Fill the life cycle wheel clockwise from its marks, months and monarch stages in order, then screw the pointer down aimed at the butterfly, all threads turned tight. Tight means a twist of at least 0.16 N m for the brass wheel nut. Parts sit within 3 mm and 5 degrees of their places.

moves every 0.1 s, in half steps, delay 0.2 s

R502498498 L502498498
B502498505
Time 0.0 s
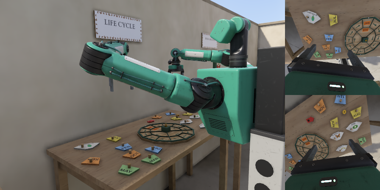C508 R564532638500600500584500554110e652489608 L472530526500600500585500553110e460489434

B506493519
B512486537
B518481551
B522478559
B523476562
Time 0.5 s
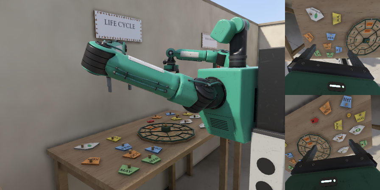C508 R549531638500600500578500562110e639489619 L469530518500600500579500562110e466489426

B521477560
B517481551
B512488535
B506494518
hold
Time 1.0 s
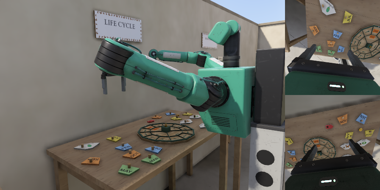C508 R519532637500600500564500577110e612489635 L465530503500600500565500576110e480489412

hold
hold
hold
hold
hold
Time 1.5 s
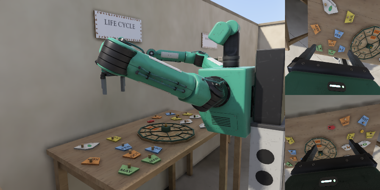C508 R518531636500600500564500577110e610489636 L465530502500600500564500577110e481489411

hold
hold
hold
R502500500 L502500500
Re496496501 Le497492504
Re497490504 Le495486503
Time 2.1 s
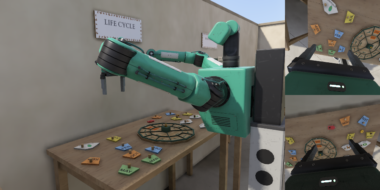C508 R518532637500600500564500577110e610489636 L464530502500600500564500577110e481489412

Re497488506 Le496484501
Re497490506 Le496484501
Re497488506 Le495480503
Re497484506 Le493478503
Re497480506 Le493476503
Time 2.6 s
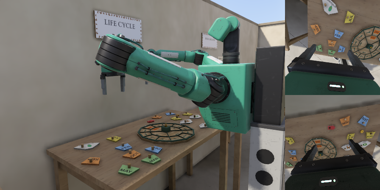C508 R517532637500600500564500577110e611486637 L464530502500600500564500577110e480485411

Re497480506 Le494474501
R504500499e497480506 Le493472503
Re497478506 L502500500e493470503
Re495478505 Le493470503
Re495478505 Le493470503
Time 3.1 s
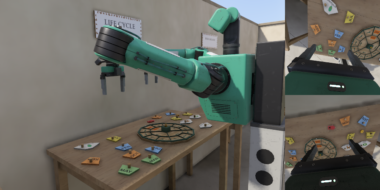C508 R517532637500600500564500577110e611479639 L464531502500600500564500577110e479478410

Re495478505 Le493470505
Re493478505 Le493470505
Re493478503 Le493470505
Re493480503 Le495470505
Re493484503 Le495474507
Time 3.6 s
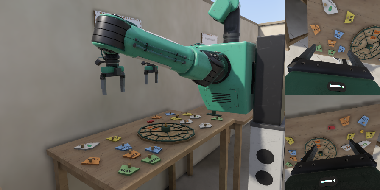C508 R518532637500600500564500577110e611472640 L465531502500600500564500577110e478470410

Re493484503 L502496498e495476507
Re494486501 Le495478507
Re494490501 Le495482507
Re494492501 L502496500e495486507
R502496498 Le497486507
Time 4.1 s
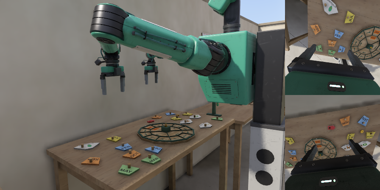C508 R518532637500600500564500577110e611468641 L465531502500600499564500577110e477464410

hold
hold
hold
hold
R512518511500502500460 L504514501500500500460e492512509
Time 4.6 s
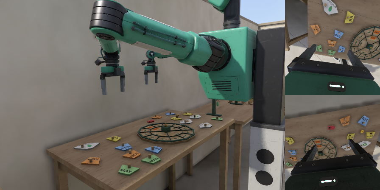C508 R518532637500600500564500577110e611466641 L464531502500600500564500577110e477462411

R522544523500504500460 L506538503500500500460e486530511
R533574539500512500460 L506564509500500500460e482532517
R541594551500520500460 L508582512500500500460e483522525
R548604556500530500500 L508594512
R552602559500536500500 L509598514502502502500e480544529
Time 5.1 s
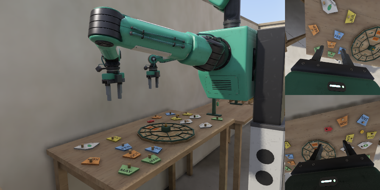C508 R524547644501600500570500571070e615473644 L465544503501600499564500576038e474468414

R554598559500542502500 L509600514
R553596561502546502500 L509600514500502500500
R556594566502546500500 L511602514500502500500
R560590571500544500500 L511602516502502500500
R563582575500540500500e522540502 L510596520502502500500
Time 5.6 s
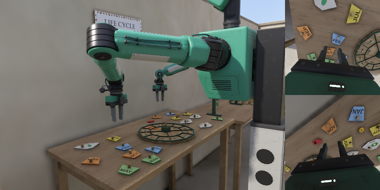C508 R538575662500600500592500538036e624487648 L467572507500600499566501575036e469479423

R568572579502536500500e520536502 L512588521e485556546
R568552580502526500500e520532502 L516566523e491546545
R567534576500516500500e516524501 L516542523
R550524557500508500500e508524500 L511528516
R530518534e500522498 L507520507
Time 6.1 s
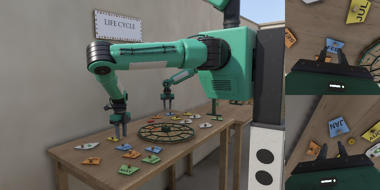C508 R555593683500600500600500510036e631495648 L471594514500600500566500575036e465490435

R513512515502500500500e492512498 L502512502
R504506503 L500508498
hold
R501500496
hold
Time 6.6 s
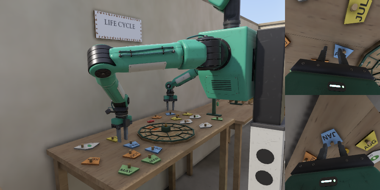C508 R559597688500600500600500509036e632498648 L471598515500600500567500575036e465492437

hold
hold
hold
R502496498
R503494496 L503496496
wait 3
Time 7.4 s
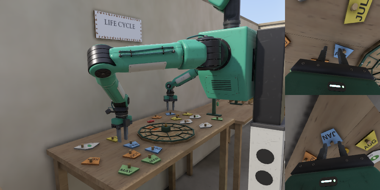C508 R559596688500600500600500509036e633498648 L471597515500600500567500575036e465492437

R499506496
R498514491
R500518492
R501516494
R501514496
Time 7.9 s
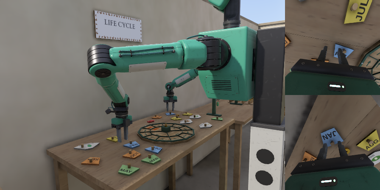C508 R559599687500600500600500509036e632499648 L471597515500600500566500575036e465492437

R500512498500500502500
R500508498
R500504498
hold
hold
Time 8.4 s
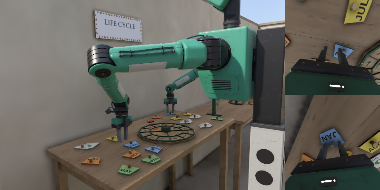C508 R559603687499600500600501509036e631501648 L471597515500600500567500575036e465492437

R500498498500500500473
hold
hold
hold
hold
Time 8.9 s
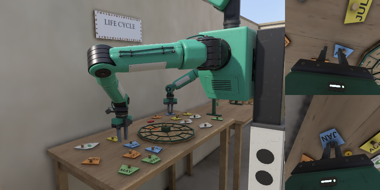C508 R559603687499600500600501509014e631501648 L471597515500600500567500575036e465492437

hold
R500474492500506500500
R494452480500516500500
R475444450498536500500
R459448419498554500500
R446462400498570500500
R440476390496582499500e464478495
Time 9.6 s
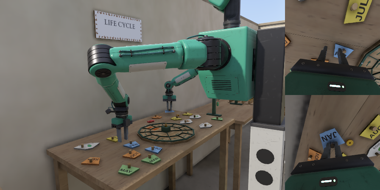C508 R553592677499600499599500483014e632494649 L472597515500600500566500575036e465492437

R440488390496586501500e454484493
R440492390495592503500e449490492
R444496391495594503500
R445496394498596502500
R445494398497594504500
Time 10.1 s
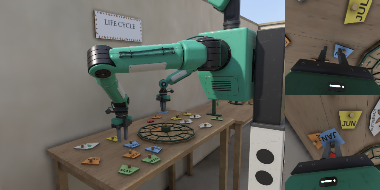C508 R538589650497600497561500421014e624490647 L471597515500600500566500575036e465492436

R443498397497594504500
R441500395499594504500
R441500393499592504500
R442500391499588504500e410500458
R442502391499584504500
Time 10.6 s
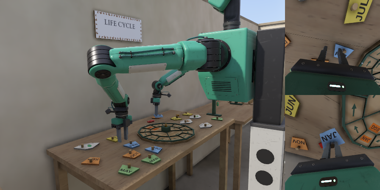C508 R520589618492600501469498405014e603489641 L471597515500600500567500575036e465492436

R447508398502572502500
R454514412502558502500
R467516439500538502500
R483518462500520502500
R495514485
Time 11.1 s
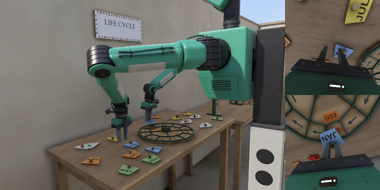C508 R506592593493600506421498439014e583492629 L471597515500600500567500575036e465492437

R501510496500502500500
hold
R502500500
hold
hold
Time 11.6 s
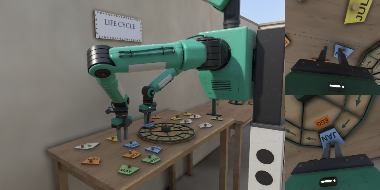C508 R505595591493600506419498441014e581494627 L471597515500600500567500575036e465492437

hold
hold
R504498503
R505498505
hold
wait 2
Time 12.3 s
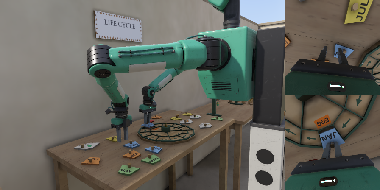C508 R506595592493600506419498441014e581494627 L471597515500600500566500575036e465492437

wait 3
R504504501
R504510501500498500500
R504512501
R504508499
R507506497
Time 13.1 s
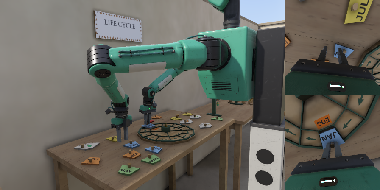C508 R506597592493600506420498441014e581495627 L471597515500600500567500575036e465492437

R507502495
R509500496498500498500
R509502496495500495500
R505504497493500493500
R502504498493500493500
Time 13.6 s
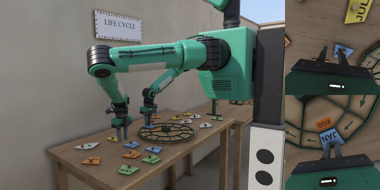C508 R507598591495600505420498441014e581496627 L471597515500600500567500575036e465492437

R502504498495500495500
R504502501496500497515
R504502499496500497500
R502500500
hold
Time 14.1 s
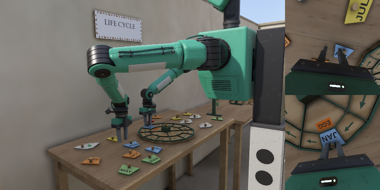C508 R507600591500600500419500441029e581499626 L471597515500600500567500575036e465492437

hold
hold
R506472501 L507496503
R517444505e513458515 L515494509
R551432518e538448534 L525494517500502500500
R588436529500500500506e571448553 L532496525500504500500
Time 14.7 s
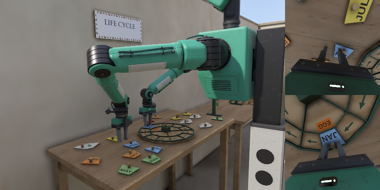C508 R507596591500600500420500441029e582494628 L472597515500600500566500575036e465492437

R613454538 L535498527500506502500
R624470543 L534496525500508502500
R630488544500502500500 L525500517500506500500
R626494543e608480539 L516498513
R626498543500502498500e612488532 L511500508
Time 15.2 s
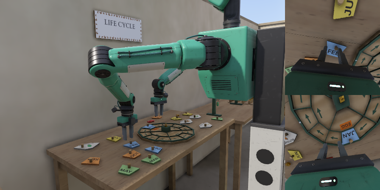C508 R534583600499600500419499441035e608483643 L480597521500600500570500571036e464493444

R625498541e633508530 L506502503
R628500543e648522523 L504502501
R630500544500502498500e655526510 L502502500
R630500544e656528496
R628500541500502500500e656520482
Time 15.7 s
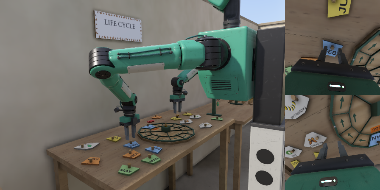C508 R568583612499600500419499442035e647485649 L481597523500600500570500571036e464493446

R626498541500502500500e656516463 L500496498
R625500541e654516451
R626500543500502498500
R624500543
R625506541
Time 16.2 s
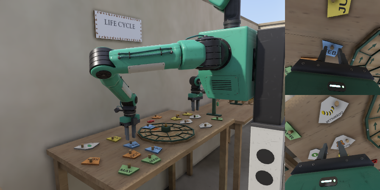C508 R600583623499600500418499443035e683489641 L482598523500600500570500571036e464493446

R625512541500502500500
R615524537
R604536532e561500437
R571542524e526498472
R536540513e497492504
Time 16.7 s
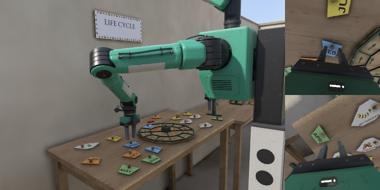C508 R636588635499600500417499445035e719490615 L482598523500600500570500571036e464494446

R513530505
R502516498
hold
hold
hold
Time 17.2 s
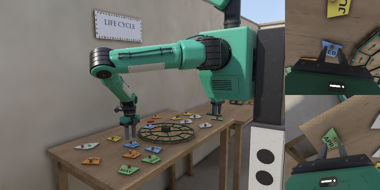C508 R644596638499600500417499445035e718489616 L481598523500600500570500571036e464493446

hold
hold
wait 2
R497498495
hold
hold
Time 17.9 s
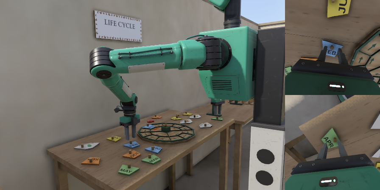C508 R644596638499600500417499445035e718489616 L481598523500600500570500571036e464493446

hold
L501506496
L499516496
L499520496
L499518496
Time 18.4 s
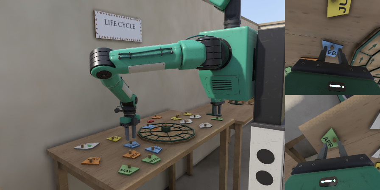C508 R643596638499600500417499445035e718489616 L481599523500600500570500571036e464494446

L499516496
L500514498
L502510498
L500504498
hold
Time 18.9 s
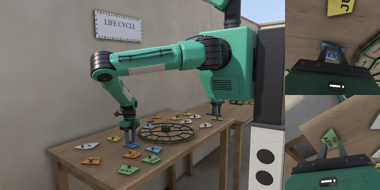C508 R643596638499600500417499445035e718489616 L481604522500600500570500571036e464497447

hold
L500500498500500500473
hold
hold
hold
hold
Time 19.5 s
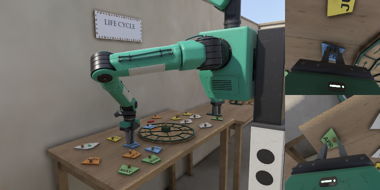C508 R643596638499600500417499445035e718489616 L481604522500600500570500571015e464497447

hold
L505472505
L513448517500502500500e498474512
L529442548502504500500e496472540
L545448582502508502500e498482575
L557462603502514502500e503494600
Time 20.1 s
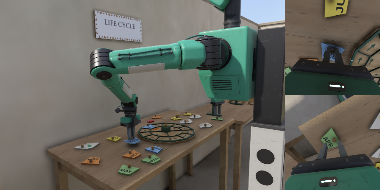C508 R643596638499600500417499445035e718489616 L484596528500600501571500570015e464493451

L561478614504516501500e511504612
L563490614506518501500e520510618
R501498496 L565494615506522503500e528510619
L565496615506522503500e535512615
L565498617508522502500e543518612
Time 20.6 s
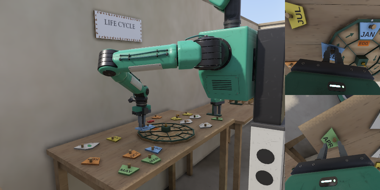C508 R643596638499600500417499445035e718489616 L501590559498600503582500557015e468493481

L565500617508520502500e550522608
L563502614506518501500e556524601
L560508610504514501500e563526596
L554512598504508501500e565528586
L541518571504504501500
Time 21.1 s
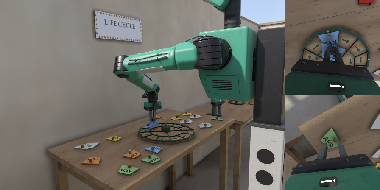C508 R643596638499600500417499445035e718489616 L518591591498600508591499542015e482499510

L523520541
L507518516
L500512502
hold
L500500498
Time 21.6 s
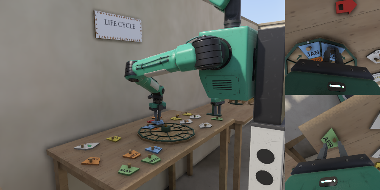C508 R643596638499600500417499445035e718489616 L524596603497600509591499540015e491504520

hold
hold
hold
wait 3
L494494499500500502500
L488492500
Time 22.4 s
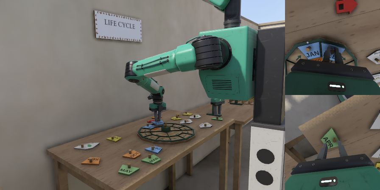C508 R643596638499600500417499445035e718489616 L524596603497600509591499540015e491505520

L492502498
L497512495
L501514494500502500500
L501510494
L501506494500500500500
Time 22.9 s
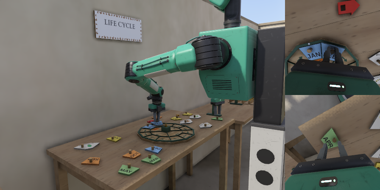C508 R643596638499600500417499445035e718489616 L523598603497600509592500540015e491506520

L502502492
L504500491496500499500
L504500491494500499500
L503502494493500497500
L501504496491500496500
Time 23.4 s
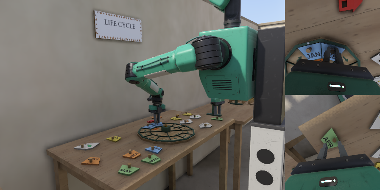C508 R643596638499600500417499445035e718489616 L523599601497600506592500540015e491506520

L501504496491500496500
L501504496494500499515
hold
L500498498500500500500
hold
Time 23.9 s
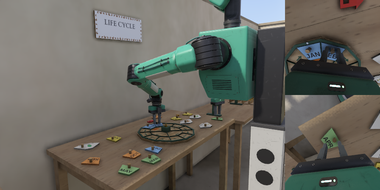C508 R643596638499600500417499445035e718489616 L523601601499600500592501540030e493508521

hold
hold
L500472492e494478501
L498448481
L490442445
L486448406500500500506
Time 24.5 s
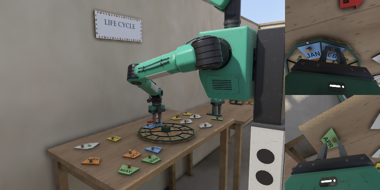C508 R643596638499600500417499445035e718489616 L523599601499600500592501540030e493506521

L482462384e434458418
L480476374e440466413
L481490370e445476406
L483496370e452484403
L483498370498498500500e460482404
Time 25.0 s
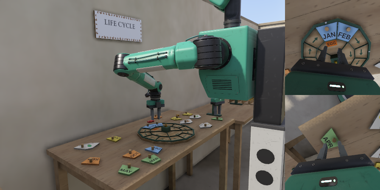C508 R643596638499600500417499445035e718489616 L519587573499600501592501540036e474494497

L481500370
L479500368
L479502368
L481500370e484490383
L480500372e492484382
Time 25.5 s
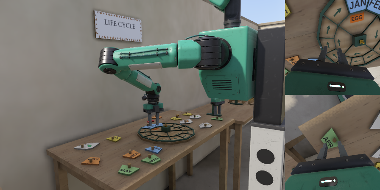C508 R643596638499600500417499445035e718489616 L514586538500600500591500541036e464490467

L482502372e501490372
L481502370e516518346
L481506370500498500500e531528329
L481512370e551528333
L483522378e560520349
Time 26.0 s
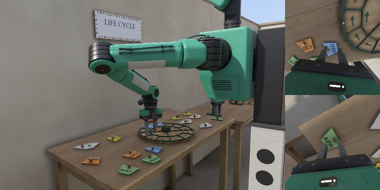C508 R643596638499600500417499445035e718489616 L508587504500600500591500541036e467492427

L484530393e563516374
L487534428
L493532462
L497524485
L501516496
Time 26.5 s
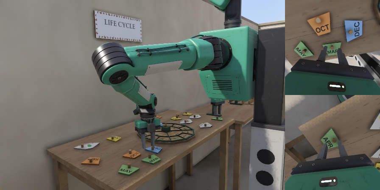C508 R643596637499600500417499445035e718489616 L505594477500600501591500541036e480495399

hold
hold
hold
hold
hold
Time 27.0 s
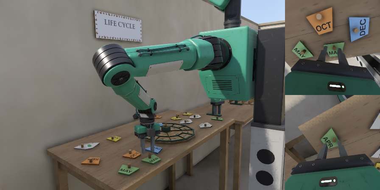C508 R643596638499600500417499445035e718489616 L504597476500600500591500541036e480496399

hold
L504508499
L510516500
L510520502
L508518502
L504516499
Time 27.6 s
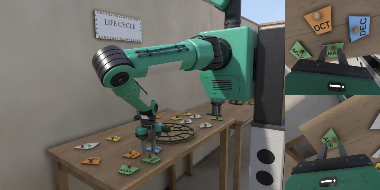C508 R643596638499600500417499445035e718489616 L506600477500600500591500541036e478498402

L502514498
L502510498e502512500
L500506498e505514497
hold
hold
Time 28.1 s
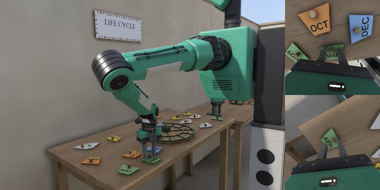C508 R643596638499600500417499445035e718489616 L506604477500600500591500541036e478501402

hold
L500498498500500500473
hold
hold
hold
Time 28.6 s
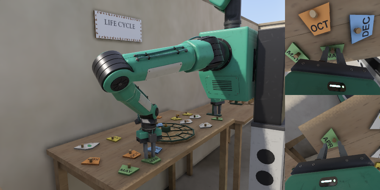C508 R643596638499600500417499445035e718489616 L506604477500600500591500541016e478501402

L502500500
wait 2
L500500498
hold
L500496498
L502474500
L503446507500502500500
L511422529500506502500
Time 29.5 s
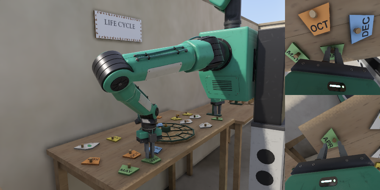C508 R643596638499600500417499445035e718489616 L506603477500600500591500541014e479500401

L518412554500508502500
L526424585502514500500
L532444608502518500500e443498627
L534466619502522500500e444500652
L535480621502528500500e458508655
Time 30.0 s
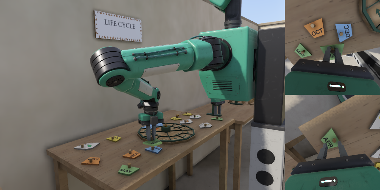C508 R643596638499600500417499445035e718489616 L511583492499600501594501533014e471497417

L538492619504530501500e474510654
L539496622504532501500
L537496623504534501500
L537498621506536501500
L536498619506536501500e518502626
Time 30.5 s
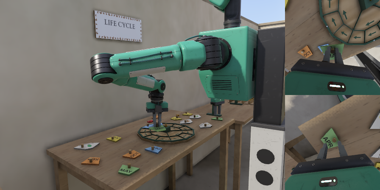C508 R643596638499600500417499445035e718489616 L520580526499600502600501506014e464499460

L536498619504536501500e525500621
L535498621504534501500e533502614
L538498619506532499500e539504605
L535500621506530499500e544504600
L534502619504528501500
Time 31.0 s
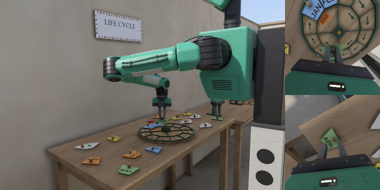C508 R643596638499600500417499445035e718489616 L529580556499600505597502476014e470500487

L536510619504524501500
L534520617504520499500
L531538604504514499500
L524552586504510501500e565534566
L512552553
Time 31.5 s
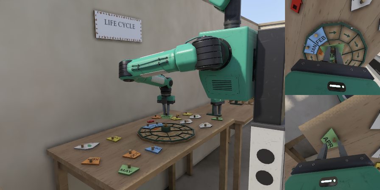C508 R643596638499600500417499445035e718489616 L540583593502600508587503451014e489506517

L504544521
L498530502
L498516498
L498506498
hold
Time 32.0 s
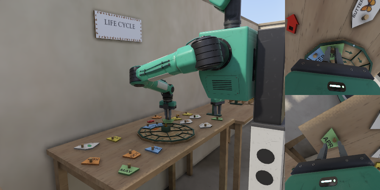C508 R643596638499600500417499445035e718489616 L543595604501600510586504449014e496512523

hold
hold
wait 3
L498498498
hold
hold
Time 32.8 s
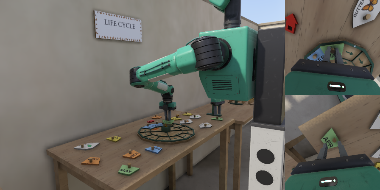C508 R643596638499600500417499445035e718489616 L543595604501600510586504449014e496512523

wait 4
R498504491 L501506496
R496510487 L501514496
R496512489 L501516496
R498512489 L501510496
R500512492 L501506494
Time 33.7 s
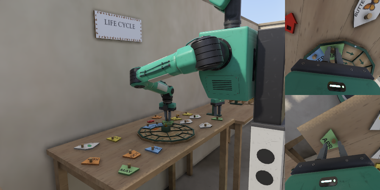C508 R643598636499600500417499445035e717489618 L543598604501600510586504449014e496514523

R499510494e484498517 L500502492
R499510496 L498500489496500499500
R499510496 L498500489494500501500
R498508498 L499502494491500502500
R500506498500500498500 L501504496489500502500
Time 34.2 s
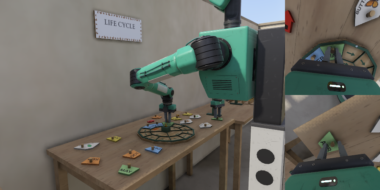C508 R642602635499600500417499445035e714489620 L543599602502600508586502449014e497514523

R501502496 L501504496491500502500
R501500496 L501504496494500501500
hold
hold
R500498498500500500473 L499500496500500500516
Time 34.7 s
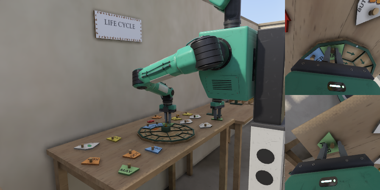C508 R642603635500600500417500445035e713489621 L543600602500600500586500448014e500515525

hold
hold
hold
hold
hold
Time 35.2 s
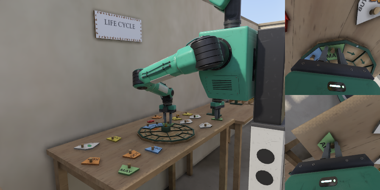C508 R642604635500600500417500445014e713489622 L543601602500600500586500449030e500515525

hold
R497480495502496500500 L499470494
R491462492500488500500 L495444483e479464494
R475450483500470502500 L481430451
R454446475500452502500 L465434416500500500506
R436454465498436500500 L454450391
R426468461496428499500 L452472381500502500500e428472411
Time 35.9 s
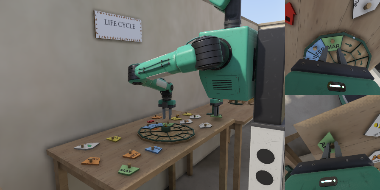C508 R637594632499600500431499428014e714488620 L539588592500600500586500449031e489506518

R426482461496424499500 L451486376e433474403
R432488462498424502500 L451494374e441480397
R436492463498424502500 L450498372498502500500
R437494465498426500500 L451500374
R437496465498424500500 L449502374
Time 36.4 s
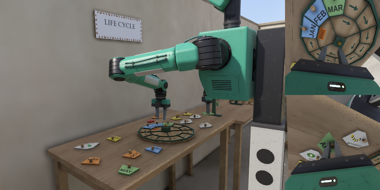C508 R619589624501600497488498401014e703491630 L527584563500600501585501448036e474500496

R437496465498422500500 L448500372500502502500e470482372
R439496466498424498500 L449500374e480478372
R439498468498424498500e407504539 L451500374498502500500e490484362
R439500468498424498500e404500534 L449500374e502484356
R439498468498426498500e403502528 L449498374498502500500e515480352
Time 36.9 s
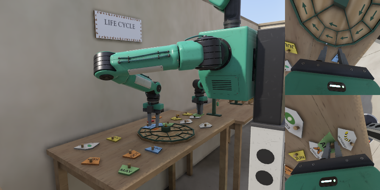C508 R600589614505600497564495423014e677494643 L511584525500600501584501446036e464496453

R439498466500424498500e400504521 L451500374e527482352
R436498465500422500500e397500517 L451500374500502500500
R431500466500424498500 L451500376
R429502466500426498500 L451500376
R426504463500426498500 L451506376498502502500
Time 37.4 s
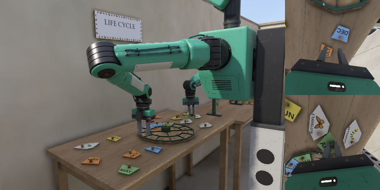C508 R584589606507600501597493478014e655494648 L499584495500600501583500445036e470491418

R424506463500430498500 L452512379
R435510467500444500500 L455526385
R450514474500460500500e425506485 L459538396
R469516484500478500500e451504490 L473542430
R485516493500492502500 L488540465
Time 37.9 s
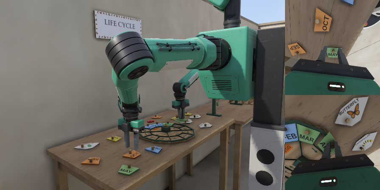C508 R564592596507600507590491542014e623496647 L484590460500600500583500444036e497490379

R496514499 L498528489
R502508502 L500514498
R504502501 L502506500
hold
hold
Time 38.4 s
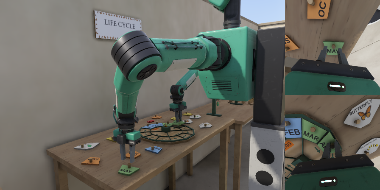C508 R561595595506600507589492545014e620497646 L482597455500600500583500444036e497491378

hold
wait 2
R504500501 L504496501
R506500501 L506496503
hold
hold
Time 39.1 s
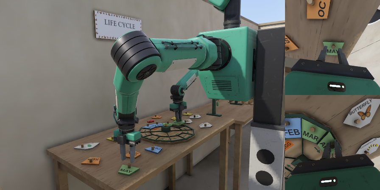C508 R562595595506600507589492545014e620497646 L483597455500600500583500444036e497491379

hold
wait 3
R502508500502500500500 L504504501
R502514498 L506510499
R500514498 L504512499
R500510498 L504512499
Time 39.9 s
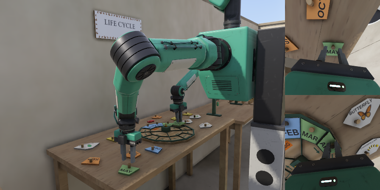C508 R562597595506600508589491545014e620499646 L483598455500600500583500444036e496491379

R501506496 L504512499
R499502496500500502500 L504512501
R497502495497500504500 L504510501
R497502495495500505500 L502510500
R500504498493500505500 L502508500
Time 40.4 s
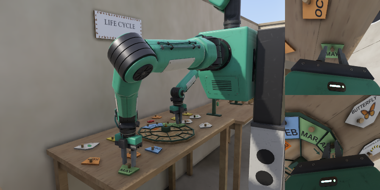C508 R561599594505600507589493545014e619500646 L484602455500600500583500444036e494492381

R502504498493500507500 L502506500
R504504499495500507500
R504502501495500505500 L502500498
R502502500 L502500498
R502500500
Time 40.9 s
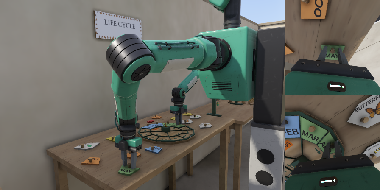C508 R561600594500600501589500545014e624501646 L484604455500600500583500444036e493492382

hold
R502500500500500500516 L502498500500500500473
hold
hold
hold
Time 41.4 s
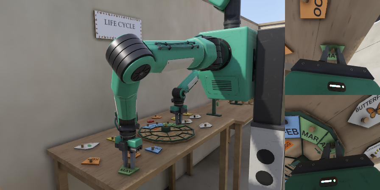C508 R560600594500600501589500545028e624501646 L484604455500600500583500444016e493492382

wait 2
R502482500 L507472507500500500490
R503466505 L515446517
R506454520 L538438546500504500500
R507450538500500500506 L562444581500508500500
R508458563e545460511 L574460602500512500500
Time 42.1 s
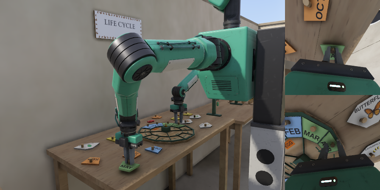C508 R561595594500600501589500545030e626498647 L486597458500600500583500444014e494491381

R511470580 L577478607502516498500
R513480590500498500500 L579488609502520498500
R515488592 L581494607502522498500
R514494594 L584498610505524497500
R514498594 L583498608505526497500
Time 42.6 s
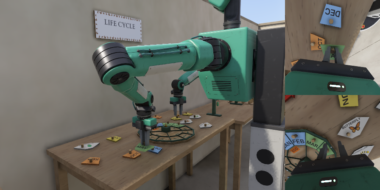C508 R563587614500600501589500546036e641490649 L506589486501600501573500432014e474498410

R514502594500500500500e529494499 L581498607503528496500
R513508592e516496499 L579498609503530496500
R511516588500500500500 L581500607503530496500
R513524580 L583498608503530496500
R509530559 L581496607505528497500
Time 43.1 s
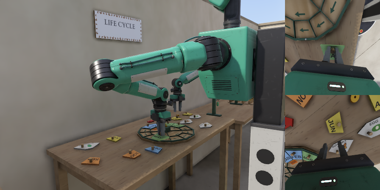C508 R566587638500600500589500546036e648489649 L525589513503600503555500417014e465505445

R506530534 L579498605505526497500
R504524513 L580498603503526496500e541514634
R501516504 L579498605502524498500e552510632
R500510500 L579498605502520498500e558512619
R501506496 L580502603503516496500e564514608
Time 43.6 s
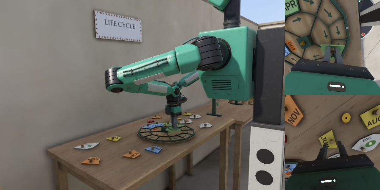C508 R568596652500600500589500546036e649493649 L550589546507600503529501404014e476512494

L574506600503512496500
R499498496 L568510593502508498500
L550516569502504500500
L531520541
L513518517
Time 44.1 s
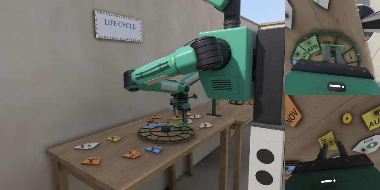C508 R568597653500600500589500546036e648494649 L570591574509600502517501401014e494517519

L503514505
hold
hold
hold
hold
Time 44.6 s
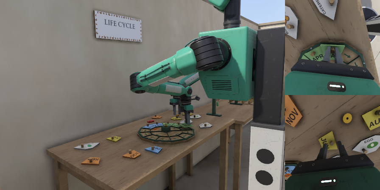C508 R568597652500600500589500546036e648494649 L573595578509600503517502401014e497519521

L499500496
R499496496 L497500493
L497500493
R499496496
hold
hold
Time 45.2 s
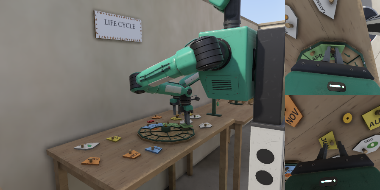C508 R567597652500600500589500546036e648494649 L572596577509600503517502401014e496519520

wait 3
R501502496 L500506498
R501508496 L500514498
R499510496 L500514498
R499510496 L498510498
R499510496 L496506497
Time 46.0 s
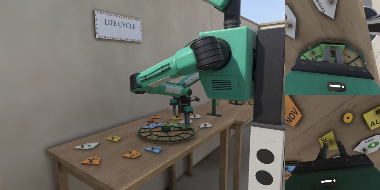C508 R567599652500600500589500546036e647495649 L572598577509600503517501401014e497521520

R501510496500498500500 L494502497
R501508496 L493502497499500504500
R501506496 L493502495499500506500
R500506498 L499502496497500507500
R500504498 L499502496496500509500
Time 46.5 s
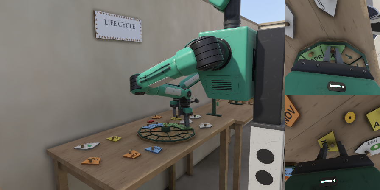C508 R567602652500600500589500547036e646496649 L571600577507600503517501401014e497521520

R500502498 L498504498498500510500
L500504498498500508500
hold
hold
R498498498500500500473 L498500498500500500516
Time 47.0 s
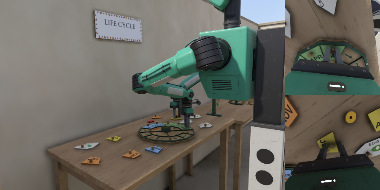C508 R567603652500600500589500547036e646497649 L571601577500600500517500401014e500520523

hold
hold
hold
hold
hold
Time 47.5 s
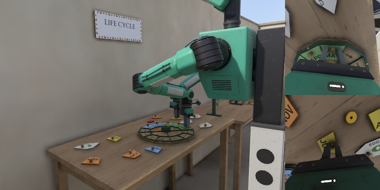C508 R567603652500600500589500547014e645497649 L571601577500600500517500401030e500520523

R501498496500500500490
hold
L502498498
R501498496
hold
L501498496
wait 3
R501476494 L493470497
R500454488502502500500e508478502 L479444492
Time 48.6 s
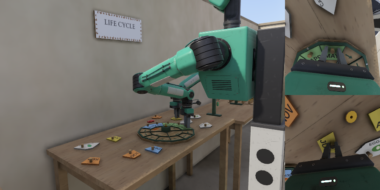C508 R567603651500600500589500547014e646497649 L571601577500600500517500401030e500520523

R501438464502506500500e510466502 L443440481
R505434434500510498500e516470501 L402448469500500500506
R507444410501516496500e510484500 L377464460
R507460393501522496500e494490501 L372480459
R508476385501528496500e477494502 L369492460500502500500
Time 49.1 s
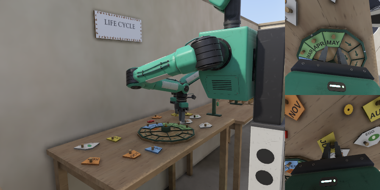C508 R568590642500600501591500541014e650490649 L555588572500600500517500401036e485509511

R510488386501532496500 L371498461e444474410
R510492386501536496500 L369496462
R508496383501538496500 L369498460
R509500382501538496500 L370500458
R508500383499538496500 L370500458
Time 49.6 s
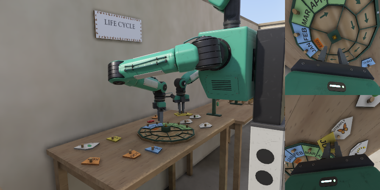C508 R570585611504600502599496513014e640491649 L519586562500600500516500401036e470503485

R508500383499536496500 L371500461e481482429
R510502384499534496500 L369500460
R510506386501528496500 L371502461
R510512386500524498500 L371508461
R507520400498516498500 L377518462e497502463
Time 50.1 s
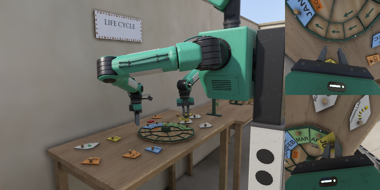C508 R573586579508600499598492480014e620500646 L483587551500600500516500401036e465499464

R508526416498510500500 L386528466e500508480
R506528448 L421534476
R505524476 L460536486
R503518493 L487528495
R502512498500500500500 L498516502
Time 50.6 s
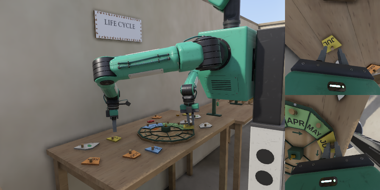C508 R574592558509600499595491469014e607511639 L455593543501600500516500401036e465501458

hold
hold
hold
hold
hold
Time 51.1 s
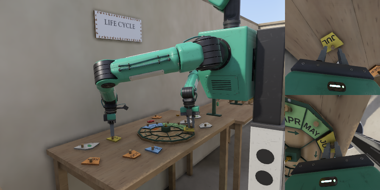C508 R574595557509600498595491470014e606513638 L453598543500600500516500401036e465504459

R504498503 L504498501
hold
L504498501500502500500
R502500500
hold
hold
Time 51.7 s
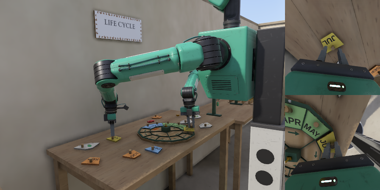C508 R574595558509600498595491470014e606513639 L453598543500600500515500401036e465504459

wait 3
R500506498 L502502498
R500514500 L501508496
R500516500 L501510496
R498512500 L500510498
R496506499 L502510500
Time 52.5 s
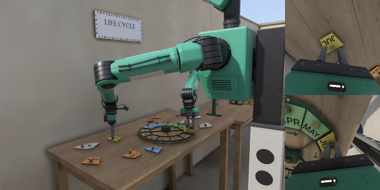C508 R574597558509600498595490470014e606514638 L453600543500600500515500401036e465505459

R496502501500500502500e494494499 L502510498
R496502501501500504500 L502510498
R496502499501500506500 L502508498
R498504500502500509500 L502506500
R502504500502500511500 L502504500
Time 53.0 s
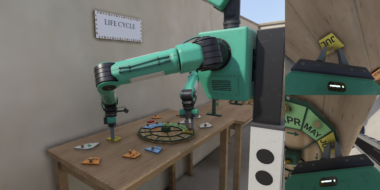C508 R572599558507600499595493469014e606514638 L453603542500600500515500401036e465507460

R502504498502500509500 L502504500
R502504498501500506500
hold
hold
hold
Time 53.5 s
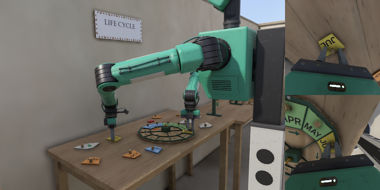C508 R572600558500600500595500469014e607516638 L453604543500600500515500401036e466507460

R502500500500500500516 L502498498500500500473
hold
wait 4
L502498500500500500490
hold
hold
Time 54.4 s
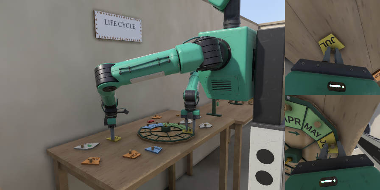C508 R572600558500600500595500470030e608516638 L453604543500600500515500401015e466507460

R503478507 L507476497500496500500
R506460520 L515454497500492500500e495474493
R512464555 L541442498500484502500e494464489
R518476593500504500506 L572444498498474502500
R522488618500508500500 L598456499498466502500
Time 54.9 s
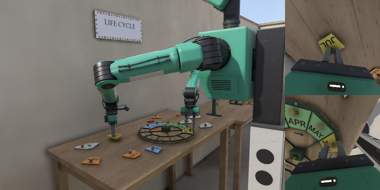C508 R573594564500600500595500469030e613509642 L457596542500600500522500402014e465502458

R523496623500508500500 L610470499498460502500
R523498625500510500500e615458518 L615482496496456499500
R521498622500514500500e600458509 L615490494496452499500
R521498624502516500500 L617496494496448499500
R521498624502516500500 L615498494496448499500
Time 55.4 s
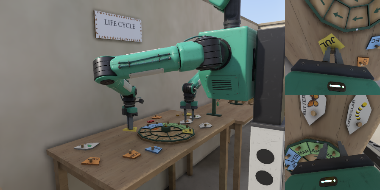C508 R579592597500600500592500460036e645497649 L486589542499600497557498418014e465501459

R523498625500518500500 L617500494496448499500e506522540
R523498625500518500500 L617500494498446500500e509522547
R521498622502518500500 L617500494496446499500
R519498620502516500500 L615498494496448497500
R519498620500516498500e521492496 L615500494496450497500
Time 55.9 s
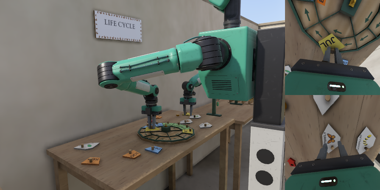C508 R585592632500600500584500446036e665492647 L519589540501600494590497456014e467508471

R521498622500514498500e511492498 L615500494498452498500
R519498622502512500500e500498500 L615504496498456498500
R519500620502512500500e491500502 L613506494498460498500
R521502614502508500500 L603510494498466498500
R518504605502504500500 L587514494498472498500
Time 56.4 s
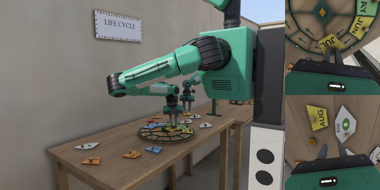C508 R590593667500600499576500435036e669491646 L550590539505600493600495498014e475520487

R512506576 L558518497500484498500
R505508546 L531518496500494500500
R502508519 L513514496500498500500
R501506504 L503510496
hold
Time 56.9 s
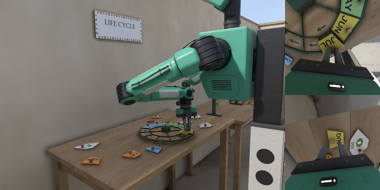C508 R593595686500600500575500434036e665493647 L564594539507600493599494512014e482530494

R500500498
hold
R501498496
hold
hold
R499496496
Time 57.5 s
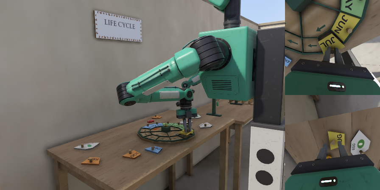C508 R593596686500600500575500434036e665494647 L564595539507600493599494511014e483530494

L499500496
R499496496
hold
hold
hold
hold
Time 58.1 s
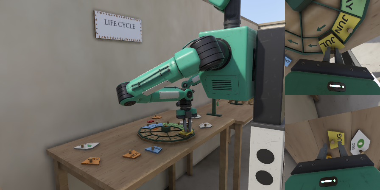C508 R593596685500600500575500434036e665494647 L564595539507600493599494511014e482530494

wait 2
R501502496 L500508498
R501508496 L502514498
R501512496 L502514500
R500512498 L500510500
R500512498 L496506501
R500510498 L496504501
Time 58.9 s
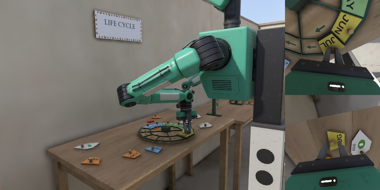C508 R593599685500600500575500434036e664495647 L564598539507600493599494511014e483532493

R501510496 L495502503504500503500
R501508496 L496502501505500505500
R500506498 L498502500505500507500
R500504498 L500504498507500507500
R500502498 L500504498507500507500
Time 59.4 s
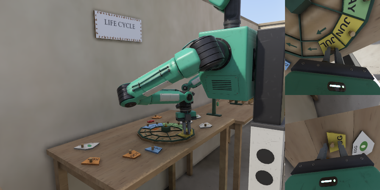C508 R593602685500600500575500434036e662496647 L563600540504600496599497511014e483532494

R500500498 L501502496505500505500
L501500496
hold
hold
R501498496500500500473 L500500498500500500516
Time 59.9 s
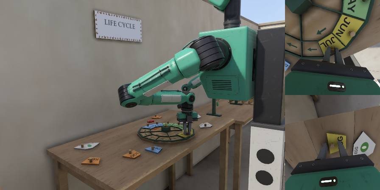C508 R593603685500600500575500434036e662497647 L563600540500600500599500511014e484532494

hold
hold
hold
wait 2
R498472491500496500490 L497476495
R494446478500490500500 L489450492e484468501
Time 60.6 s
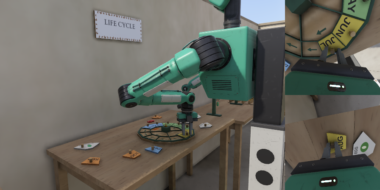C508 R593603685500600500575500434014e662497647 L563600540500600500599500511030e484532494

R485436442502476500500e521470498 L464436477
R474442405502462500500 L436436461500500500506
R466456383500452500500 L412452448500502500500
R464474373500446502500 L399470442
R462488370500440502500e483494505 L394482439500502500500
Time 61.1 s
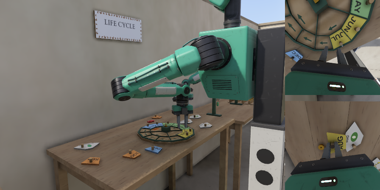C508 R588590667499600501590501457014e668490646 L550586533500600500599500511036e474520482

R462494370500438502500 L394490439500504500500
R462498370500436502500 L393496441e479448369
R464500371500432502500 L393500441500504502500e490450374
R464500371498430502500 L394500439500504502500e502458374
R462498370498428502500 L394500439500504500500e512460378
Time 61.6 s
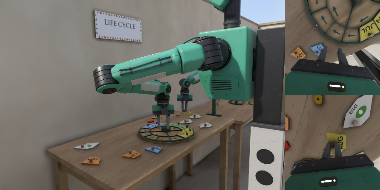C508 R577588632497600500599503516014e660490648 L521584517500600500600500507036e466507446

R462498370497428504500 L393498441500504500500
R464498371497430504500 L393498441500504502500
R464498371498428502500e389506497 L394498439500504502500
R464498371498428502500e378506488 L396498439500504502500
R464498371498430502500e376510480 L395500441500504500500
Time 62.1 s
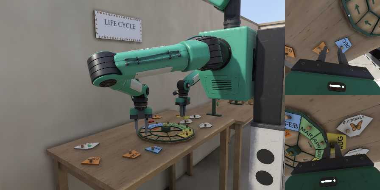C508 R567588596496600496566505575014e635492649 L491584500500600500600500504036e471498415

R466498371498434502500e372512469 L395498441500504500500
R467500375496436501500e372514457 L397500441500504502500
R468500373496438501500e372514446 L397502441
R466500373498442502500e372516434 L397508443500502500500
R467502375498446500500e376514423 L399514446
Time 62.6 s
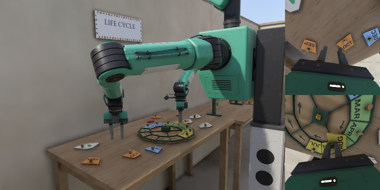C508 R557588561499600492508508599014e599495639 L462585484500600500600500500036e479493400

R468506380498452500500 L410528450500502502500
R471512388498458502500 L426540459
R480516417498472502500 L456540475
R490520449498484500500 L482534490
R496518477 L498522498
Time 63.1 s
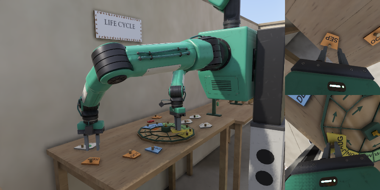C508 R548591530503600492466509594014e571501617 L439593472501600500600499499036e479495400

R501512494 L502510500
R502506500500500502500 L504504501
hold
hold
hold
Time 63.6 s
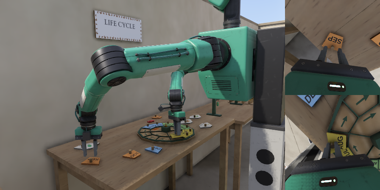C508 R547595527503600491463509593014e569504614 L439597471500600500600500499036e479496401

hold
R504498501
R506500503 L506496503
R505500505
hold
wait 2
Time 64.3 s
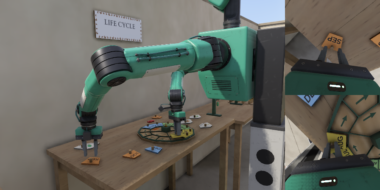C508 R548595528503600491463509593014e570504615 L439597472500600500600500499036e479496401

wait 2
R500508502 L502502500
R498516502 L502508498
R498516502 L502512498
R500510502 L500512498
R501506504 L500512498e494500511
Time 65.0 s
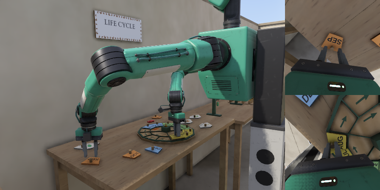C508 R547597528503600491463509593014e570505614 L439599472500600500600500499036e478497402

R501504506 L502510498
R500502508504500501500 L502510500
R498502508506500501500 L502510500
R499504504507500503500 L502508500
R499506504511500506500 L502506500
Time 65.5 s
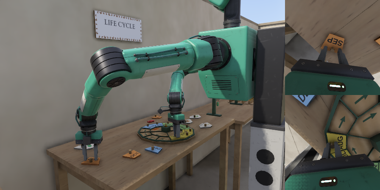C508 R547599529503600493463508593014e569505614 L439603471500600500600500499036e477497403

R500508502509500504500 L502502500
R500508502508500502500 L502500500
R500510500504500501516 L502500500500500500473
hold
hold
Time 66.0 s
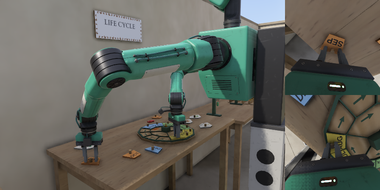C508 R546599530501600500463500593024e567504611 L439604471500600500600500499022e477498404

hold
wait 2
R502506500502500502479 L502496500500500500490
hold
R502506500500500500500
hold
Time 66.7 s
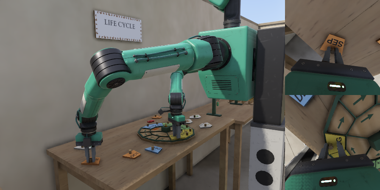C508 R546599530500600500463500593018e567505611 L439604471500600500600500499014e477498404

R504494501
R504484501
R504478499496500499500
R505480493490500498500
R504484491488500498500
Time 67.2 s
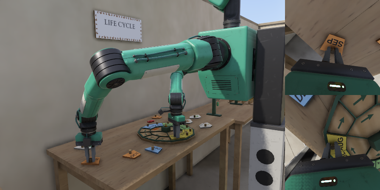C508 R546598529501600499463501593014e567504612 L439604471500600500600500499014e477498404

R503488493491500496500
R505492497494500499500
R504496499496500499500
R502498498
hold
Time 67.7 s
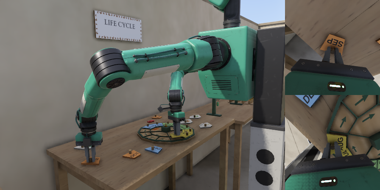C508 R547595528503600491463509592014e570504615 L439604471500600500600500499014e477498404

R502498500
hold
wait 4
R502506500
R502514502498498500500
R502514502
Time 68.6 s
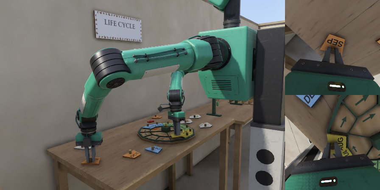C508 R547595528503600491463510592014e570504615 L439604471500600500600500499014e477498404

R502512502
R503508505
R503502507
R501500506504500503500
R501502506506500503500
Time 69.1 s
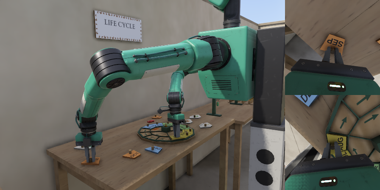C508 R547598529504599490462511592014e570506615 L439604471500600500600500499014e477498404

R501504504507500503500
R502504502509500504500
R502504500509500504500
R502504500508500502515
hold
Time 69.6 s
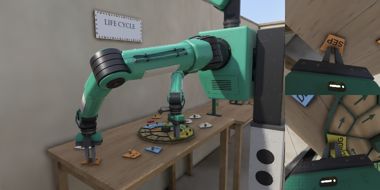C508 R546599529501600496462505592014e569505613 L439604471500600500600500499014e477498404

hold
hold
hold
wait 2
R504474503500502500500 L504480501
R502446513500506500500 L509462504
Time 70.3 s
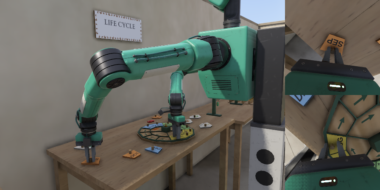C508 R546600530501600499462501593029e567505611 L439604471500600500600500499014e477498404

R495434548500516502500 L529448516
R489436586500526500506 L549444530
R486452613500532500500 L567452544498502502500
R484472623500536500500 L580466550
R481486627500540500500 L585480553498502500500e485498526
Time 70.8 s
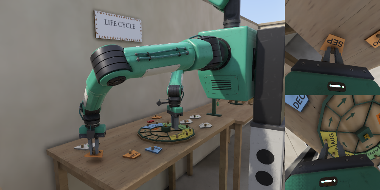C508 R544586543500600499476501597035e578493625 L446593476500600500600500499014e479495400

R483492627502542500500 L587488554498502500500
R483496629502544500500 L587492554496502499500
R483498627500546500500 L589496554496502499500
R483500629500548500500 L589498554496502499500
R483500629502548500500e553494522 L589498554496502501500e471512564
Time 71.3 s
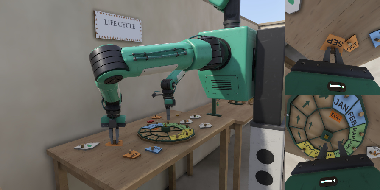C508 R539583578500600499516501599035e601489640 L469589491499600497600501497014e474496409

R483500629502548500500e544494517 L589498554e471510574
R483498629502548500500e538502514 L589498554498502500500
R483498629502548500500e529506510 L589498554496502499500
R483498627502546500500e517506505 L589498554496502499500
R483500627500544500500e509508504 L587502554498502500500
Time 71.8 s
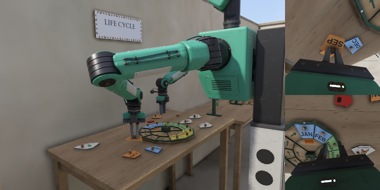C508 R533583614500600499558501581035e613489645 L493589505499600494600501495014e467500429

R483502627500544500500 L587502554498502502500
R482506625502540500500 L585504553
R482510623502536500500 L583504553498502500500e506526603
R484530613502534500500 L573512543e511526588
R487542599502528500500 L555516533e512524565
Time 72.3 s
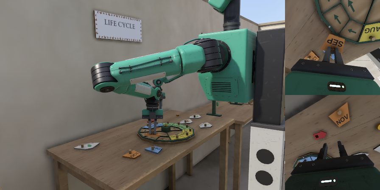C508 R528585649500600499586500551035e613492645 L516590520498600491600502494014e466509457

R492548564502518500500 L533520517
R495540527502508500500 L515514507
R497528506502502500500 L508512502
R500514498 L502508498
R501506496502500500500
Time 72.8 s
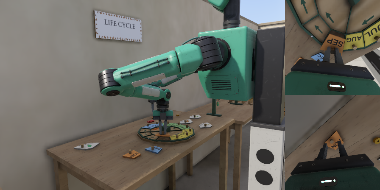C508 R526595668500600499594500534035e607501641 L527594527498600490600502493014e468514467

hold
hold
hold
hold
hold
R501496496 L499500496
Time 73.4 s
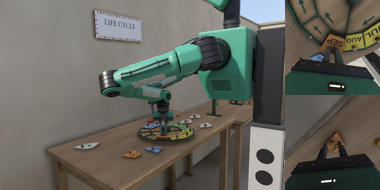C508 R525597668500600500594500534035e606502641 L527595527498600491600501493014e468514467

hold
R501496496
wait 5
L502506498
L504514499
L504516499
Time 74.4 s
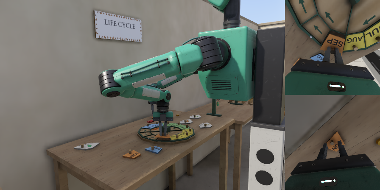C508 R525597668500600500594500534035e606502641 L527595527498600491600501493014e468514466

L502512500
L502506502502500500500
L503502505
L503502507504500499500
L503502507507500497500
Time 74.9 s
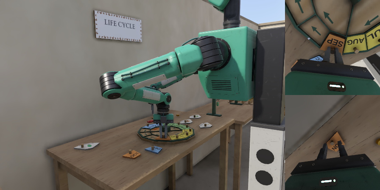C508 R525597668500600500594500534035e606502641 L527599527498600491600502493014e469517467

L502502502509500498500
L500504498511500498500
L501504496511500498500
L501504496506500499516
hold
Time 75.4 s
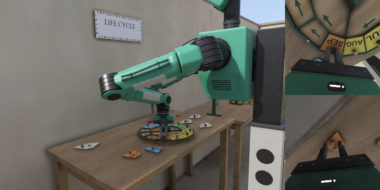C508 R525597668500600500594500534035e606502641 L527600528500600498600500493014e469518463

hold
hold
hold
hold
L499470496
L492442490
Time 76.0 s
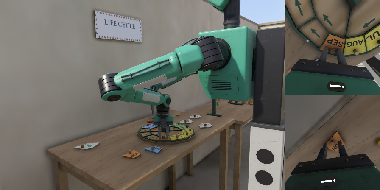C508 R525597668500600500594500534035e606502641 L527601528500600500600500493030e469518462

L467436469500502500500
L439446445500504500506e484440413
L417466425500506500500e493444380
L401486411500510500500e508452365
L396500408500510500500e519456361
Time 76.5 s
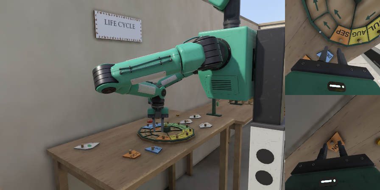C508 R525597668500600500594500534035e606502641 L515587518500600500600500490036e466505444

L397508411500510500500
L401518413500508502500
L411526422500506502500
L439534445
L467536471
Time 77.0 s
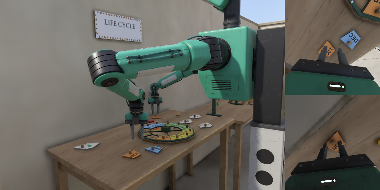C508 R525597668500600500594500534035e606502641 L487591494500600501598500482036e474497410

L488526489
L498514498
L502504500
L504500501500502500500
hold
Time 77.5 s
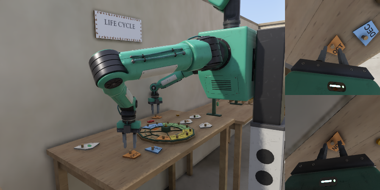C508 R525597668500600500594500534035e606502641 L483597490500600500598500482036e475499408

L502498500
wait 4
L504498501
hold
hold
hold
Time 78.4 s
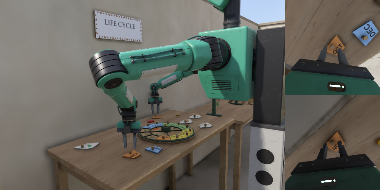C508 R525597668500600500594500534035e606502641 L483597490500600500598500481036e475499408

L502508502
L502516502
L502518502
L502518502e493504517
L502516500
L502514500
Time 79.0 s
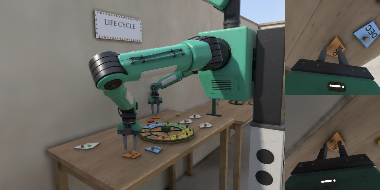C508 R525597668500600500594500534035e606502641 L483601491500600500598500481036e474500410

L502510498
L502504500
L502502500
hold
hold
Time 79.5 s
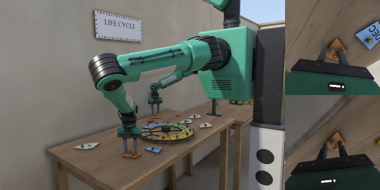C508 R525597668500600500594500534035e606502641 L483604491500600500598500481036e474501412

L502498498500500500473
hold
hold
hold
hold
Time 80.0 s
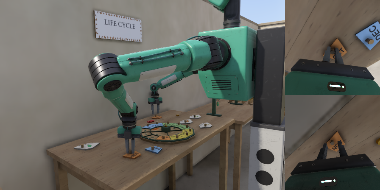C508 R525597668500600500594500534035e606502641 L483604491500600500598500481015e474501412

hold
L504472503500490502490
L510446512500478502500
L525436539502458502500
L538442565501436504500
L549458583501418504500e469514584
L553478592501408504500e468524604
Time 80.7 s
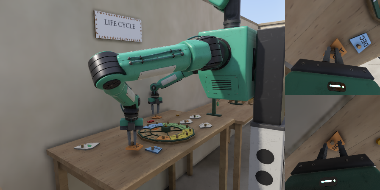C508 R525597668500600500594500534035e606502641 L488592499498600501599502513014e472500415

L557490597501402506500e473538617
L559496597499400506500e483548627
L559504595499406506500e493546629
L560512591499416504500
L545518570500442502500
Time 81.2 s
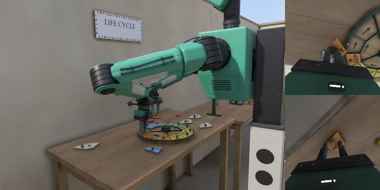C508 R525597668500600500594500534035e606502641 L502590525493600495552507585014e466510448

L528522542500468502500
L513518517
L506514503502496500500
L500506498
hold
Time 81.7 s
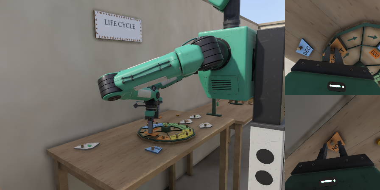C508 R525597668500600500594500534035e606502641 L509595536493600493524508597014e469518462

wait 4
L500500498
L498500498
hold
hold
L502498498
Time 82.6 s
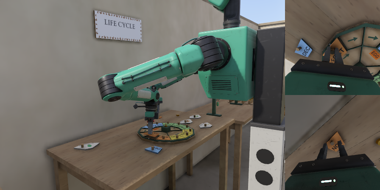C508 R525597668500600500594500534035e606502641 L509595536493600493524508597014e469518461

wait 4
R501502496 L500506498
R501508496 L498514500
R501512496 L500516500
R500512498 L502512500
R502510498 L504506501500502500500
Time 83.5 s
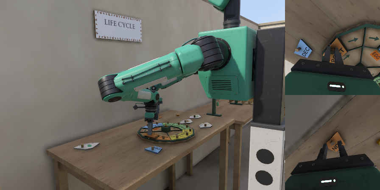C508 R525598667500600500594500534035e605503640 L509597536493600493524508597014e469520461

R503508496 L506502503
R503508496 L505500505503500496500
R500508498 L506500503505500495500
R500506498 L504502501507500493500
R503504496 L502504498507500493500
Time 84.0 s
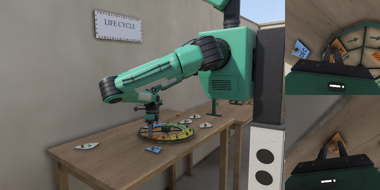C508 R525601667500600500594500534035e605505640 L509599537495600494525507597014e469520462

R502502498 L502504498507500495500
L502504498505500495500
R502500498
hold
hold
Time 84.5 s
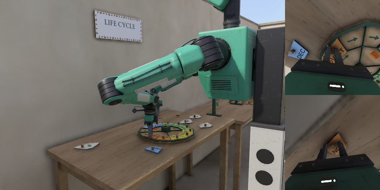C508 R525603667500600500594500534035e604506639 L510600537500600500525500597014e469521457

R502496498500500500473 L502498498500500500516
hold
hold
hold
R500498498
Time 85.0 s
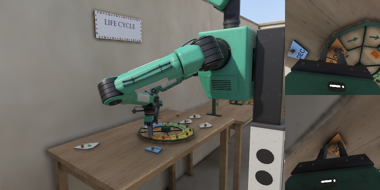C508 R525603667500600500594500534035e604506640 L510600537500600500525500597030e469521457

hold
hold
hold
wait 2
R500474490 L500484498
R496448477 L501468496e494482501
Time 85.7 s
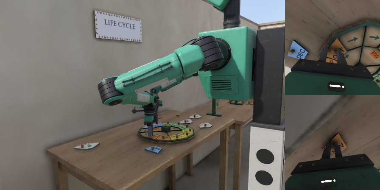C508 R525603667500600500594500534014e604506639 L510600537501600500525500597030e469521457

R488436445500494502500 L502454488e491472494
R481444409500488502500 L505452474500502500506
R474458385502482502500 L502456458500504500500
R471474376502476502500 L503468444500506500500
R470488372502470502500 L504478429500508500500
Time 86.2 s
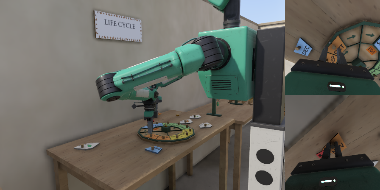C508 R521591653499600500592501540014e606496642 L510591534500600500526500596036e467515452

R470494372500464502500 L504488417500510502500
R470498372499462504500 L505498411500512502500
R470498372501460504500 L505506411500512500500
R472498372501460504500e443500469 L505516422498508500500e512486427
R470498372499460504500e440500464 L505524434498506500500e513490443
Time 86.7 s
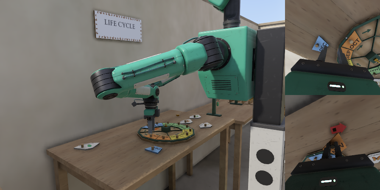C508 R513589617496600501574503567014e596494637 L511587513500600501535500594036e469511430

R470498374499462504500e439506460 L503530456
R470498374499464504500e439508456 L503532474
R472500374497470504500e437512449 L502526488
R474504375497474504500e436516443 L503516496
R474508381499480504500e439520439 L504510501
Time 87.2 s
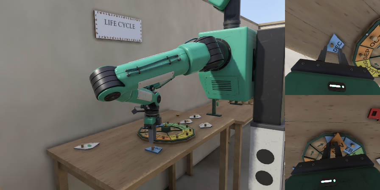C508 R505589586493600500548504588014e583495628 L511594500500600500539500592036e472511421

R476512391500488502500e443520438
R483516419500494502500 L502500500
R491520451
R498516479
R503512494
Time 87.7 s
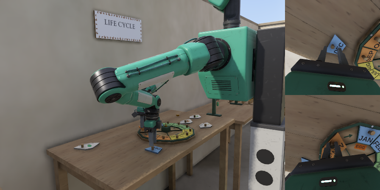C508 R497592554491600498533505594014e566500612 L511597499500600500538500592036e472512421

hold
hold
hold
hold
L504500501
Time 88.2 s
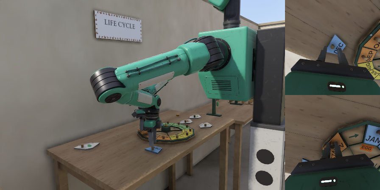C508 R497595553491600497533506594014e566501611 L511597499500600500538500592036e472512421

R504498503
R505498505 L504498501
R504498503
hold
hold
hold
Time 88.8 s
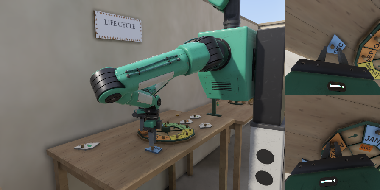C508 R497595553491600497533506594014e566501611 L511597499500600500538500592036e472512421

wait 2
R504506501 L502504500
R506514501 L500510502
R506514501 L500512500
R506510501 L500512500
R506504501 L500512500
R508502502500500498500 L502512500
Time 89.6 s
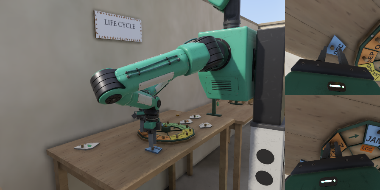C508 R498598553491600497533506594014e566503611 L511599499500600500539500592036e472513422

R510500502501500496500 L502510500
R510502502501500494500 L502510500
R506502501503500493500 L502508500
R504504501504500491500 L502506500
R502504500502500490500
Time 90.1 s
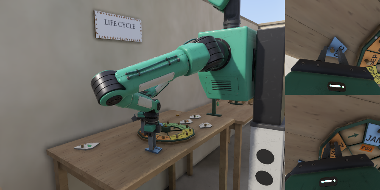C508 R499599554494600498533504594014e565503610 L511603499500600500539500592036e472515422

R502502500501500494500 L504500501
hold
R504500501
R504500501500500500516 L502498500500500500473
hold
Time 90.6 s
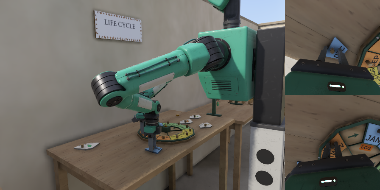C508 R499600554500600500534500594014e564504608 L511604499500600500539500592036e472515422

hold
hold
hold
hold
R506472503 L502484500500502502490
R512444511 L501468504500504502500
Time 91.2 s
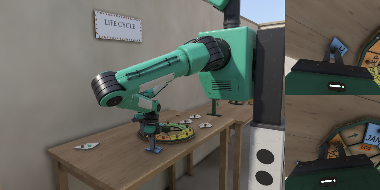C508 R499600554500600500534500594030e564504608 L511604499500600500539500592014e472515422

R538432534500502500500 L500456520500510500500
R566436560500506500506 L499452536500516500500e485480536
R584452580500510500500 L495456558498522502500
R595472588500514500500 L490466573497528504500
R598486592500518498500 L486476581497534504500
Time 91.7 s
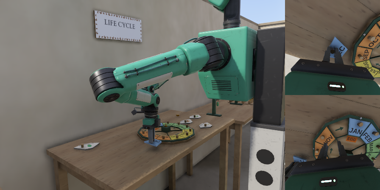C508 R511585566499600500537500593036e576492623 L509593507499600499549501587014e469511429

R597494590500520498500e597480568 L486482583499536504500
R598498591500522500500e604482563 L487488587500540502500
R598498591500524500500e611486556 L487490587499540504500
R600498591500526498500e617488549 L487494589499540504500
R598500591500526498500e617494539 L485496589499542504500
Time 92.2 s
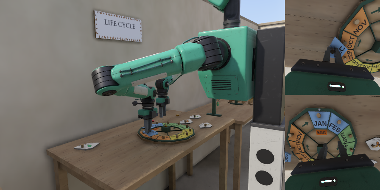C508 R535583588499600500553500585036e598487638 L506589528497600498574504567014e466510447

R597500590500526500500e624492532 L485498589501542504500
R595498590500526500500 L485496587501540504500
R597500588500526498500 L487498585501536504500
R597500588500526498500 L487500587501534504500
R595498588500524500500 L486504583502530502500
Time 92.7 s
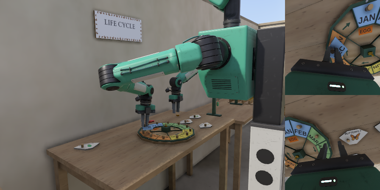C508 R562583614500600500572500569036e633484649 L501589553493600499594507534014e467508470

R595500588500520500500e627516486 L486508573502524502500
R597504588502518498500 L490514553502518502500e516506546
R595510588502516498500 L493518533502510502500e512504531
R586522580500512500500 L497516516502504500500e509506518
R578538570500508500500 L500516502
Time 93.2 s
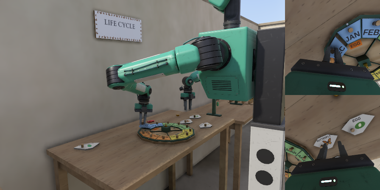C508 R591585641500600500585500552036e674487645 L498592573490600502599509511014e472509489

R552542547 L500510500
R526540523 L500506498
R509528508e491514502
R502514498e494518501
R501504496
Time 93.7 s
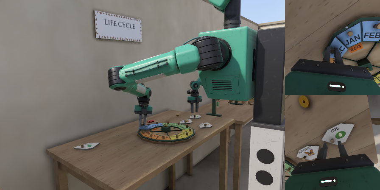C508 R603595653500600499587501549036e682490642 L497595574491600502599509511014e473511490

R500500498
hold
hold
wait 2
R499496496 L499498496
R497496493 L497498495
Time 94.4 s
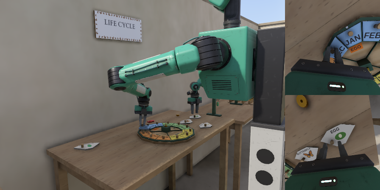C508 R603596653500600500587500549036e682492642 L498595574491600502599509511014e473511490

hold
hold
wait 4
R500504498 L499506496
R500510498 L497514495
R501512496 L499516496
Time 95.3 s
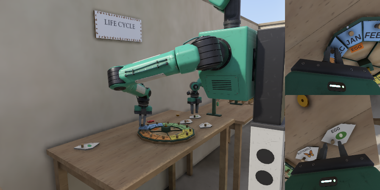C508 R602596652500600500587501549036e681492642 L497595574491600502599509511014e473511489

R501512496 L503512496
R500512498 L505506497
R498510498 L507502497
R499510496 L509500496501500496500
R501508496 L507502495499500494500
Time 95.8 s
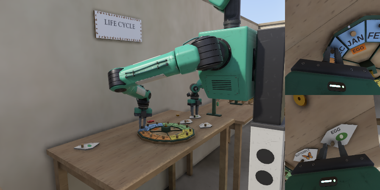C508 R603600652500600500587500549036e679493643 L497599573491600502599509511014e474513489

R500506498 L503502496498500491500
R500506498 L500504498498500489500
L500504498498500491500
R500500498 L501502496499500494500
L501500496
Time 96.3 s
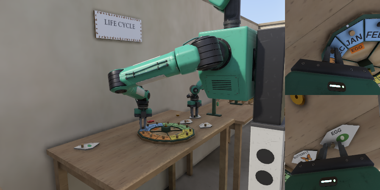C508 R602603652500600500587500549036e678494643 L498600573498600501599502511014e474515489

hold
R501498496500500500473 L501500496500500500516
hold
hold
R500496498
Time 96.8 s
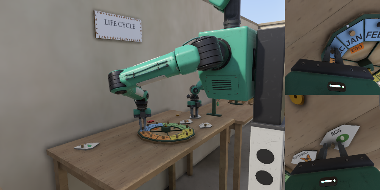C508 R602603652500600500587501549020e678494643 L498601573500600500599500510029e474515488

hold
hold
R500498498502500500490
hold
hold
hold
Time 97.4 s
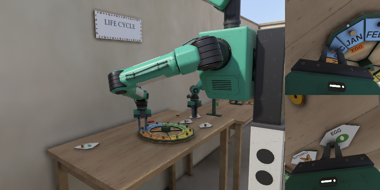C508 R602603652500600500587500549014e678494643 L498601573500600500599500510030e474515488

L500498498
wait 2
R499472496 L498478498
R494444491 L493456493
R478420475 L476440479
R458410455e489478504 L454438463500500500506e477462461
R435422434 L433450448e474462444
R420444421502498500500 L416466439e477470432
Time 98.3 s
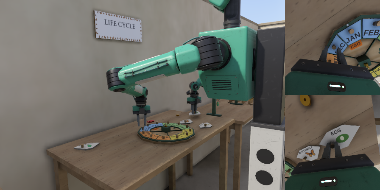C508 R599591649499600500587500549014e681490642 L494591571500600500599500511030e470508482

R411468413 L409480435500498500500e481480429
R410482409502498502500 L409486435e486486434
R410492407501498504500 L409494433e490492435
R408496409501498504500 L409496433500498500500e493492440
R408496409503498505500 L409498431e496496446
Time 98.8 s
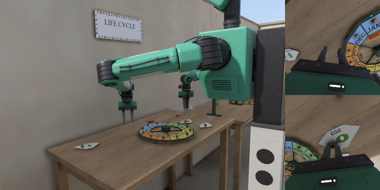C508 R579580629499600502587500550014e663488647 L474584556500600501599500511036e466503467

R410496409503498505500 L409498433500498500500e498494449
R410498409502498502500 L411500434e498494457
R410498409502498502500 L411498434500498502500
R410500409503496505500 L409500435
R410502409 L411506436500498500500
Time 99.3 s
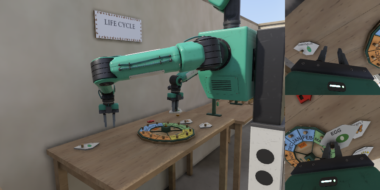C508 R551579602496600504586501552014e622491647 L446584536500600500599500513036e464501448

R411510411502498502500e379518452 L413514434
R413520414e386520445 L418524439
R424538422 L430536450500498502500
R439552435502500502500 L450542464
R463550462 L475538481
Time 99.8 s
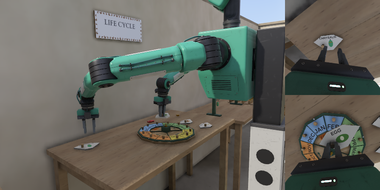C508 R526583578494600506585502553014e590498633 L421589519500600500599499514036e465504443

R487542485 L493526493
R500528498 L502516498
R504514503 L504508501
R502506500
hold
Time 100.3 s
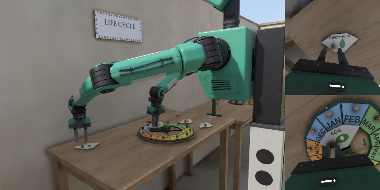C508 R518594570493600507585502553014e584505627 L416597515500600500599500515036e466508444

R502498500
hold
hold
hold
R504498503 L504496501
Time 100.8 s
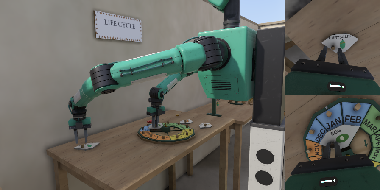C508 R518595570493600507585502553014e583505627 L416598515500600500599500515036e466508444

R506498503 L504496503
R506498503 L504496503
hold
hold
hold
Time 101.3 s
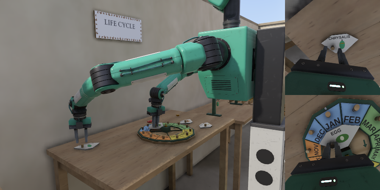C508 R519595571493600507585502553014e584505628 L416598516500600500599500515036e466508444

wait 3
R507506497500498502500
R509514494
R509514496
R507510497
R507506497
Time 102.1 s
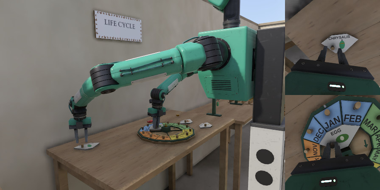C508 R519597570492600506584503554014e584506628 L416598516500600500599500515036e466508444

R507504497
R507502495498498498500
R507500495497498495500
R505500497493500495500
R504502499491500492500
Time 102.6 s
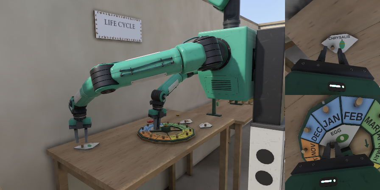C508 R520599569494600506584502555014e584507627 L416598516500600500599500515036e466508444

R504504499493500493500
R504504501495500495516
hold
R502500500
hold
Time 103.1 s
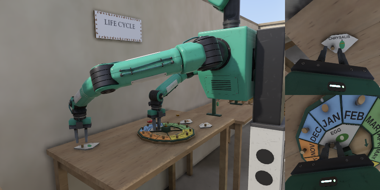C508 R521600569500600500584501555030e585509627 L416598515500600500599500515036e466508444

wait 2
R506470503500506500500
R515442507500514500500
R548436524500532500500
R583444543500552500506
R610464554500568500500
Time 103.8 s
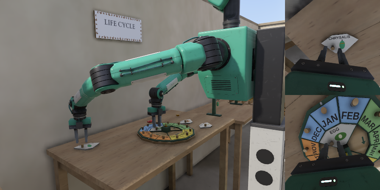C508 R523592570499600500588501548030e589504632 L416598516500600500599500515036e466508444

R626486553500578498500
R633498548500588498500e625502549
R632500542500592500500e631504538
R636500535500594500500e639510527
R637500529500592498500e643508518
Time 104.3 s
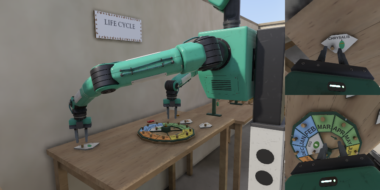C508 R554586584499600500597501478036e623502646 L416598516500600500599500515036e466508444

R638500523500590498500e648506506
R635502516500584500500e650498495
R631514509500574500500
R615528504500560498500
R580538499500540498500
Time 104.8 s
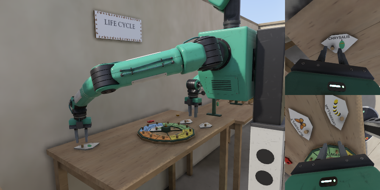C508 R591587591499600500549501413036e664503646 L416598516500600500599500515036e466508444

R539540497500522500500
R512530500
R504518501
hold
hold
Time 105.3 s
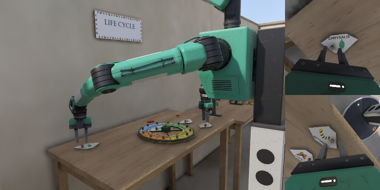C508 R606596591500600500524500403036e674505643 L416598516500600500599500515036e466508445

R500498498
hold
hold
hold
hold
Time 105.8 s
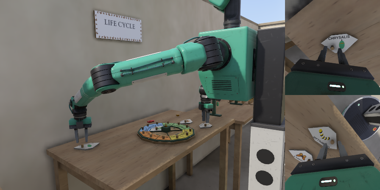C508 R606596591500600500524500403036e674505643 L416598516500600500599500515036e466508445

hold
hold
R501500496
hold
R500500498
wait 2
R502508498
R502516498
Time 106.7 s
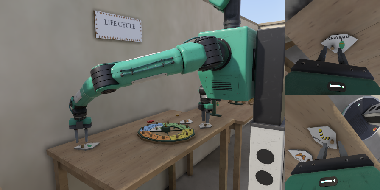C508 R605596591500600500524500403036e674506643 L416598516500600500599500515036e466508445

R500518500
R500518500
R502518500
R502516498
R502510498
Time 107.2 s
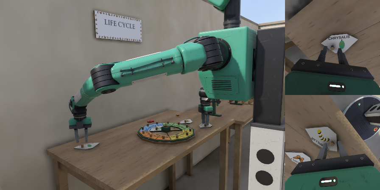C508 R605602591500600500524500403036e672508643 L416598516500600500599500515036e466508445

R502506500
hold
R500500498
R500498498500500500473
hold
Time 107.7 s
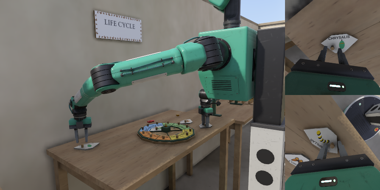C508 R605603591500600500524500403036e672509643 L416598516500600500599500515036e466508445

hold
hold
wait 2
R496474497500508500500
R484452497500518500500e491482506
R454444493502536500500
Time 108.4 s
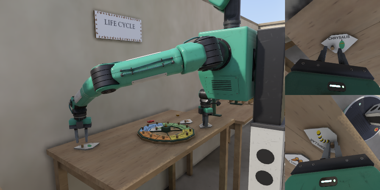C508 R605603591500600500523500403014e672508643 L416598516500600500599500515036e466508445

R423446489504556503500
R399462486504574503500
R385476484506588503500e376536508
R383486481506594501500e370540499
R385494484506594501500e378544486
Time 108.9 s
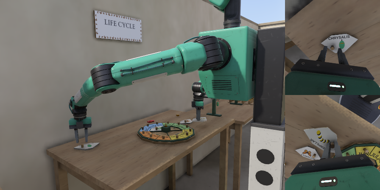C508 R586590588499600502473502404014e651512646 L416598516500600500599500515036e466508445

R385500484506594501500e382544477
R383504481506592499500
R389508484506580499500
R401514485504566501500
R433518489502542500500
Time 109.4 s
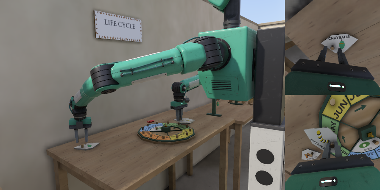C508 R554590584504600507409507459014e619524639 L416598516500600500599500515036e466508444

R464520495502520500500
R488516500
R500512502
hold
hold
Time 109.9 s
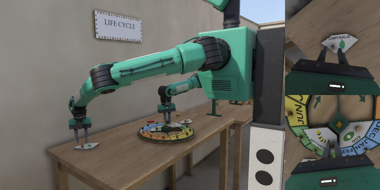C508 R540595582507600507401508485014e610529634 L416598516500600500599500515036e466508444

hold
hold
hold
R504498501
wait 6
R502506498500502500500 L504502499
R501514496 L504508499
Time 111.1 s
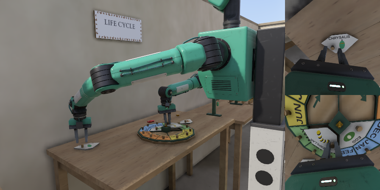C508 R540595582507600507401508485014e610529634 L416598516500600500599500515036e466508444

R501514496500502502500 L502510498
R498510498 L502510498e499502514
R500504498 L502510498
R499502496 L502508500
R499500494498500502500 L504508499
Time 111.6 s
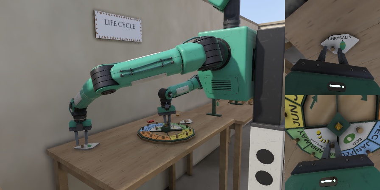C508 R540598581506600507401507487014e610530633 L416601515500600500599500515036e466508445

R497500495497500504500 L502506500
R500502498495500507500 L502506500
R502504498492500509500 L502504500
R502504500493500507500 L504502499
R502502500493500505500 L504500499
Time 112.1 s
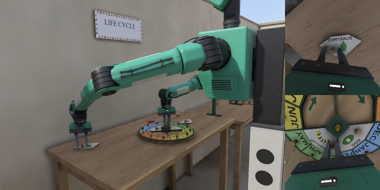C508 R539599580502600503401502486014e612531634 L416604515500600500599500515036e466510446

hold
L502498500
R502500500500500500515 L502498500500500500473
hold
hold
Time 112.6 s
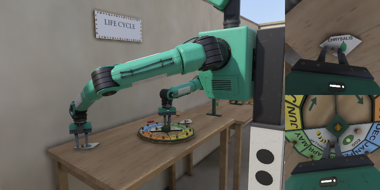C508 R539600581500600500401500486025e614532634 L416604515500600500599500515028e466510446

hold
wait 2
R504482501 L506470501500506500500
R504464501 L511440504500512500500
R509446506500504500500 L535416511502526500500
R516436513500506500506e509466518 L564408519502540500500e494454468
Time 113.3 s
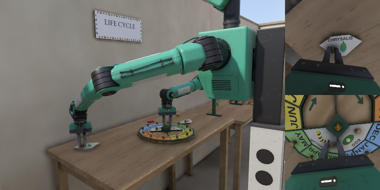C508 R539598581500600500401500486029e615530635 L416600515500600500599500512014e466507444

R530450526500510500500 L590420530502550500500
R543472541500516500500 L611442538500558500500
R558490556500524500500 L624466543500564500500
R567496564500528500500 L626482543502566500500e498496510
R569500566500532500500 L628492543502568498500e496494522
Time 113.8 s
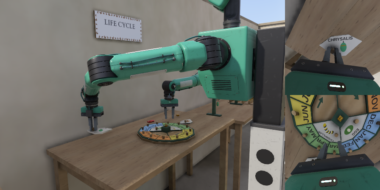C508 R546586588500600500400500497035e626524641 L438581523500600502595501468014e465499437

R569502564500534500500 L626496541502570498500
R569506564500532498500 L626500541503574496500
R569508566500530498500 L628500541503576496500
R565514562500524500500e577474501 L626500541500576498500e496506562
R560522557500518500500 L629498539500576498500e498504575
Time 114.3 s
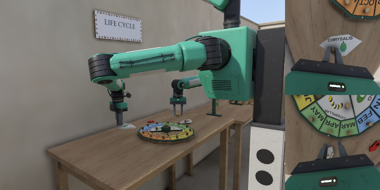C508 R565587606500600500404500527035e652519644 L473580534502600503554501416014e465499445

R545526543502512500500 L626498541501574496500e501508580
R529528528 L625498541501574496500e505508589
R514524513 L625498539501572496500
R506516503 L625498539501570496500
R502510498 L627498539501568496500
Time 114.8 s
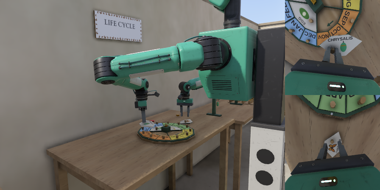C508 R577594618500600500408500539035e664516643 L507580546506600500484501401014e465501468

R501506496500500500500 L625498537500564498500
L623500536500558498500e541510612
L614504534500552498500e547510605
L583532524500544498500e542520577
L553560512500536498500e537540550
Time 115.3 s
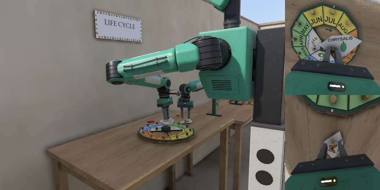C508 R577596619500600500408500539035e664517643 L542580557507600496430502428014e475504498

L526564505500524498500e524538525
L508552500500514498500
L500532498
L500518498
L500506498
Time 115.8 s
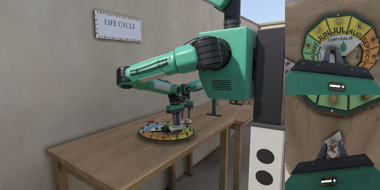C508 R577596618500600500408500539035e664517643 L552594560507599493414503448014e482512505

hold
hold
hold
L498498498500502500500
R499498496
R497498495
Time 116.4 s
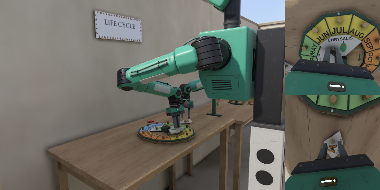C508 R577596618500600500408500539035e664517643 L552596560507600493414503449014e482513505

L501498496
hold
hold
hold
hold
L500498498
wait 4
L499500496
hold
hold
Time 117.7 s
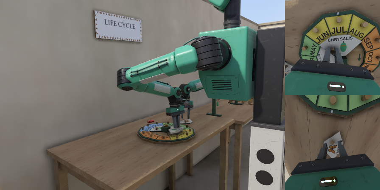C508 R577596618500600500408500539035e664517643 L552596560507600493414503449014e482513505

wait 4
R500504498 L496506499500498502500
R500510498 L495512503
R501512496 L495514503
R500512498 L496510501
R500512498 L496506501
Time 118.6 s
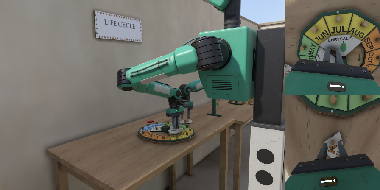C508 R577598618500600500408500539035e663518643 L551598560507600493414502448014e482514505

R502510498 L498502502
R502510498 L498500502502500502500
R500508498 L495500503503500505500
R499508496 L498502502507500507500
R501506496 L498502500509500508500
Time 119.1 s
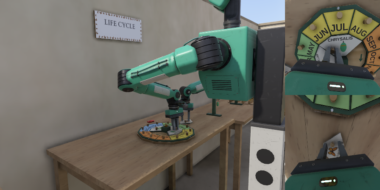C508 R577602618500600500408500539035e663519642 L550600561505600493414501448014e483514506

R500504498 L500502498507500507500
L501502496505500505500
L501502496504500503500
hold
hold
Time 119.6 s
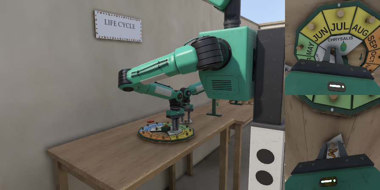C508 R577603618500600500408500539035e663520642 L550600561500600499414499448014e483514506

R500498498500500500473 L500498498500500500516
hold
hold
hold
hold
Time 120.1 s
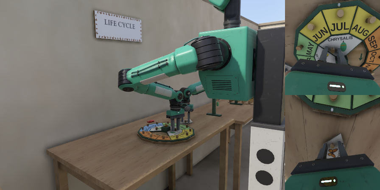C508 R577603618500600500408500539035e663520642 L550600561499600499414499448030e483514506

hold
hold
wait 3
R499470496500496500500 L499480496
R499436496500488500500 L495458495
R495402493502476500500 L481440484
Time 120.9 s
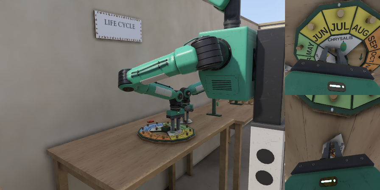C508 R577603618500600500408500538014e663519642 L550600561499600499414499448030e482513506

R491384486502466502500e497452514 L465436473500500500510
R480398468502460502500e479468512 L441444458
R467430449502460500500e455490512 L421456444
R448466423500454500500e421514509 L412470438
R432490401500448502500e393526504 L409482435
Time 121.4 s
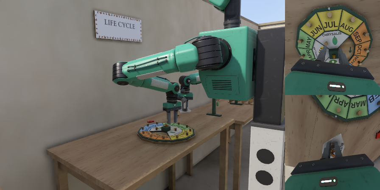C508 R575579615498600501401498515014e663511645 L542586556499600500414499448040e476504498

R426500388501442504500 L409490435500500500500
R423498383501438506500 L409494435
R423498383499438504500 L409498435e482480395
R425498385499438504500 L409500435e489480398
R425498383499438506500 L409498435e495480399
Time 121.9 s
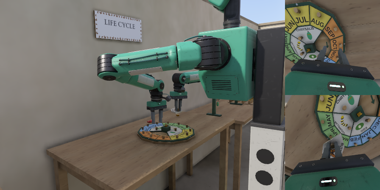C508 R555575586495600500409496459014e626519643 L515582538500600500414500448040e464495463

R426500386497442506500 L409498435e501484400
R431502395497448504500 L409500435e507488403
R442512411498456502500 L412500438e510486416
R461548437497462504500 L425502447500500500500
R480580466497468504500 L437502457
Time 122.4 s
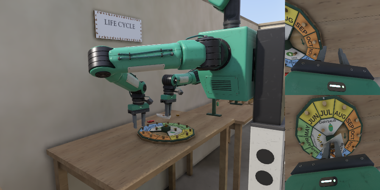C508 R534576556494600496444493418014e594522629 L489582520500600500414500448040e465491436

R496578487500478502500 L459502472
R502560498500488502500 L477504483
R504536503500494502500 L489506492
R502518500 L498506498
R502506500
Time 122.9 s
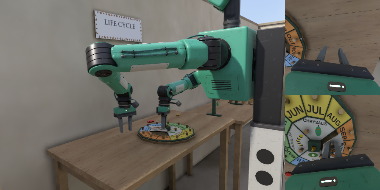C508 R530593549494600493464491407014e592530624 L476583511500600500414500448040e467491426

hold
hold
hold
R504498501
R506498503 L504498503
L506498503
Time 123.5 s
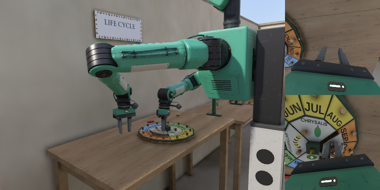C508 R530595549494600493464491407014e592531624 L475584511500600500414500448040e467491427

hold
hold
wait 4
R506506503
R507514505e504500503
R507516505
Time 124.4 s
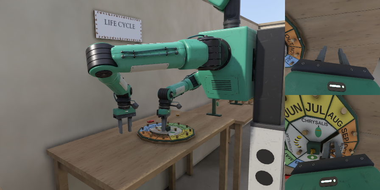C508 R530595549494600493464491407014e593531624 L476584511500600500414500448040e467491427

R506510503 L502496500
R506506503
R505502505
R505500505502498498500
R507500505505498497500
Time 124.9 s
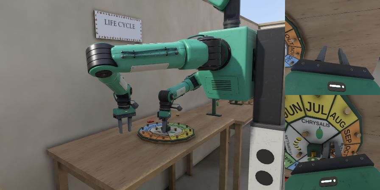C508 R531599550494600493464491407014e594531625 L476584511500600500414500448040e467491427

R506502503507500495500
R504504501509502494500
R504504501507500493500
R504502501505500495516
R504502501503500496500
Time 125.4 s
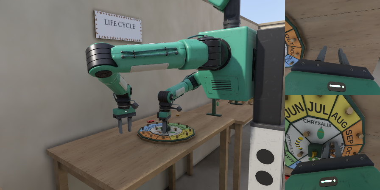C508 R531599551498600499464498407014e591531623 L476584511500600500415500448040e467491427

hold
hold
L502498500
hold
hold
R502470500500502500500
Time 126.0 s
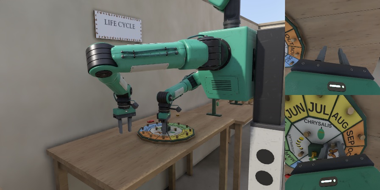C508 R532600551500600500464500407030e590531622 L476584511500600500414500448040e467491427

R502440502500506500500
R498414512500522500500
R497404526500538500520
R491430555500546500500
R484468584500552500500
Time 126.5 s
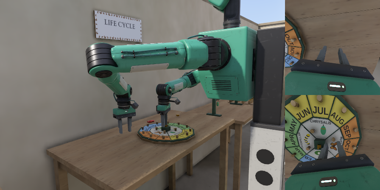C508 R531583554500600500450500413045e590524626 L476584511500600500414500448040e467491427

R479490610500562500500
R476498626500572500500
R475500628500578500500e544490527
R473498629500582500500
R473498627502582500500
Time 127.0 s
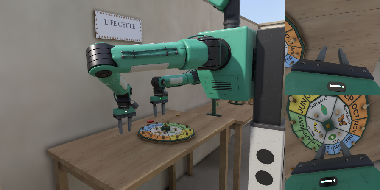C508 R524579583500600500409500459050e602521634 L476584511500600500414500448040e467491427

R475500628502582500500
R475500630502580500500
R474500625502576500500
R476504613502566502500
R480516594502556502500
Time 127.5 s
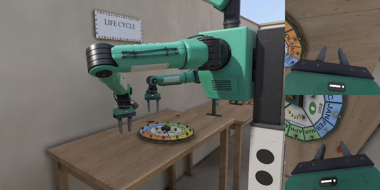C508 R516579619501600500406501535050e608520637 L476584511500600500414500448040e467491427

R488550563502548500500
R493580533502542500500
R497578514502530500500
R502554502502514500500
R503532496500506502500
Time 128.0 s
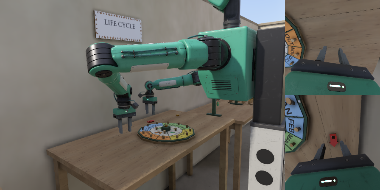C508 R513592634501600500429501570050e606524635 L476584511500600500414500448040e467491427

R502516498
hold
hold
hold
hold
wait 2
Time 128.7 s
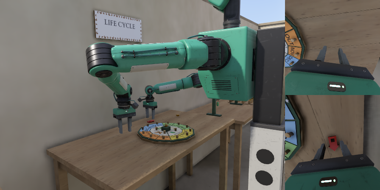C508 R513598634500600500432500573050e606528633 L476584511500600500414500448040e467491427

hold
R500498498
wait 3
R500508500
R500518500
R500520500
R500518500
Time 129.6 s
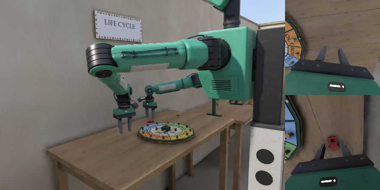C508 R512600634500600500432500573050e605529632 L476584511500600500414500448040e467491427

R500518498
R502516498
R502510500
R502504500
hold
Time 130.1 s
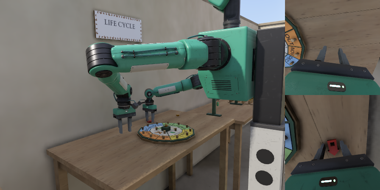C508 R512605634500600500432500573050e604531630 L476584511500600500414500448040e467491427

hold
R502498498500500500460
hold
hold
hold
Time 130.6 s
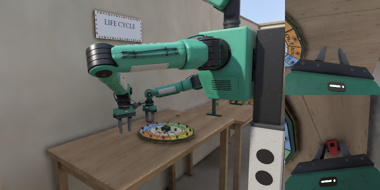C508 R512606634500600500432500573029e604531630 L476584511500600500414500448040e467491427

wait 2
R505472497500488500500
R506446491500472500500
R509428473500442500500
R517428452500416500500
R522438437500404500500
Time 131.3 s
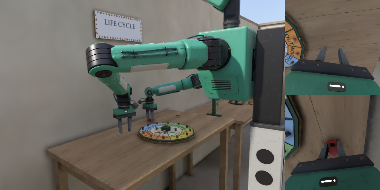C508 R512598633500600500421500561029e606526633 L476584511500600500414500448040e467491427

R524458429500400500500
R524472429498400500500
R524482429498400500500e497482506
R524486429498400500500e495482505
R524490431500400500500
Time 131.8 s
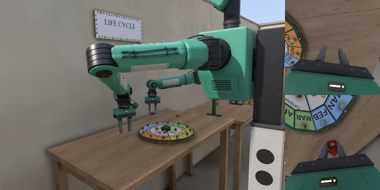C508 R518586615500600500404500473029e609520637 L476584511500600500414500448040e467491427

R526496430500398500500
R524496431498400500500
R524498429498400500500
R524500427500400500500
R525498423500400500500
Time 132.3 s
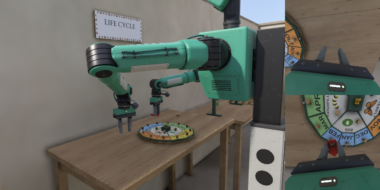C508 R524584596500600500467500406029e607517638 L476584511500600500414500448040e467491427

R528498420498400500500
R531500416498404500500e468488488
R529502414500412500500
R524504431500438500500
R518506450498464500500
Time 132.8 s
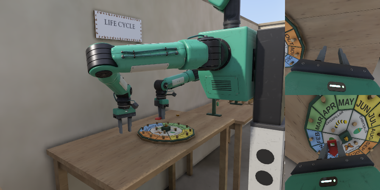C508 R531585574500600500557500418029e599515635 L476584511500600500414500448040e467491427

R511506474498486500500
R506506491
R504504499500500500500
hold
hold
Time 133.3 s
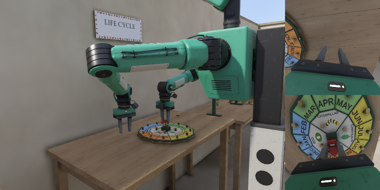C508 R534587564500600500575500433029e596516633 L476584511500600500414500448040e467491427

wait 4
R503500505
R505502507500500502500
R505504505
R504508501
R502514498
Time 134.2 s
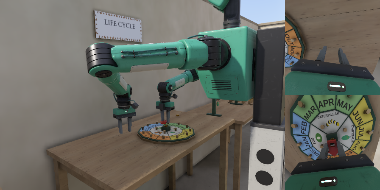C508 R535587565500600500575500433029e597516633 L476584511500600500414500448040e467491427

R502520498
R502520498
R502516498
R502508500
R504502503
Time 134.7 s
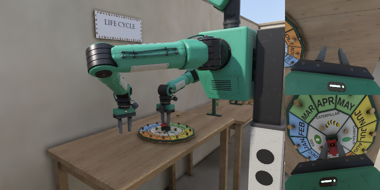C508 R535592565500600500575500433029e597519632 L476584511500600500414500448040e467491427

R506500503
R506502503
R504504501
R502506500
R502508500
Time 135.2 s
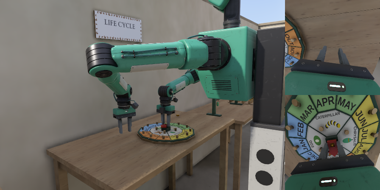C508 R535593565499600500575500434029e598519632 L476584511500600500414500448040e467491427

R502504500
R502502498
hold
hold
R502500498500500500513
hold
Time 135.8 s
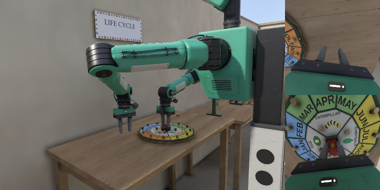C508 R535594565499600500575501433029e597520632 L476584511500600500414500448040e467491427

hold
hold
R504486503
R503462505
R510440522
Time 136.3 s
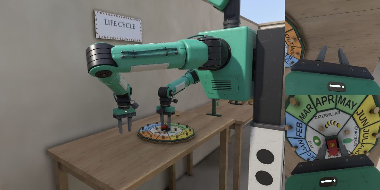C508 R535594565500600500575500433042e597520632 L476584511500600500414500448040e467491427

R521428551500498500500
R533440582500496500504
R541466606500494500500
R544490617500494500500
R544498621500492500500
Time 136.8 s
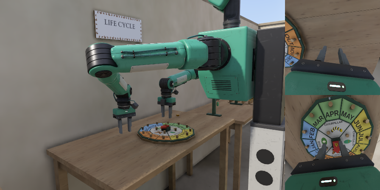C508 R540580579499600500576501435046e611509642 L476584511500600500414500448040e467491427

R542498620500490500500e593470526
R544498621500490500500
R544498619500490498500
R544500619500490498500
R544498619500488500500
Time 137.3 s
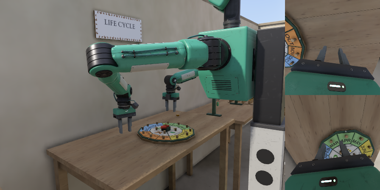C508 R550579609499600500581501441046e633503648 L476584511500600500414500448040e467491427

R544498619500488500500
R544500619502490500500
R542504618502490500500e537486499
R543512616502492500500
R541522614500492500500
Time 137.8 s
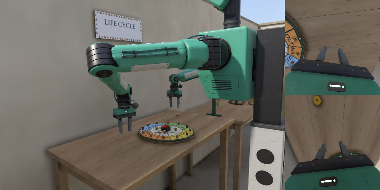C508 R562579642500600499586500449046e652500648 L476584511500600500414500448040e467491427

R539540601
R532560586502496500500
R521566557
R511554527
R503536505
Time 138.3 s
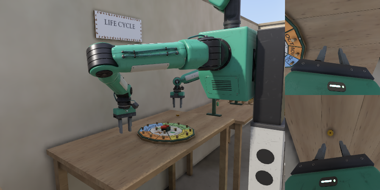C508 R572589671500600499589500455046e657501648 L476584512500600500414500448040e467491427

R500520498
R500508498
hold
hold
hold
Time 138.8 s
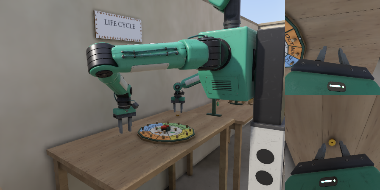C508 R573598675500600500590500455046e655505647 L476584511500600500414500448040e467491427

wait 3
R500498498
hold
hold
R501498496
hold
R500498498
hold
R500506498
R498516498
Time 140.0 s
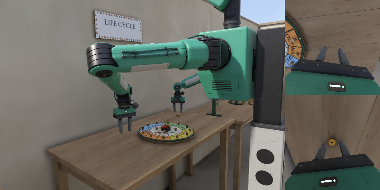C508 R573598675500600500589500455046e655505647 L476584511500600500414500448040e467491427

R498520498
R500518498
R500516498
R500514498
R500510498
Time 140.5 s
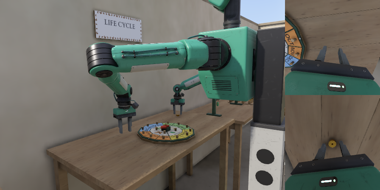C508 R573603675500600500589500455046e653508647 L476584512500600500414500448040e467491427

R502504498
R502500498
R502498498500500500471
R500498498
hold
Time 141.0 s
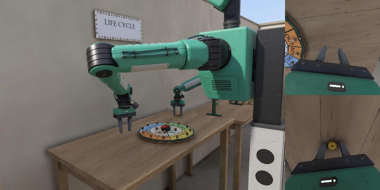C508 R573605675500600500589500455046e652509647 L476584511500600500414500448040e467491427

hold
hold
hold
R501472496500494500500
R498446489500486500500
R492428470500472500500e507468505
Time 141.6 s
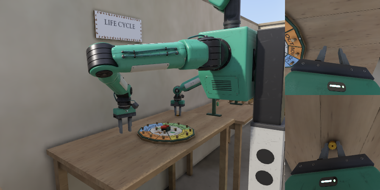C508 R573603674500600500590500457026e653508647 L476584512500600500414500448040e467491427

R482424446500458500500e505466505
R476436426500448500500e499474504
R471454411500442500500
R468470404500438500500
R467482400498436498500
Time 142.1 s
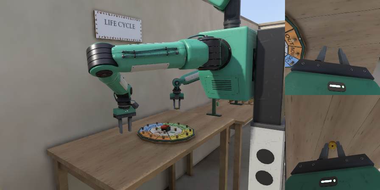C508 R567587659499600500600501496026e655500648 L476584511500600500414500448040e467491427

R466490402498434498500
R467494400500430500500
R467496400500428502500
R467498400498426500500e443500501
R467498400498426500500
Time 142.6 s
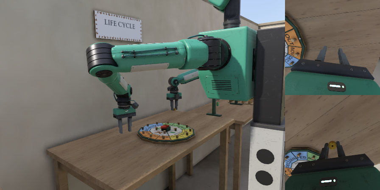C508 R558584632500600501582500558026e646501648 L476584511500600500414500448040e467491427

R467498400500426500500
R469498400500428500500
R469498400500430500500
R469498400498432500500
R466498402498434500500
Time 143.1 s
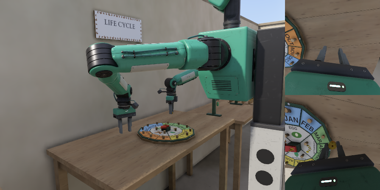C508 R548584605500600501525499597026e627502647 L476584511500600500414500448040e467491427

R466498402500438502500
R468500402500444502500e414500471
R470500402500450500500e411502464
R471502407500456500500
R478504426498468500500
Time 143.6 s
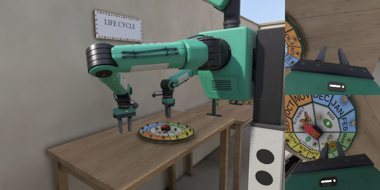C508 R540584580500600500472500596026e608503642 L476584511500600500414500448040e467491427

R485504452498482500500
R495506475
R500508492500498502500
R502504498
hold
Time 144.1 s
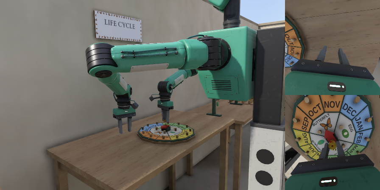C508 R535586565500600500453500588026e593506634 L476584511500600500414500448040e467491427

hold
hold
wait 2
R504500503
hold
hold
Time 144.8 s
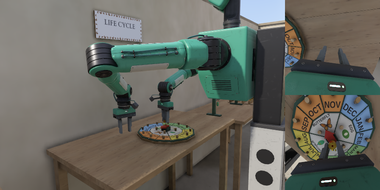C508 R535587565500600500453500588026e593506634 L476584511500600500414500448040e467491427

R504498501
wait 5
R502502498
R502506498
R504508501
R506508501
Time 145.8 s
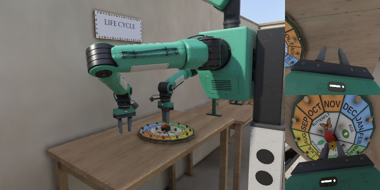C508 R535587565500600500453500588026e593506634 L476584511500600500414500448040e467491427

R504504499
R503500496
R499498496
R496498499
R498498502500500502500
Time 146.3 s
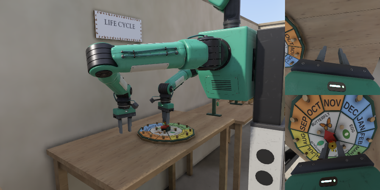C508 R535589565500600500453500588026e593507633 L476584511500600500414500448040e467491427

R499498504
R504500503
R506500501
R504504499
R500506498
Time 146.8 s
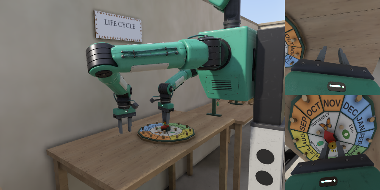C508 R535589566500600500453500588026e594508634 L476584511500600500414500448040e467491427

R500508498
R502506500
R502502500
hold
hold
R502500500500550500500
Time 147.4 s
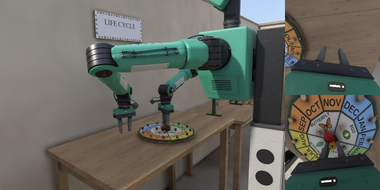C508 R535591566500600500453500588026e593508633 L476584511500600500414500448040e467491427

R502500500500600500500
R502500498500616500500
R502500498500616500500
R504500499500616500500
R502500498500620500500
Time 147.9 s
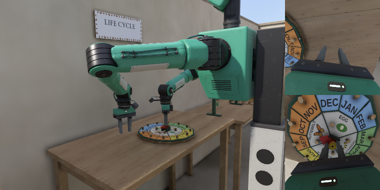C508 R535591566500600500531500595025e596515633 L476584511500600500414500448040e467491427

R502500498500620500490
R502500498500618500500
R502500498500618500500
R502500498500616500500
R502500498500618500500
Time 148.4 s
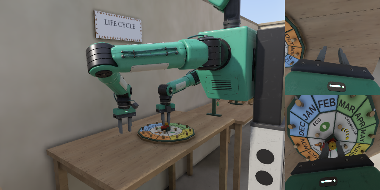C508 R535591566500600500597500524025e599523632 L476584511500600500414500448040e467491427

R502500498500618500500
R500500498500618500500
R500500498502618500500
R500500500502618500500
R500500500500618500500
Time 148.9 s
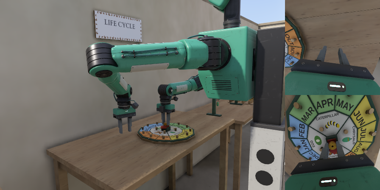C508 R535591566500600500565500424025e604533629 L476584511500600500414500448040e467491427

R500500500500618500500
R500500500502618500500
R502500500502618500500
R502500500502618500500
R502500500502618500500e509532477
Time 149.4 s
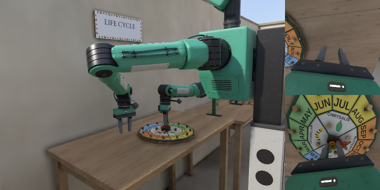C508 R535591565500600500450500414025e609547622 L476584511500600500414500448040e467491427

R502500500502616500500e501508494
R502500500500618500500e501506494
R504500501500614500500e498502498
R504500501502604498500
R504500501500588498500e505520483
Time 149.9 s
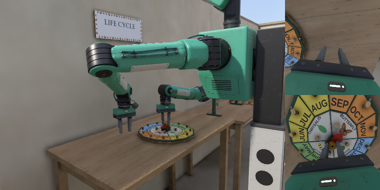C508 R535591565499600500400499507025e610552619 L476584511500600500414500448040e467491427

R504500501500564500500
R504500501500542500510
R504500501500522500500
hold
hold
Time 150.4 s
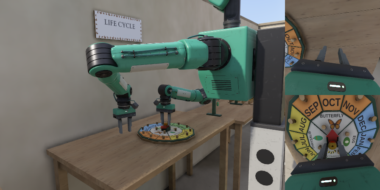C508 R535591566500600500418500557035e612556615 L476584511500600500414500448040e467491427

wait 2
R502498500500454500500
R502498500500406500500
R502498500500390500500
R502498500500390500500
R502498500498390500500
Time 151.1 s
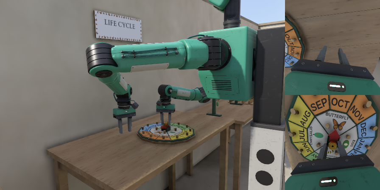C508 R535591566500600500401500515035e609549620 L476584511500600500414500448040e467491427

R502498500498388500500
R502498500500390500500
R502498500500390500500
R502498500498390500500
R502498500498390500500
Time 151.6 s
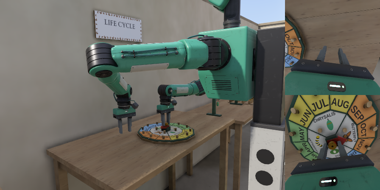C508 R535591565500600501438501422035e605538627 L476584511500600500414500448040e467491427

R504498501498388502500
R504498499498388502500
R502498498500390500500
R502498500500390500500
R502498500500390500500
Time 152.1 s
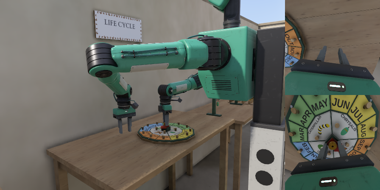C508 R535591566500600500538500407035e601528631 L476584511500600500414500448040e467491427

R502498500500388500500
R502498498498390500500
R502498500498388500500
R502498500500388500500
R502498500500390500500e483464503
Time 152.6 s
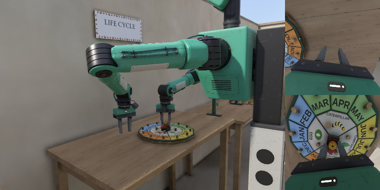C508 R535591565500600500597500476035e598520632 L476584511500600500414500448040e467491427

R502498500498390500500
R502498500498390500500
R504498501500390500500
R504498501500392500500
R502498498500402500500
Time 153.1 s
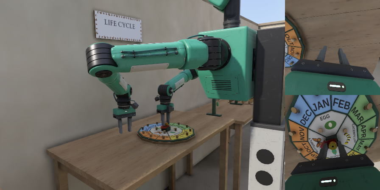C508 R535591565500600500560500580035e593509633 L476584511500600500414500448040e467491427

R502498498500416500500
R502498500500440500500
R502498500500462500482
R504498501500480500500
hold
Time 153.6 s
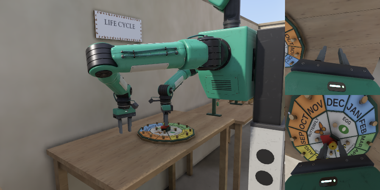C508 R535591565500600500488500599034e591504633 L476584511500600500414500448040e467491427

hold
R502498500500500500500
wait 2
R502498500500548500500
R502500500500596500500
R502500500500612502500e512524502
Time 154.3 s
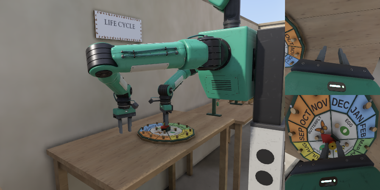C508 R535591566500600500496500600025e591505633 L476584511500600500414500448040e467491427

R502500500500612500500
R502500498500612500500
R502500498500614500500
R502500498500612500500
R502500498502612500500
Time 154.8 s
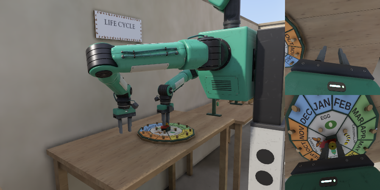C508 R535591566500600500586500551025e595513633 L476584511500600500414500448040e467491427

R502500498502614500500
R502500498500612500500
R502500498500612502500
R502500498500612502500
R502500498500612500500
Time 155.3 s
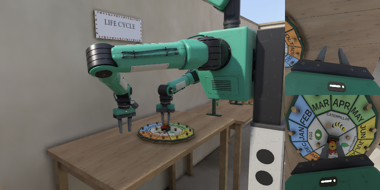C508 R535591566500600500591500458025e598520632 L476584511500600500414500448040e467491427

R500500498500614500500
R500500500502614500500
R500500500502612500500
R500500500502612500500
R502500500502612500500
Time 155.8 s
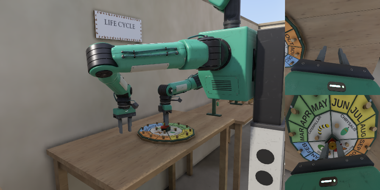C508 R535591565500600500496500400025e603533629 L476584511500600500414500448040e467491427

R502500500502612500500
R502500500502612500500
R502500500502614500500
R502500500502614500500
R502500500502614500500e511538474
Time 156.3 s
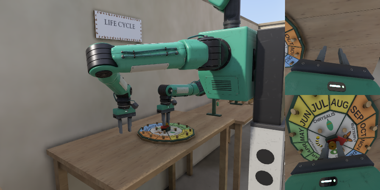C508 R535591565500600500410500455025e608544624 L476584511500600500414500448040e467491427

R502500500500612500500
R502500500500598500500
R504500501500584500500
R504500501500562500500
R504500501500540498510
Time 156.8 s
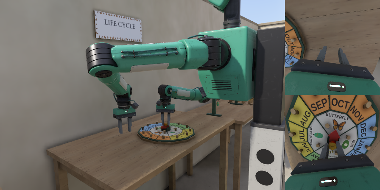C508 R535591565500600500413500549025e611555616 L476584511500600500414500448040e467491427

R504500501500520500500
hold
hold
hold
R502498500500500500500
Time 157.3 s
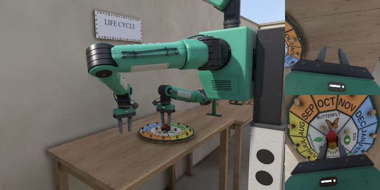C508 R535591566500600500423500564035e612557614 L476584511500600500414500448040e467491427

R502498500
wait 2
R502500498500454500500
R502498498500406500500
R502498502500390500500
R502498502500388500500
R502498500498390500500
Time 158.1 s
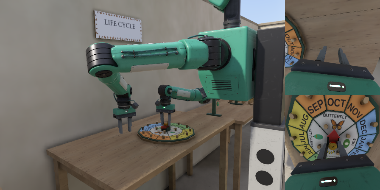C508 R535591565500600500403500524035e610550619 L476584511500600500414500448040e467491427

R504498499498390500500
R504498501500390500500
R502498500500390502500
R502498500498390500500
R502498500498390500500
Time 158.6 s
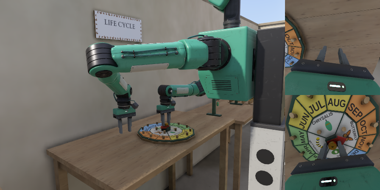C508 R535591566500600501431501427035e605539626 L476584511500600500414500448040e467491427

R502498500498388500500
R502498498500390500500
R502498500500390502500
R502498500498390502500
R504498501498388500500
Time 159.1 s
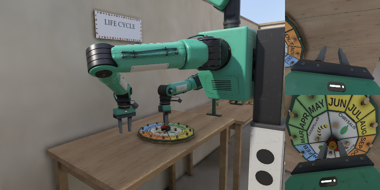C508 R535591565500600501529500404035e601529630 L476584511500600500414500448040e467491427

R502498500500390500500e480458508
R502496498500390500500
R502496498500388500500
R502498500500390500500
R502498500498390500500
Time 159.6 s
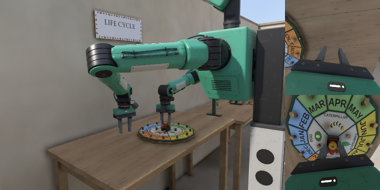C508 R535591565500600500598500478035e597518633 L476584511500600500414500448040e467491427

R502498500498390500500
R502498500500388500500
R502498500500388500500
R504498499500392500500
R502498500500402500500
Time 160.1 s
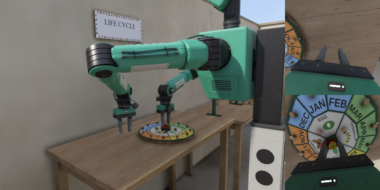C508 R535591565500600500567500574035e593510633 L476584511500600500414500448040e467491427

R502498500500418500500
R502498500500438500500
R502498500500460500482
R504500501500480500500
hold
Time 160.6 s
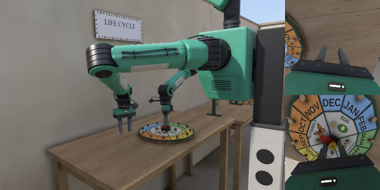C508 R535591565500600500497500600035e591505633 L476584511500600500414500448040e467491427

hold
hold
hold
R504500501500548500500
R504500501500594500500e508522500
R504500499500610500490
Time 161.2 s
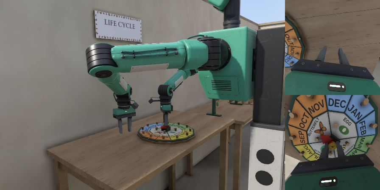C508 R535591566500600500505500600025e591506633 L476584511500600500414500448040e467491427

R504500499500612500500
R504500499500612500500
R502500498500612500500
R502500498500612500500
R502500498500612500500
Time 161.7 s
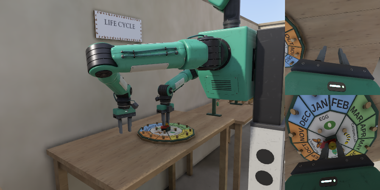C508 R535591566500600500589500546025e595513633 L476584511500600500414500448040e467491427

R502500498500614500500
R502500498500612500500
R502500498502610500500
R500500498500612500500
R500500498500612500500e510532492
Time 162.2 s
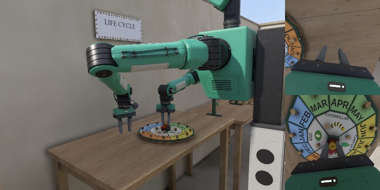C508 R535591566500600500584500445025e600523632 L476584511500600500414500448040e467491427

R500500498500612500500
R500500498500612500500
R500500500500612500500
R500500500500612500500
R500500500500612500500
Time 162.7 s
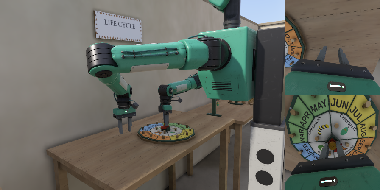C508 R535591566500600500504500400025e602530630 L476584511500600500414500448040e467491427

R500500500500612500500
R500500500502612500500
R500500502502610500500
R502500502500612500500
R502500502500610500500
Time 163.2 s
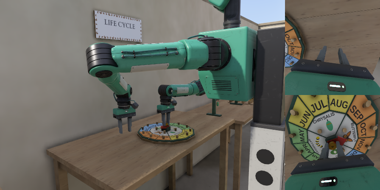C508 R535591565500600500410500457025e607544624 L476584511500600500414500448040e467491427

R502500502500610498500
R502500502500598498500
R504500503500584500500
R504500503500562500500
R504500503500540498510
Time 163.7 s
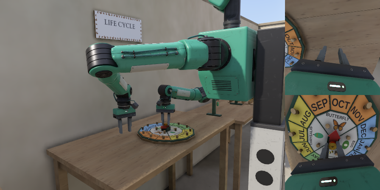C508 R535591565499600500412500548025e611555616 L476584511500600500414500448040e467491427

R504500503500520498500
R504500501
hold
hold
hold
hold
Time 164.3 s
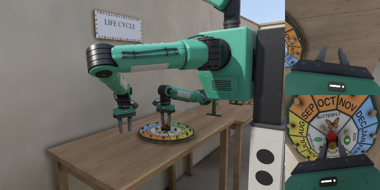C508 R535592566500600500423500564035e612557614 L476584511500600500414500448040e467491427

R502498500500454502500
R502498500500406502500
R502498500500390500500
R502498500500390500500
R502498500500388500500
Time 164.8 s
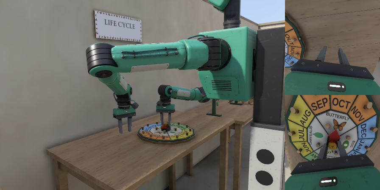C508 R535591566500600500401500513035e610550620 L476584511500600500414500448040e467491427

R504498501498388500500e482450529
R504498501498390500500
R502498500500388500500
R502498498500390500500
R502498500498388500500
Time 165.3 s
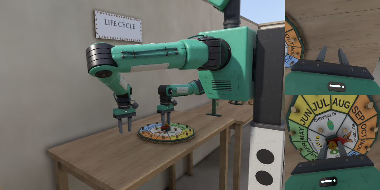C508 R535592566500600500440501420035e605538627 L476584511500600500414500448040e467491427

R502498500498390500500
R502498500498390502500
R502498498498390502500
R502498500500390500500
R502498500500390500500
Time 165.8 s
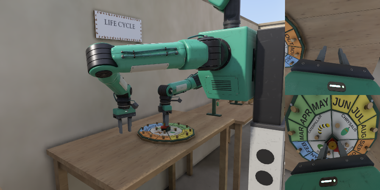C508 R535592565500600500540500408035e601528631 L476584511500600500414500448040e467491427

R502498500500388500500
R502498500500390500500
R502498498498388500500
R502498498498388500500e485462505
R504498501500390500500
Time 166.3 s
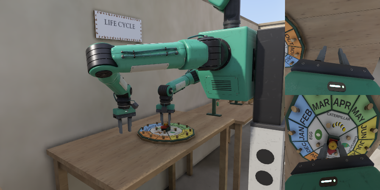C508 R535592565500600500599500490035e597518632 L476584511500600500414500448040e467491427

R504498501500390500500
R502498500500390500500
R502498500500390500500
R502498500498390500500
R502498500498402500500
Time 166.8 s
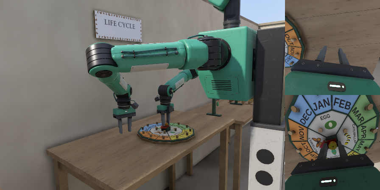C508 R535592565500600500567500574035e594511633 L476584511500600500414500448040e467491427

R502498500500418500500
R502498498500440500500
R504498501500460500482
R504498501500478500500
hold
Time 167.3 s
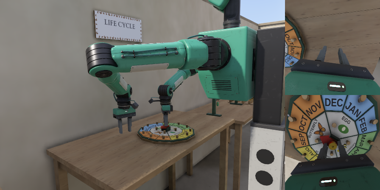C508 R535591566500600500494500600026e591504633 L476584511500600500414500448040e467491427

hold
hold
hold
R502498500500548500500
R502498500500594500500
R502498500500608500500
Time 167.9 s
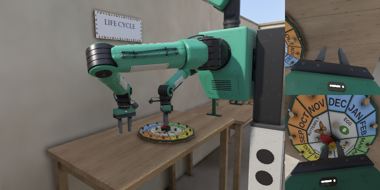C508 R535591566500600500505500600025e591505633 L476584511500600500414500448040e467491427

R502498500500612500500
R502498498502612500500e510524500
R502500498502612500500
R502500498500610500500
R502500498500610500500
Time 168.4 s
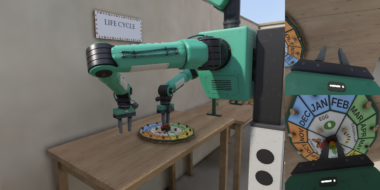C508 R535592566500600500589500545025e595513633 L476584511500600500414500448040e467491427

R502500498500610500500
R502500498500612500500
R502500498500610500500
R502500498500610500500
R500500498500610500500
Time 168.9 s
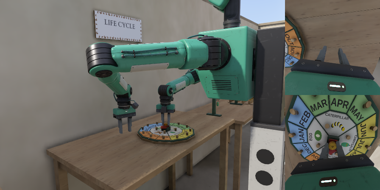C508 R535592566500600500584500445025e599522632 L476584511500600500414500448040e467491427

R500500498500610500500
R500500500500612500500e510532490
R500500500500610500500
R500500500502610500500
R500500500500612500500
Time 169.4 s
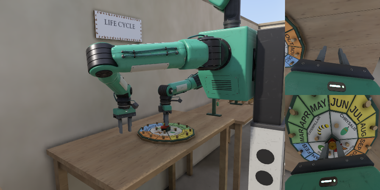C508 R535592565500600500494500400025e603532629 L476584511500600500414500448040e467491427

R502500500500610500500
R502500500502612500500
R502500500500612500500
R502500500500612500500
R502500500500610498500
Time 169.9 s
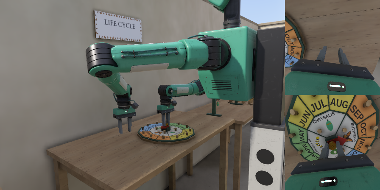C508 R535592565500600500410500456025e607543624 L476584511500600500414500448040e467491427

R502500500500608500500
R502500500502598500500
R504500501500584498500
R504500501500560500500
R504500501500540500510
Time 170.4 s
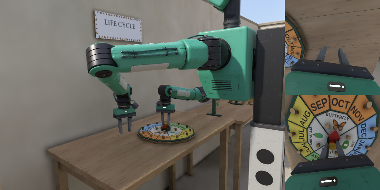C508 R535592565500600500412500548025e611554617 L476584511500600500414500448040e467491427

R504500501500520500500
hold
hold
hold
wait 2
R502498500500452500500
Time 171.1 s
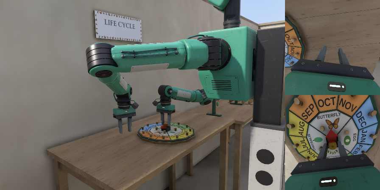C508 R535592566500600500423500564035e612556615 L476584511500600500414500448040e467491427

R502498500500404500500
R502498500500386500500
R502498500500386500500
R502498500498386500500
R504498501498386500500
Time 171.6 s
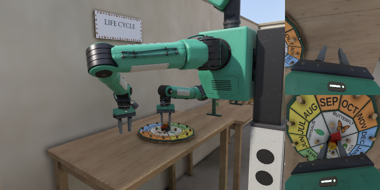C508 R535592565500600501401500489035e608547622 L476584511500600500414500448040e467491427

R504498501500386500500e482450527
R502498500500386500500
R502498500498386500500
R502498498498386500500
R502498500500384502500
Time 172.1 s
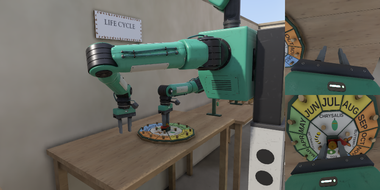C508 R535592566500600500463500407035e604535628 L476584511500600500414500448040e467491427

R502498500500384502500
R502498500498386500500
R502498498498386500500
R502498500500386500500
R502498500500388500500
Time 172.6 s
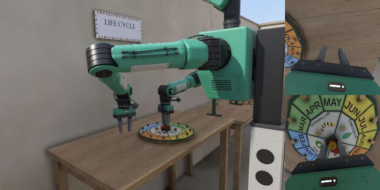C508 R535592565500600500565500424035e600525631 L476584511500600500414500448040e467491427

R502498500500400500500
R502498500500414500500
R504498501500438500500
R502498500498460500482
R504498499498480500500
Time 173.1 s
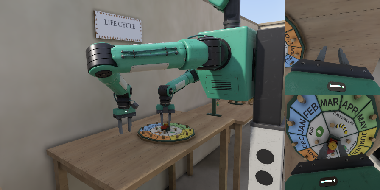C508 R535592566500600501600500496035e597518632 L476584511500600500414500448040e467491427

R502498500
hold
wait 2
R502498500500548500500
R502498500500594500490
R502498500502612500500e511528496
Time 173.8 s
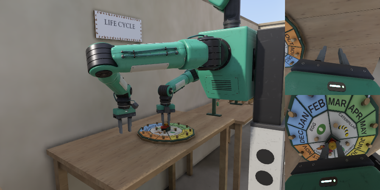C508 R535592565500600500600500505025e597518633 L476584511500600500414500448040e467491427

R502498500502612500500
R502498500500612500500
R502498500500612500500
R502498500502614500500
R502498500502612500500
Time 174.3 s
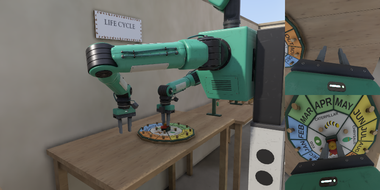C508 R535592565500600500563500422025e600525631 L476584511500600500414500448040e467491427

R502498500502614500500
R502498500502612500500
R502498500500612500500
R502498500500610500500
R502498500502600500500
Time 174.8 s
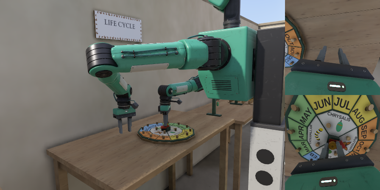C508 R535592566500600500452500412025e605538627 L476584511500600500414500448040e467491427

R502498500500586500500
R502498500500562498500
R502498500500542498500e499508494
R502498500500522500500
hold
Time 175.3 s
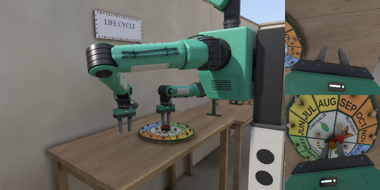C508 R535592566500600500404500471025e608545623 L476584511500600500414500448040e467491427

hold
R502498498500502500519
hold
hold
hold
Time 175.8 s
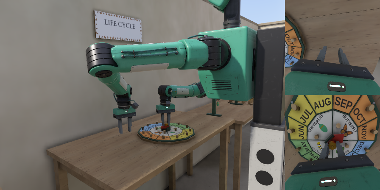C508 R535592566500600500403500476037e608545623 L476584511500600500414500448040e467491427

R504496501500502500500
R504472503
R507446505
R522432521
R542432545e531448549
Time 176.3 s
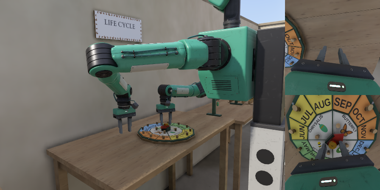C508 R535588566500600500403500477044e607543624 L476584511500600500414500448040e467491427

R562444567e561432565
R577460584500498500500
R586476592
R589486597
R586492594
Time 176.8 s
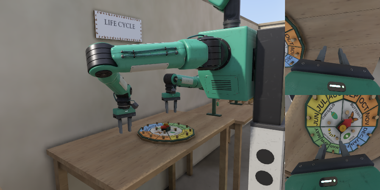C508 R550573582500600500403500477044e628529639 L476584511500600500414500448040e467491427

R581498587
R561498565
R541498543
R522498523
R510500510
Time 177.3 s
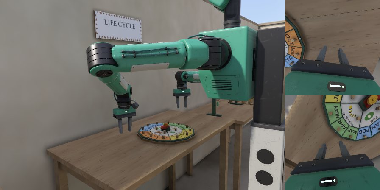C508 R569572603500600500403500476044e653521643 L476584511500600500414500448040e467491427

R506500503
hold
hold
hold
hold
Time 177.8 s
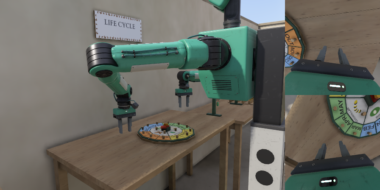C508 R572572607500600500403500476044e658519643 L476584511500600500414500448040e467491427

hold
R498498498
hold
hold
hold
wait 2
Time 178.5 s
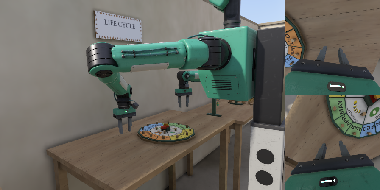C508 R572572607500600500403500476044e657519643 L476584511500600500414500448040e467491427

hold
hold
hold
hold
hold
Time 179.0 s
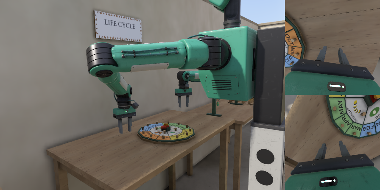C508 R572572607500600500403500476044e657519643 L476584511500600500414500448040e467491427

done
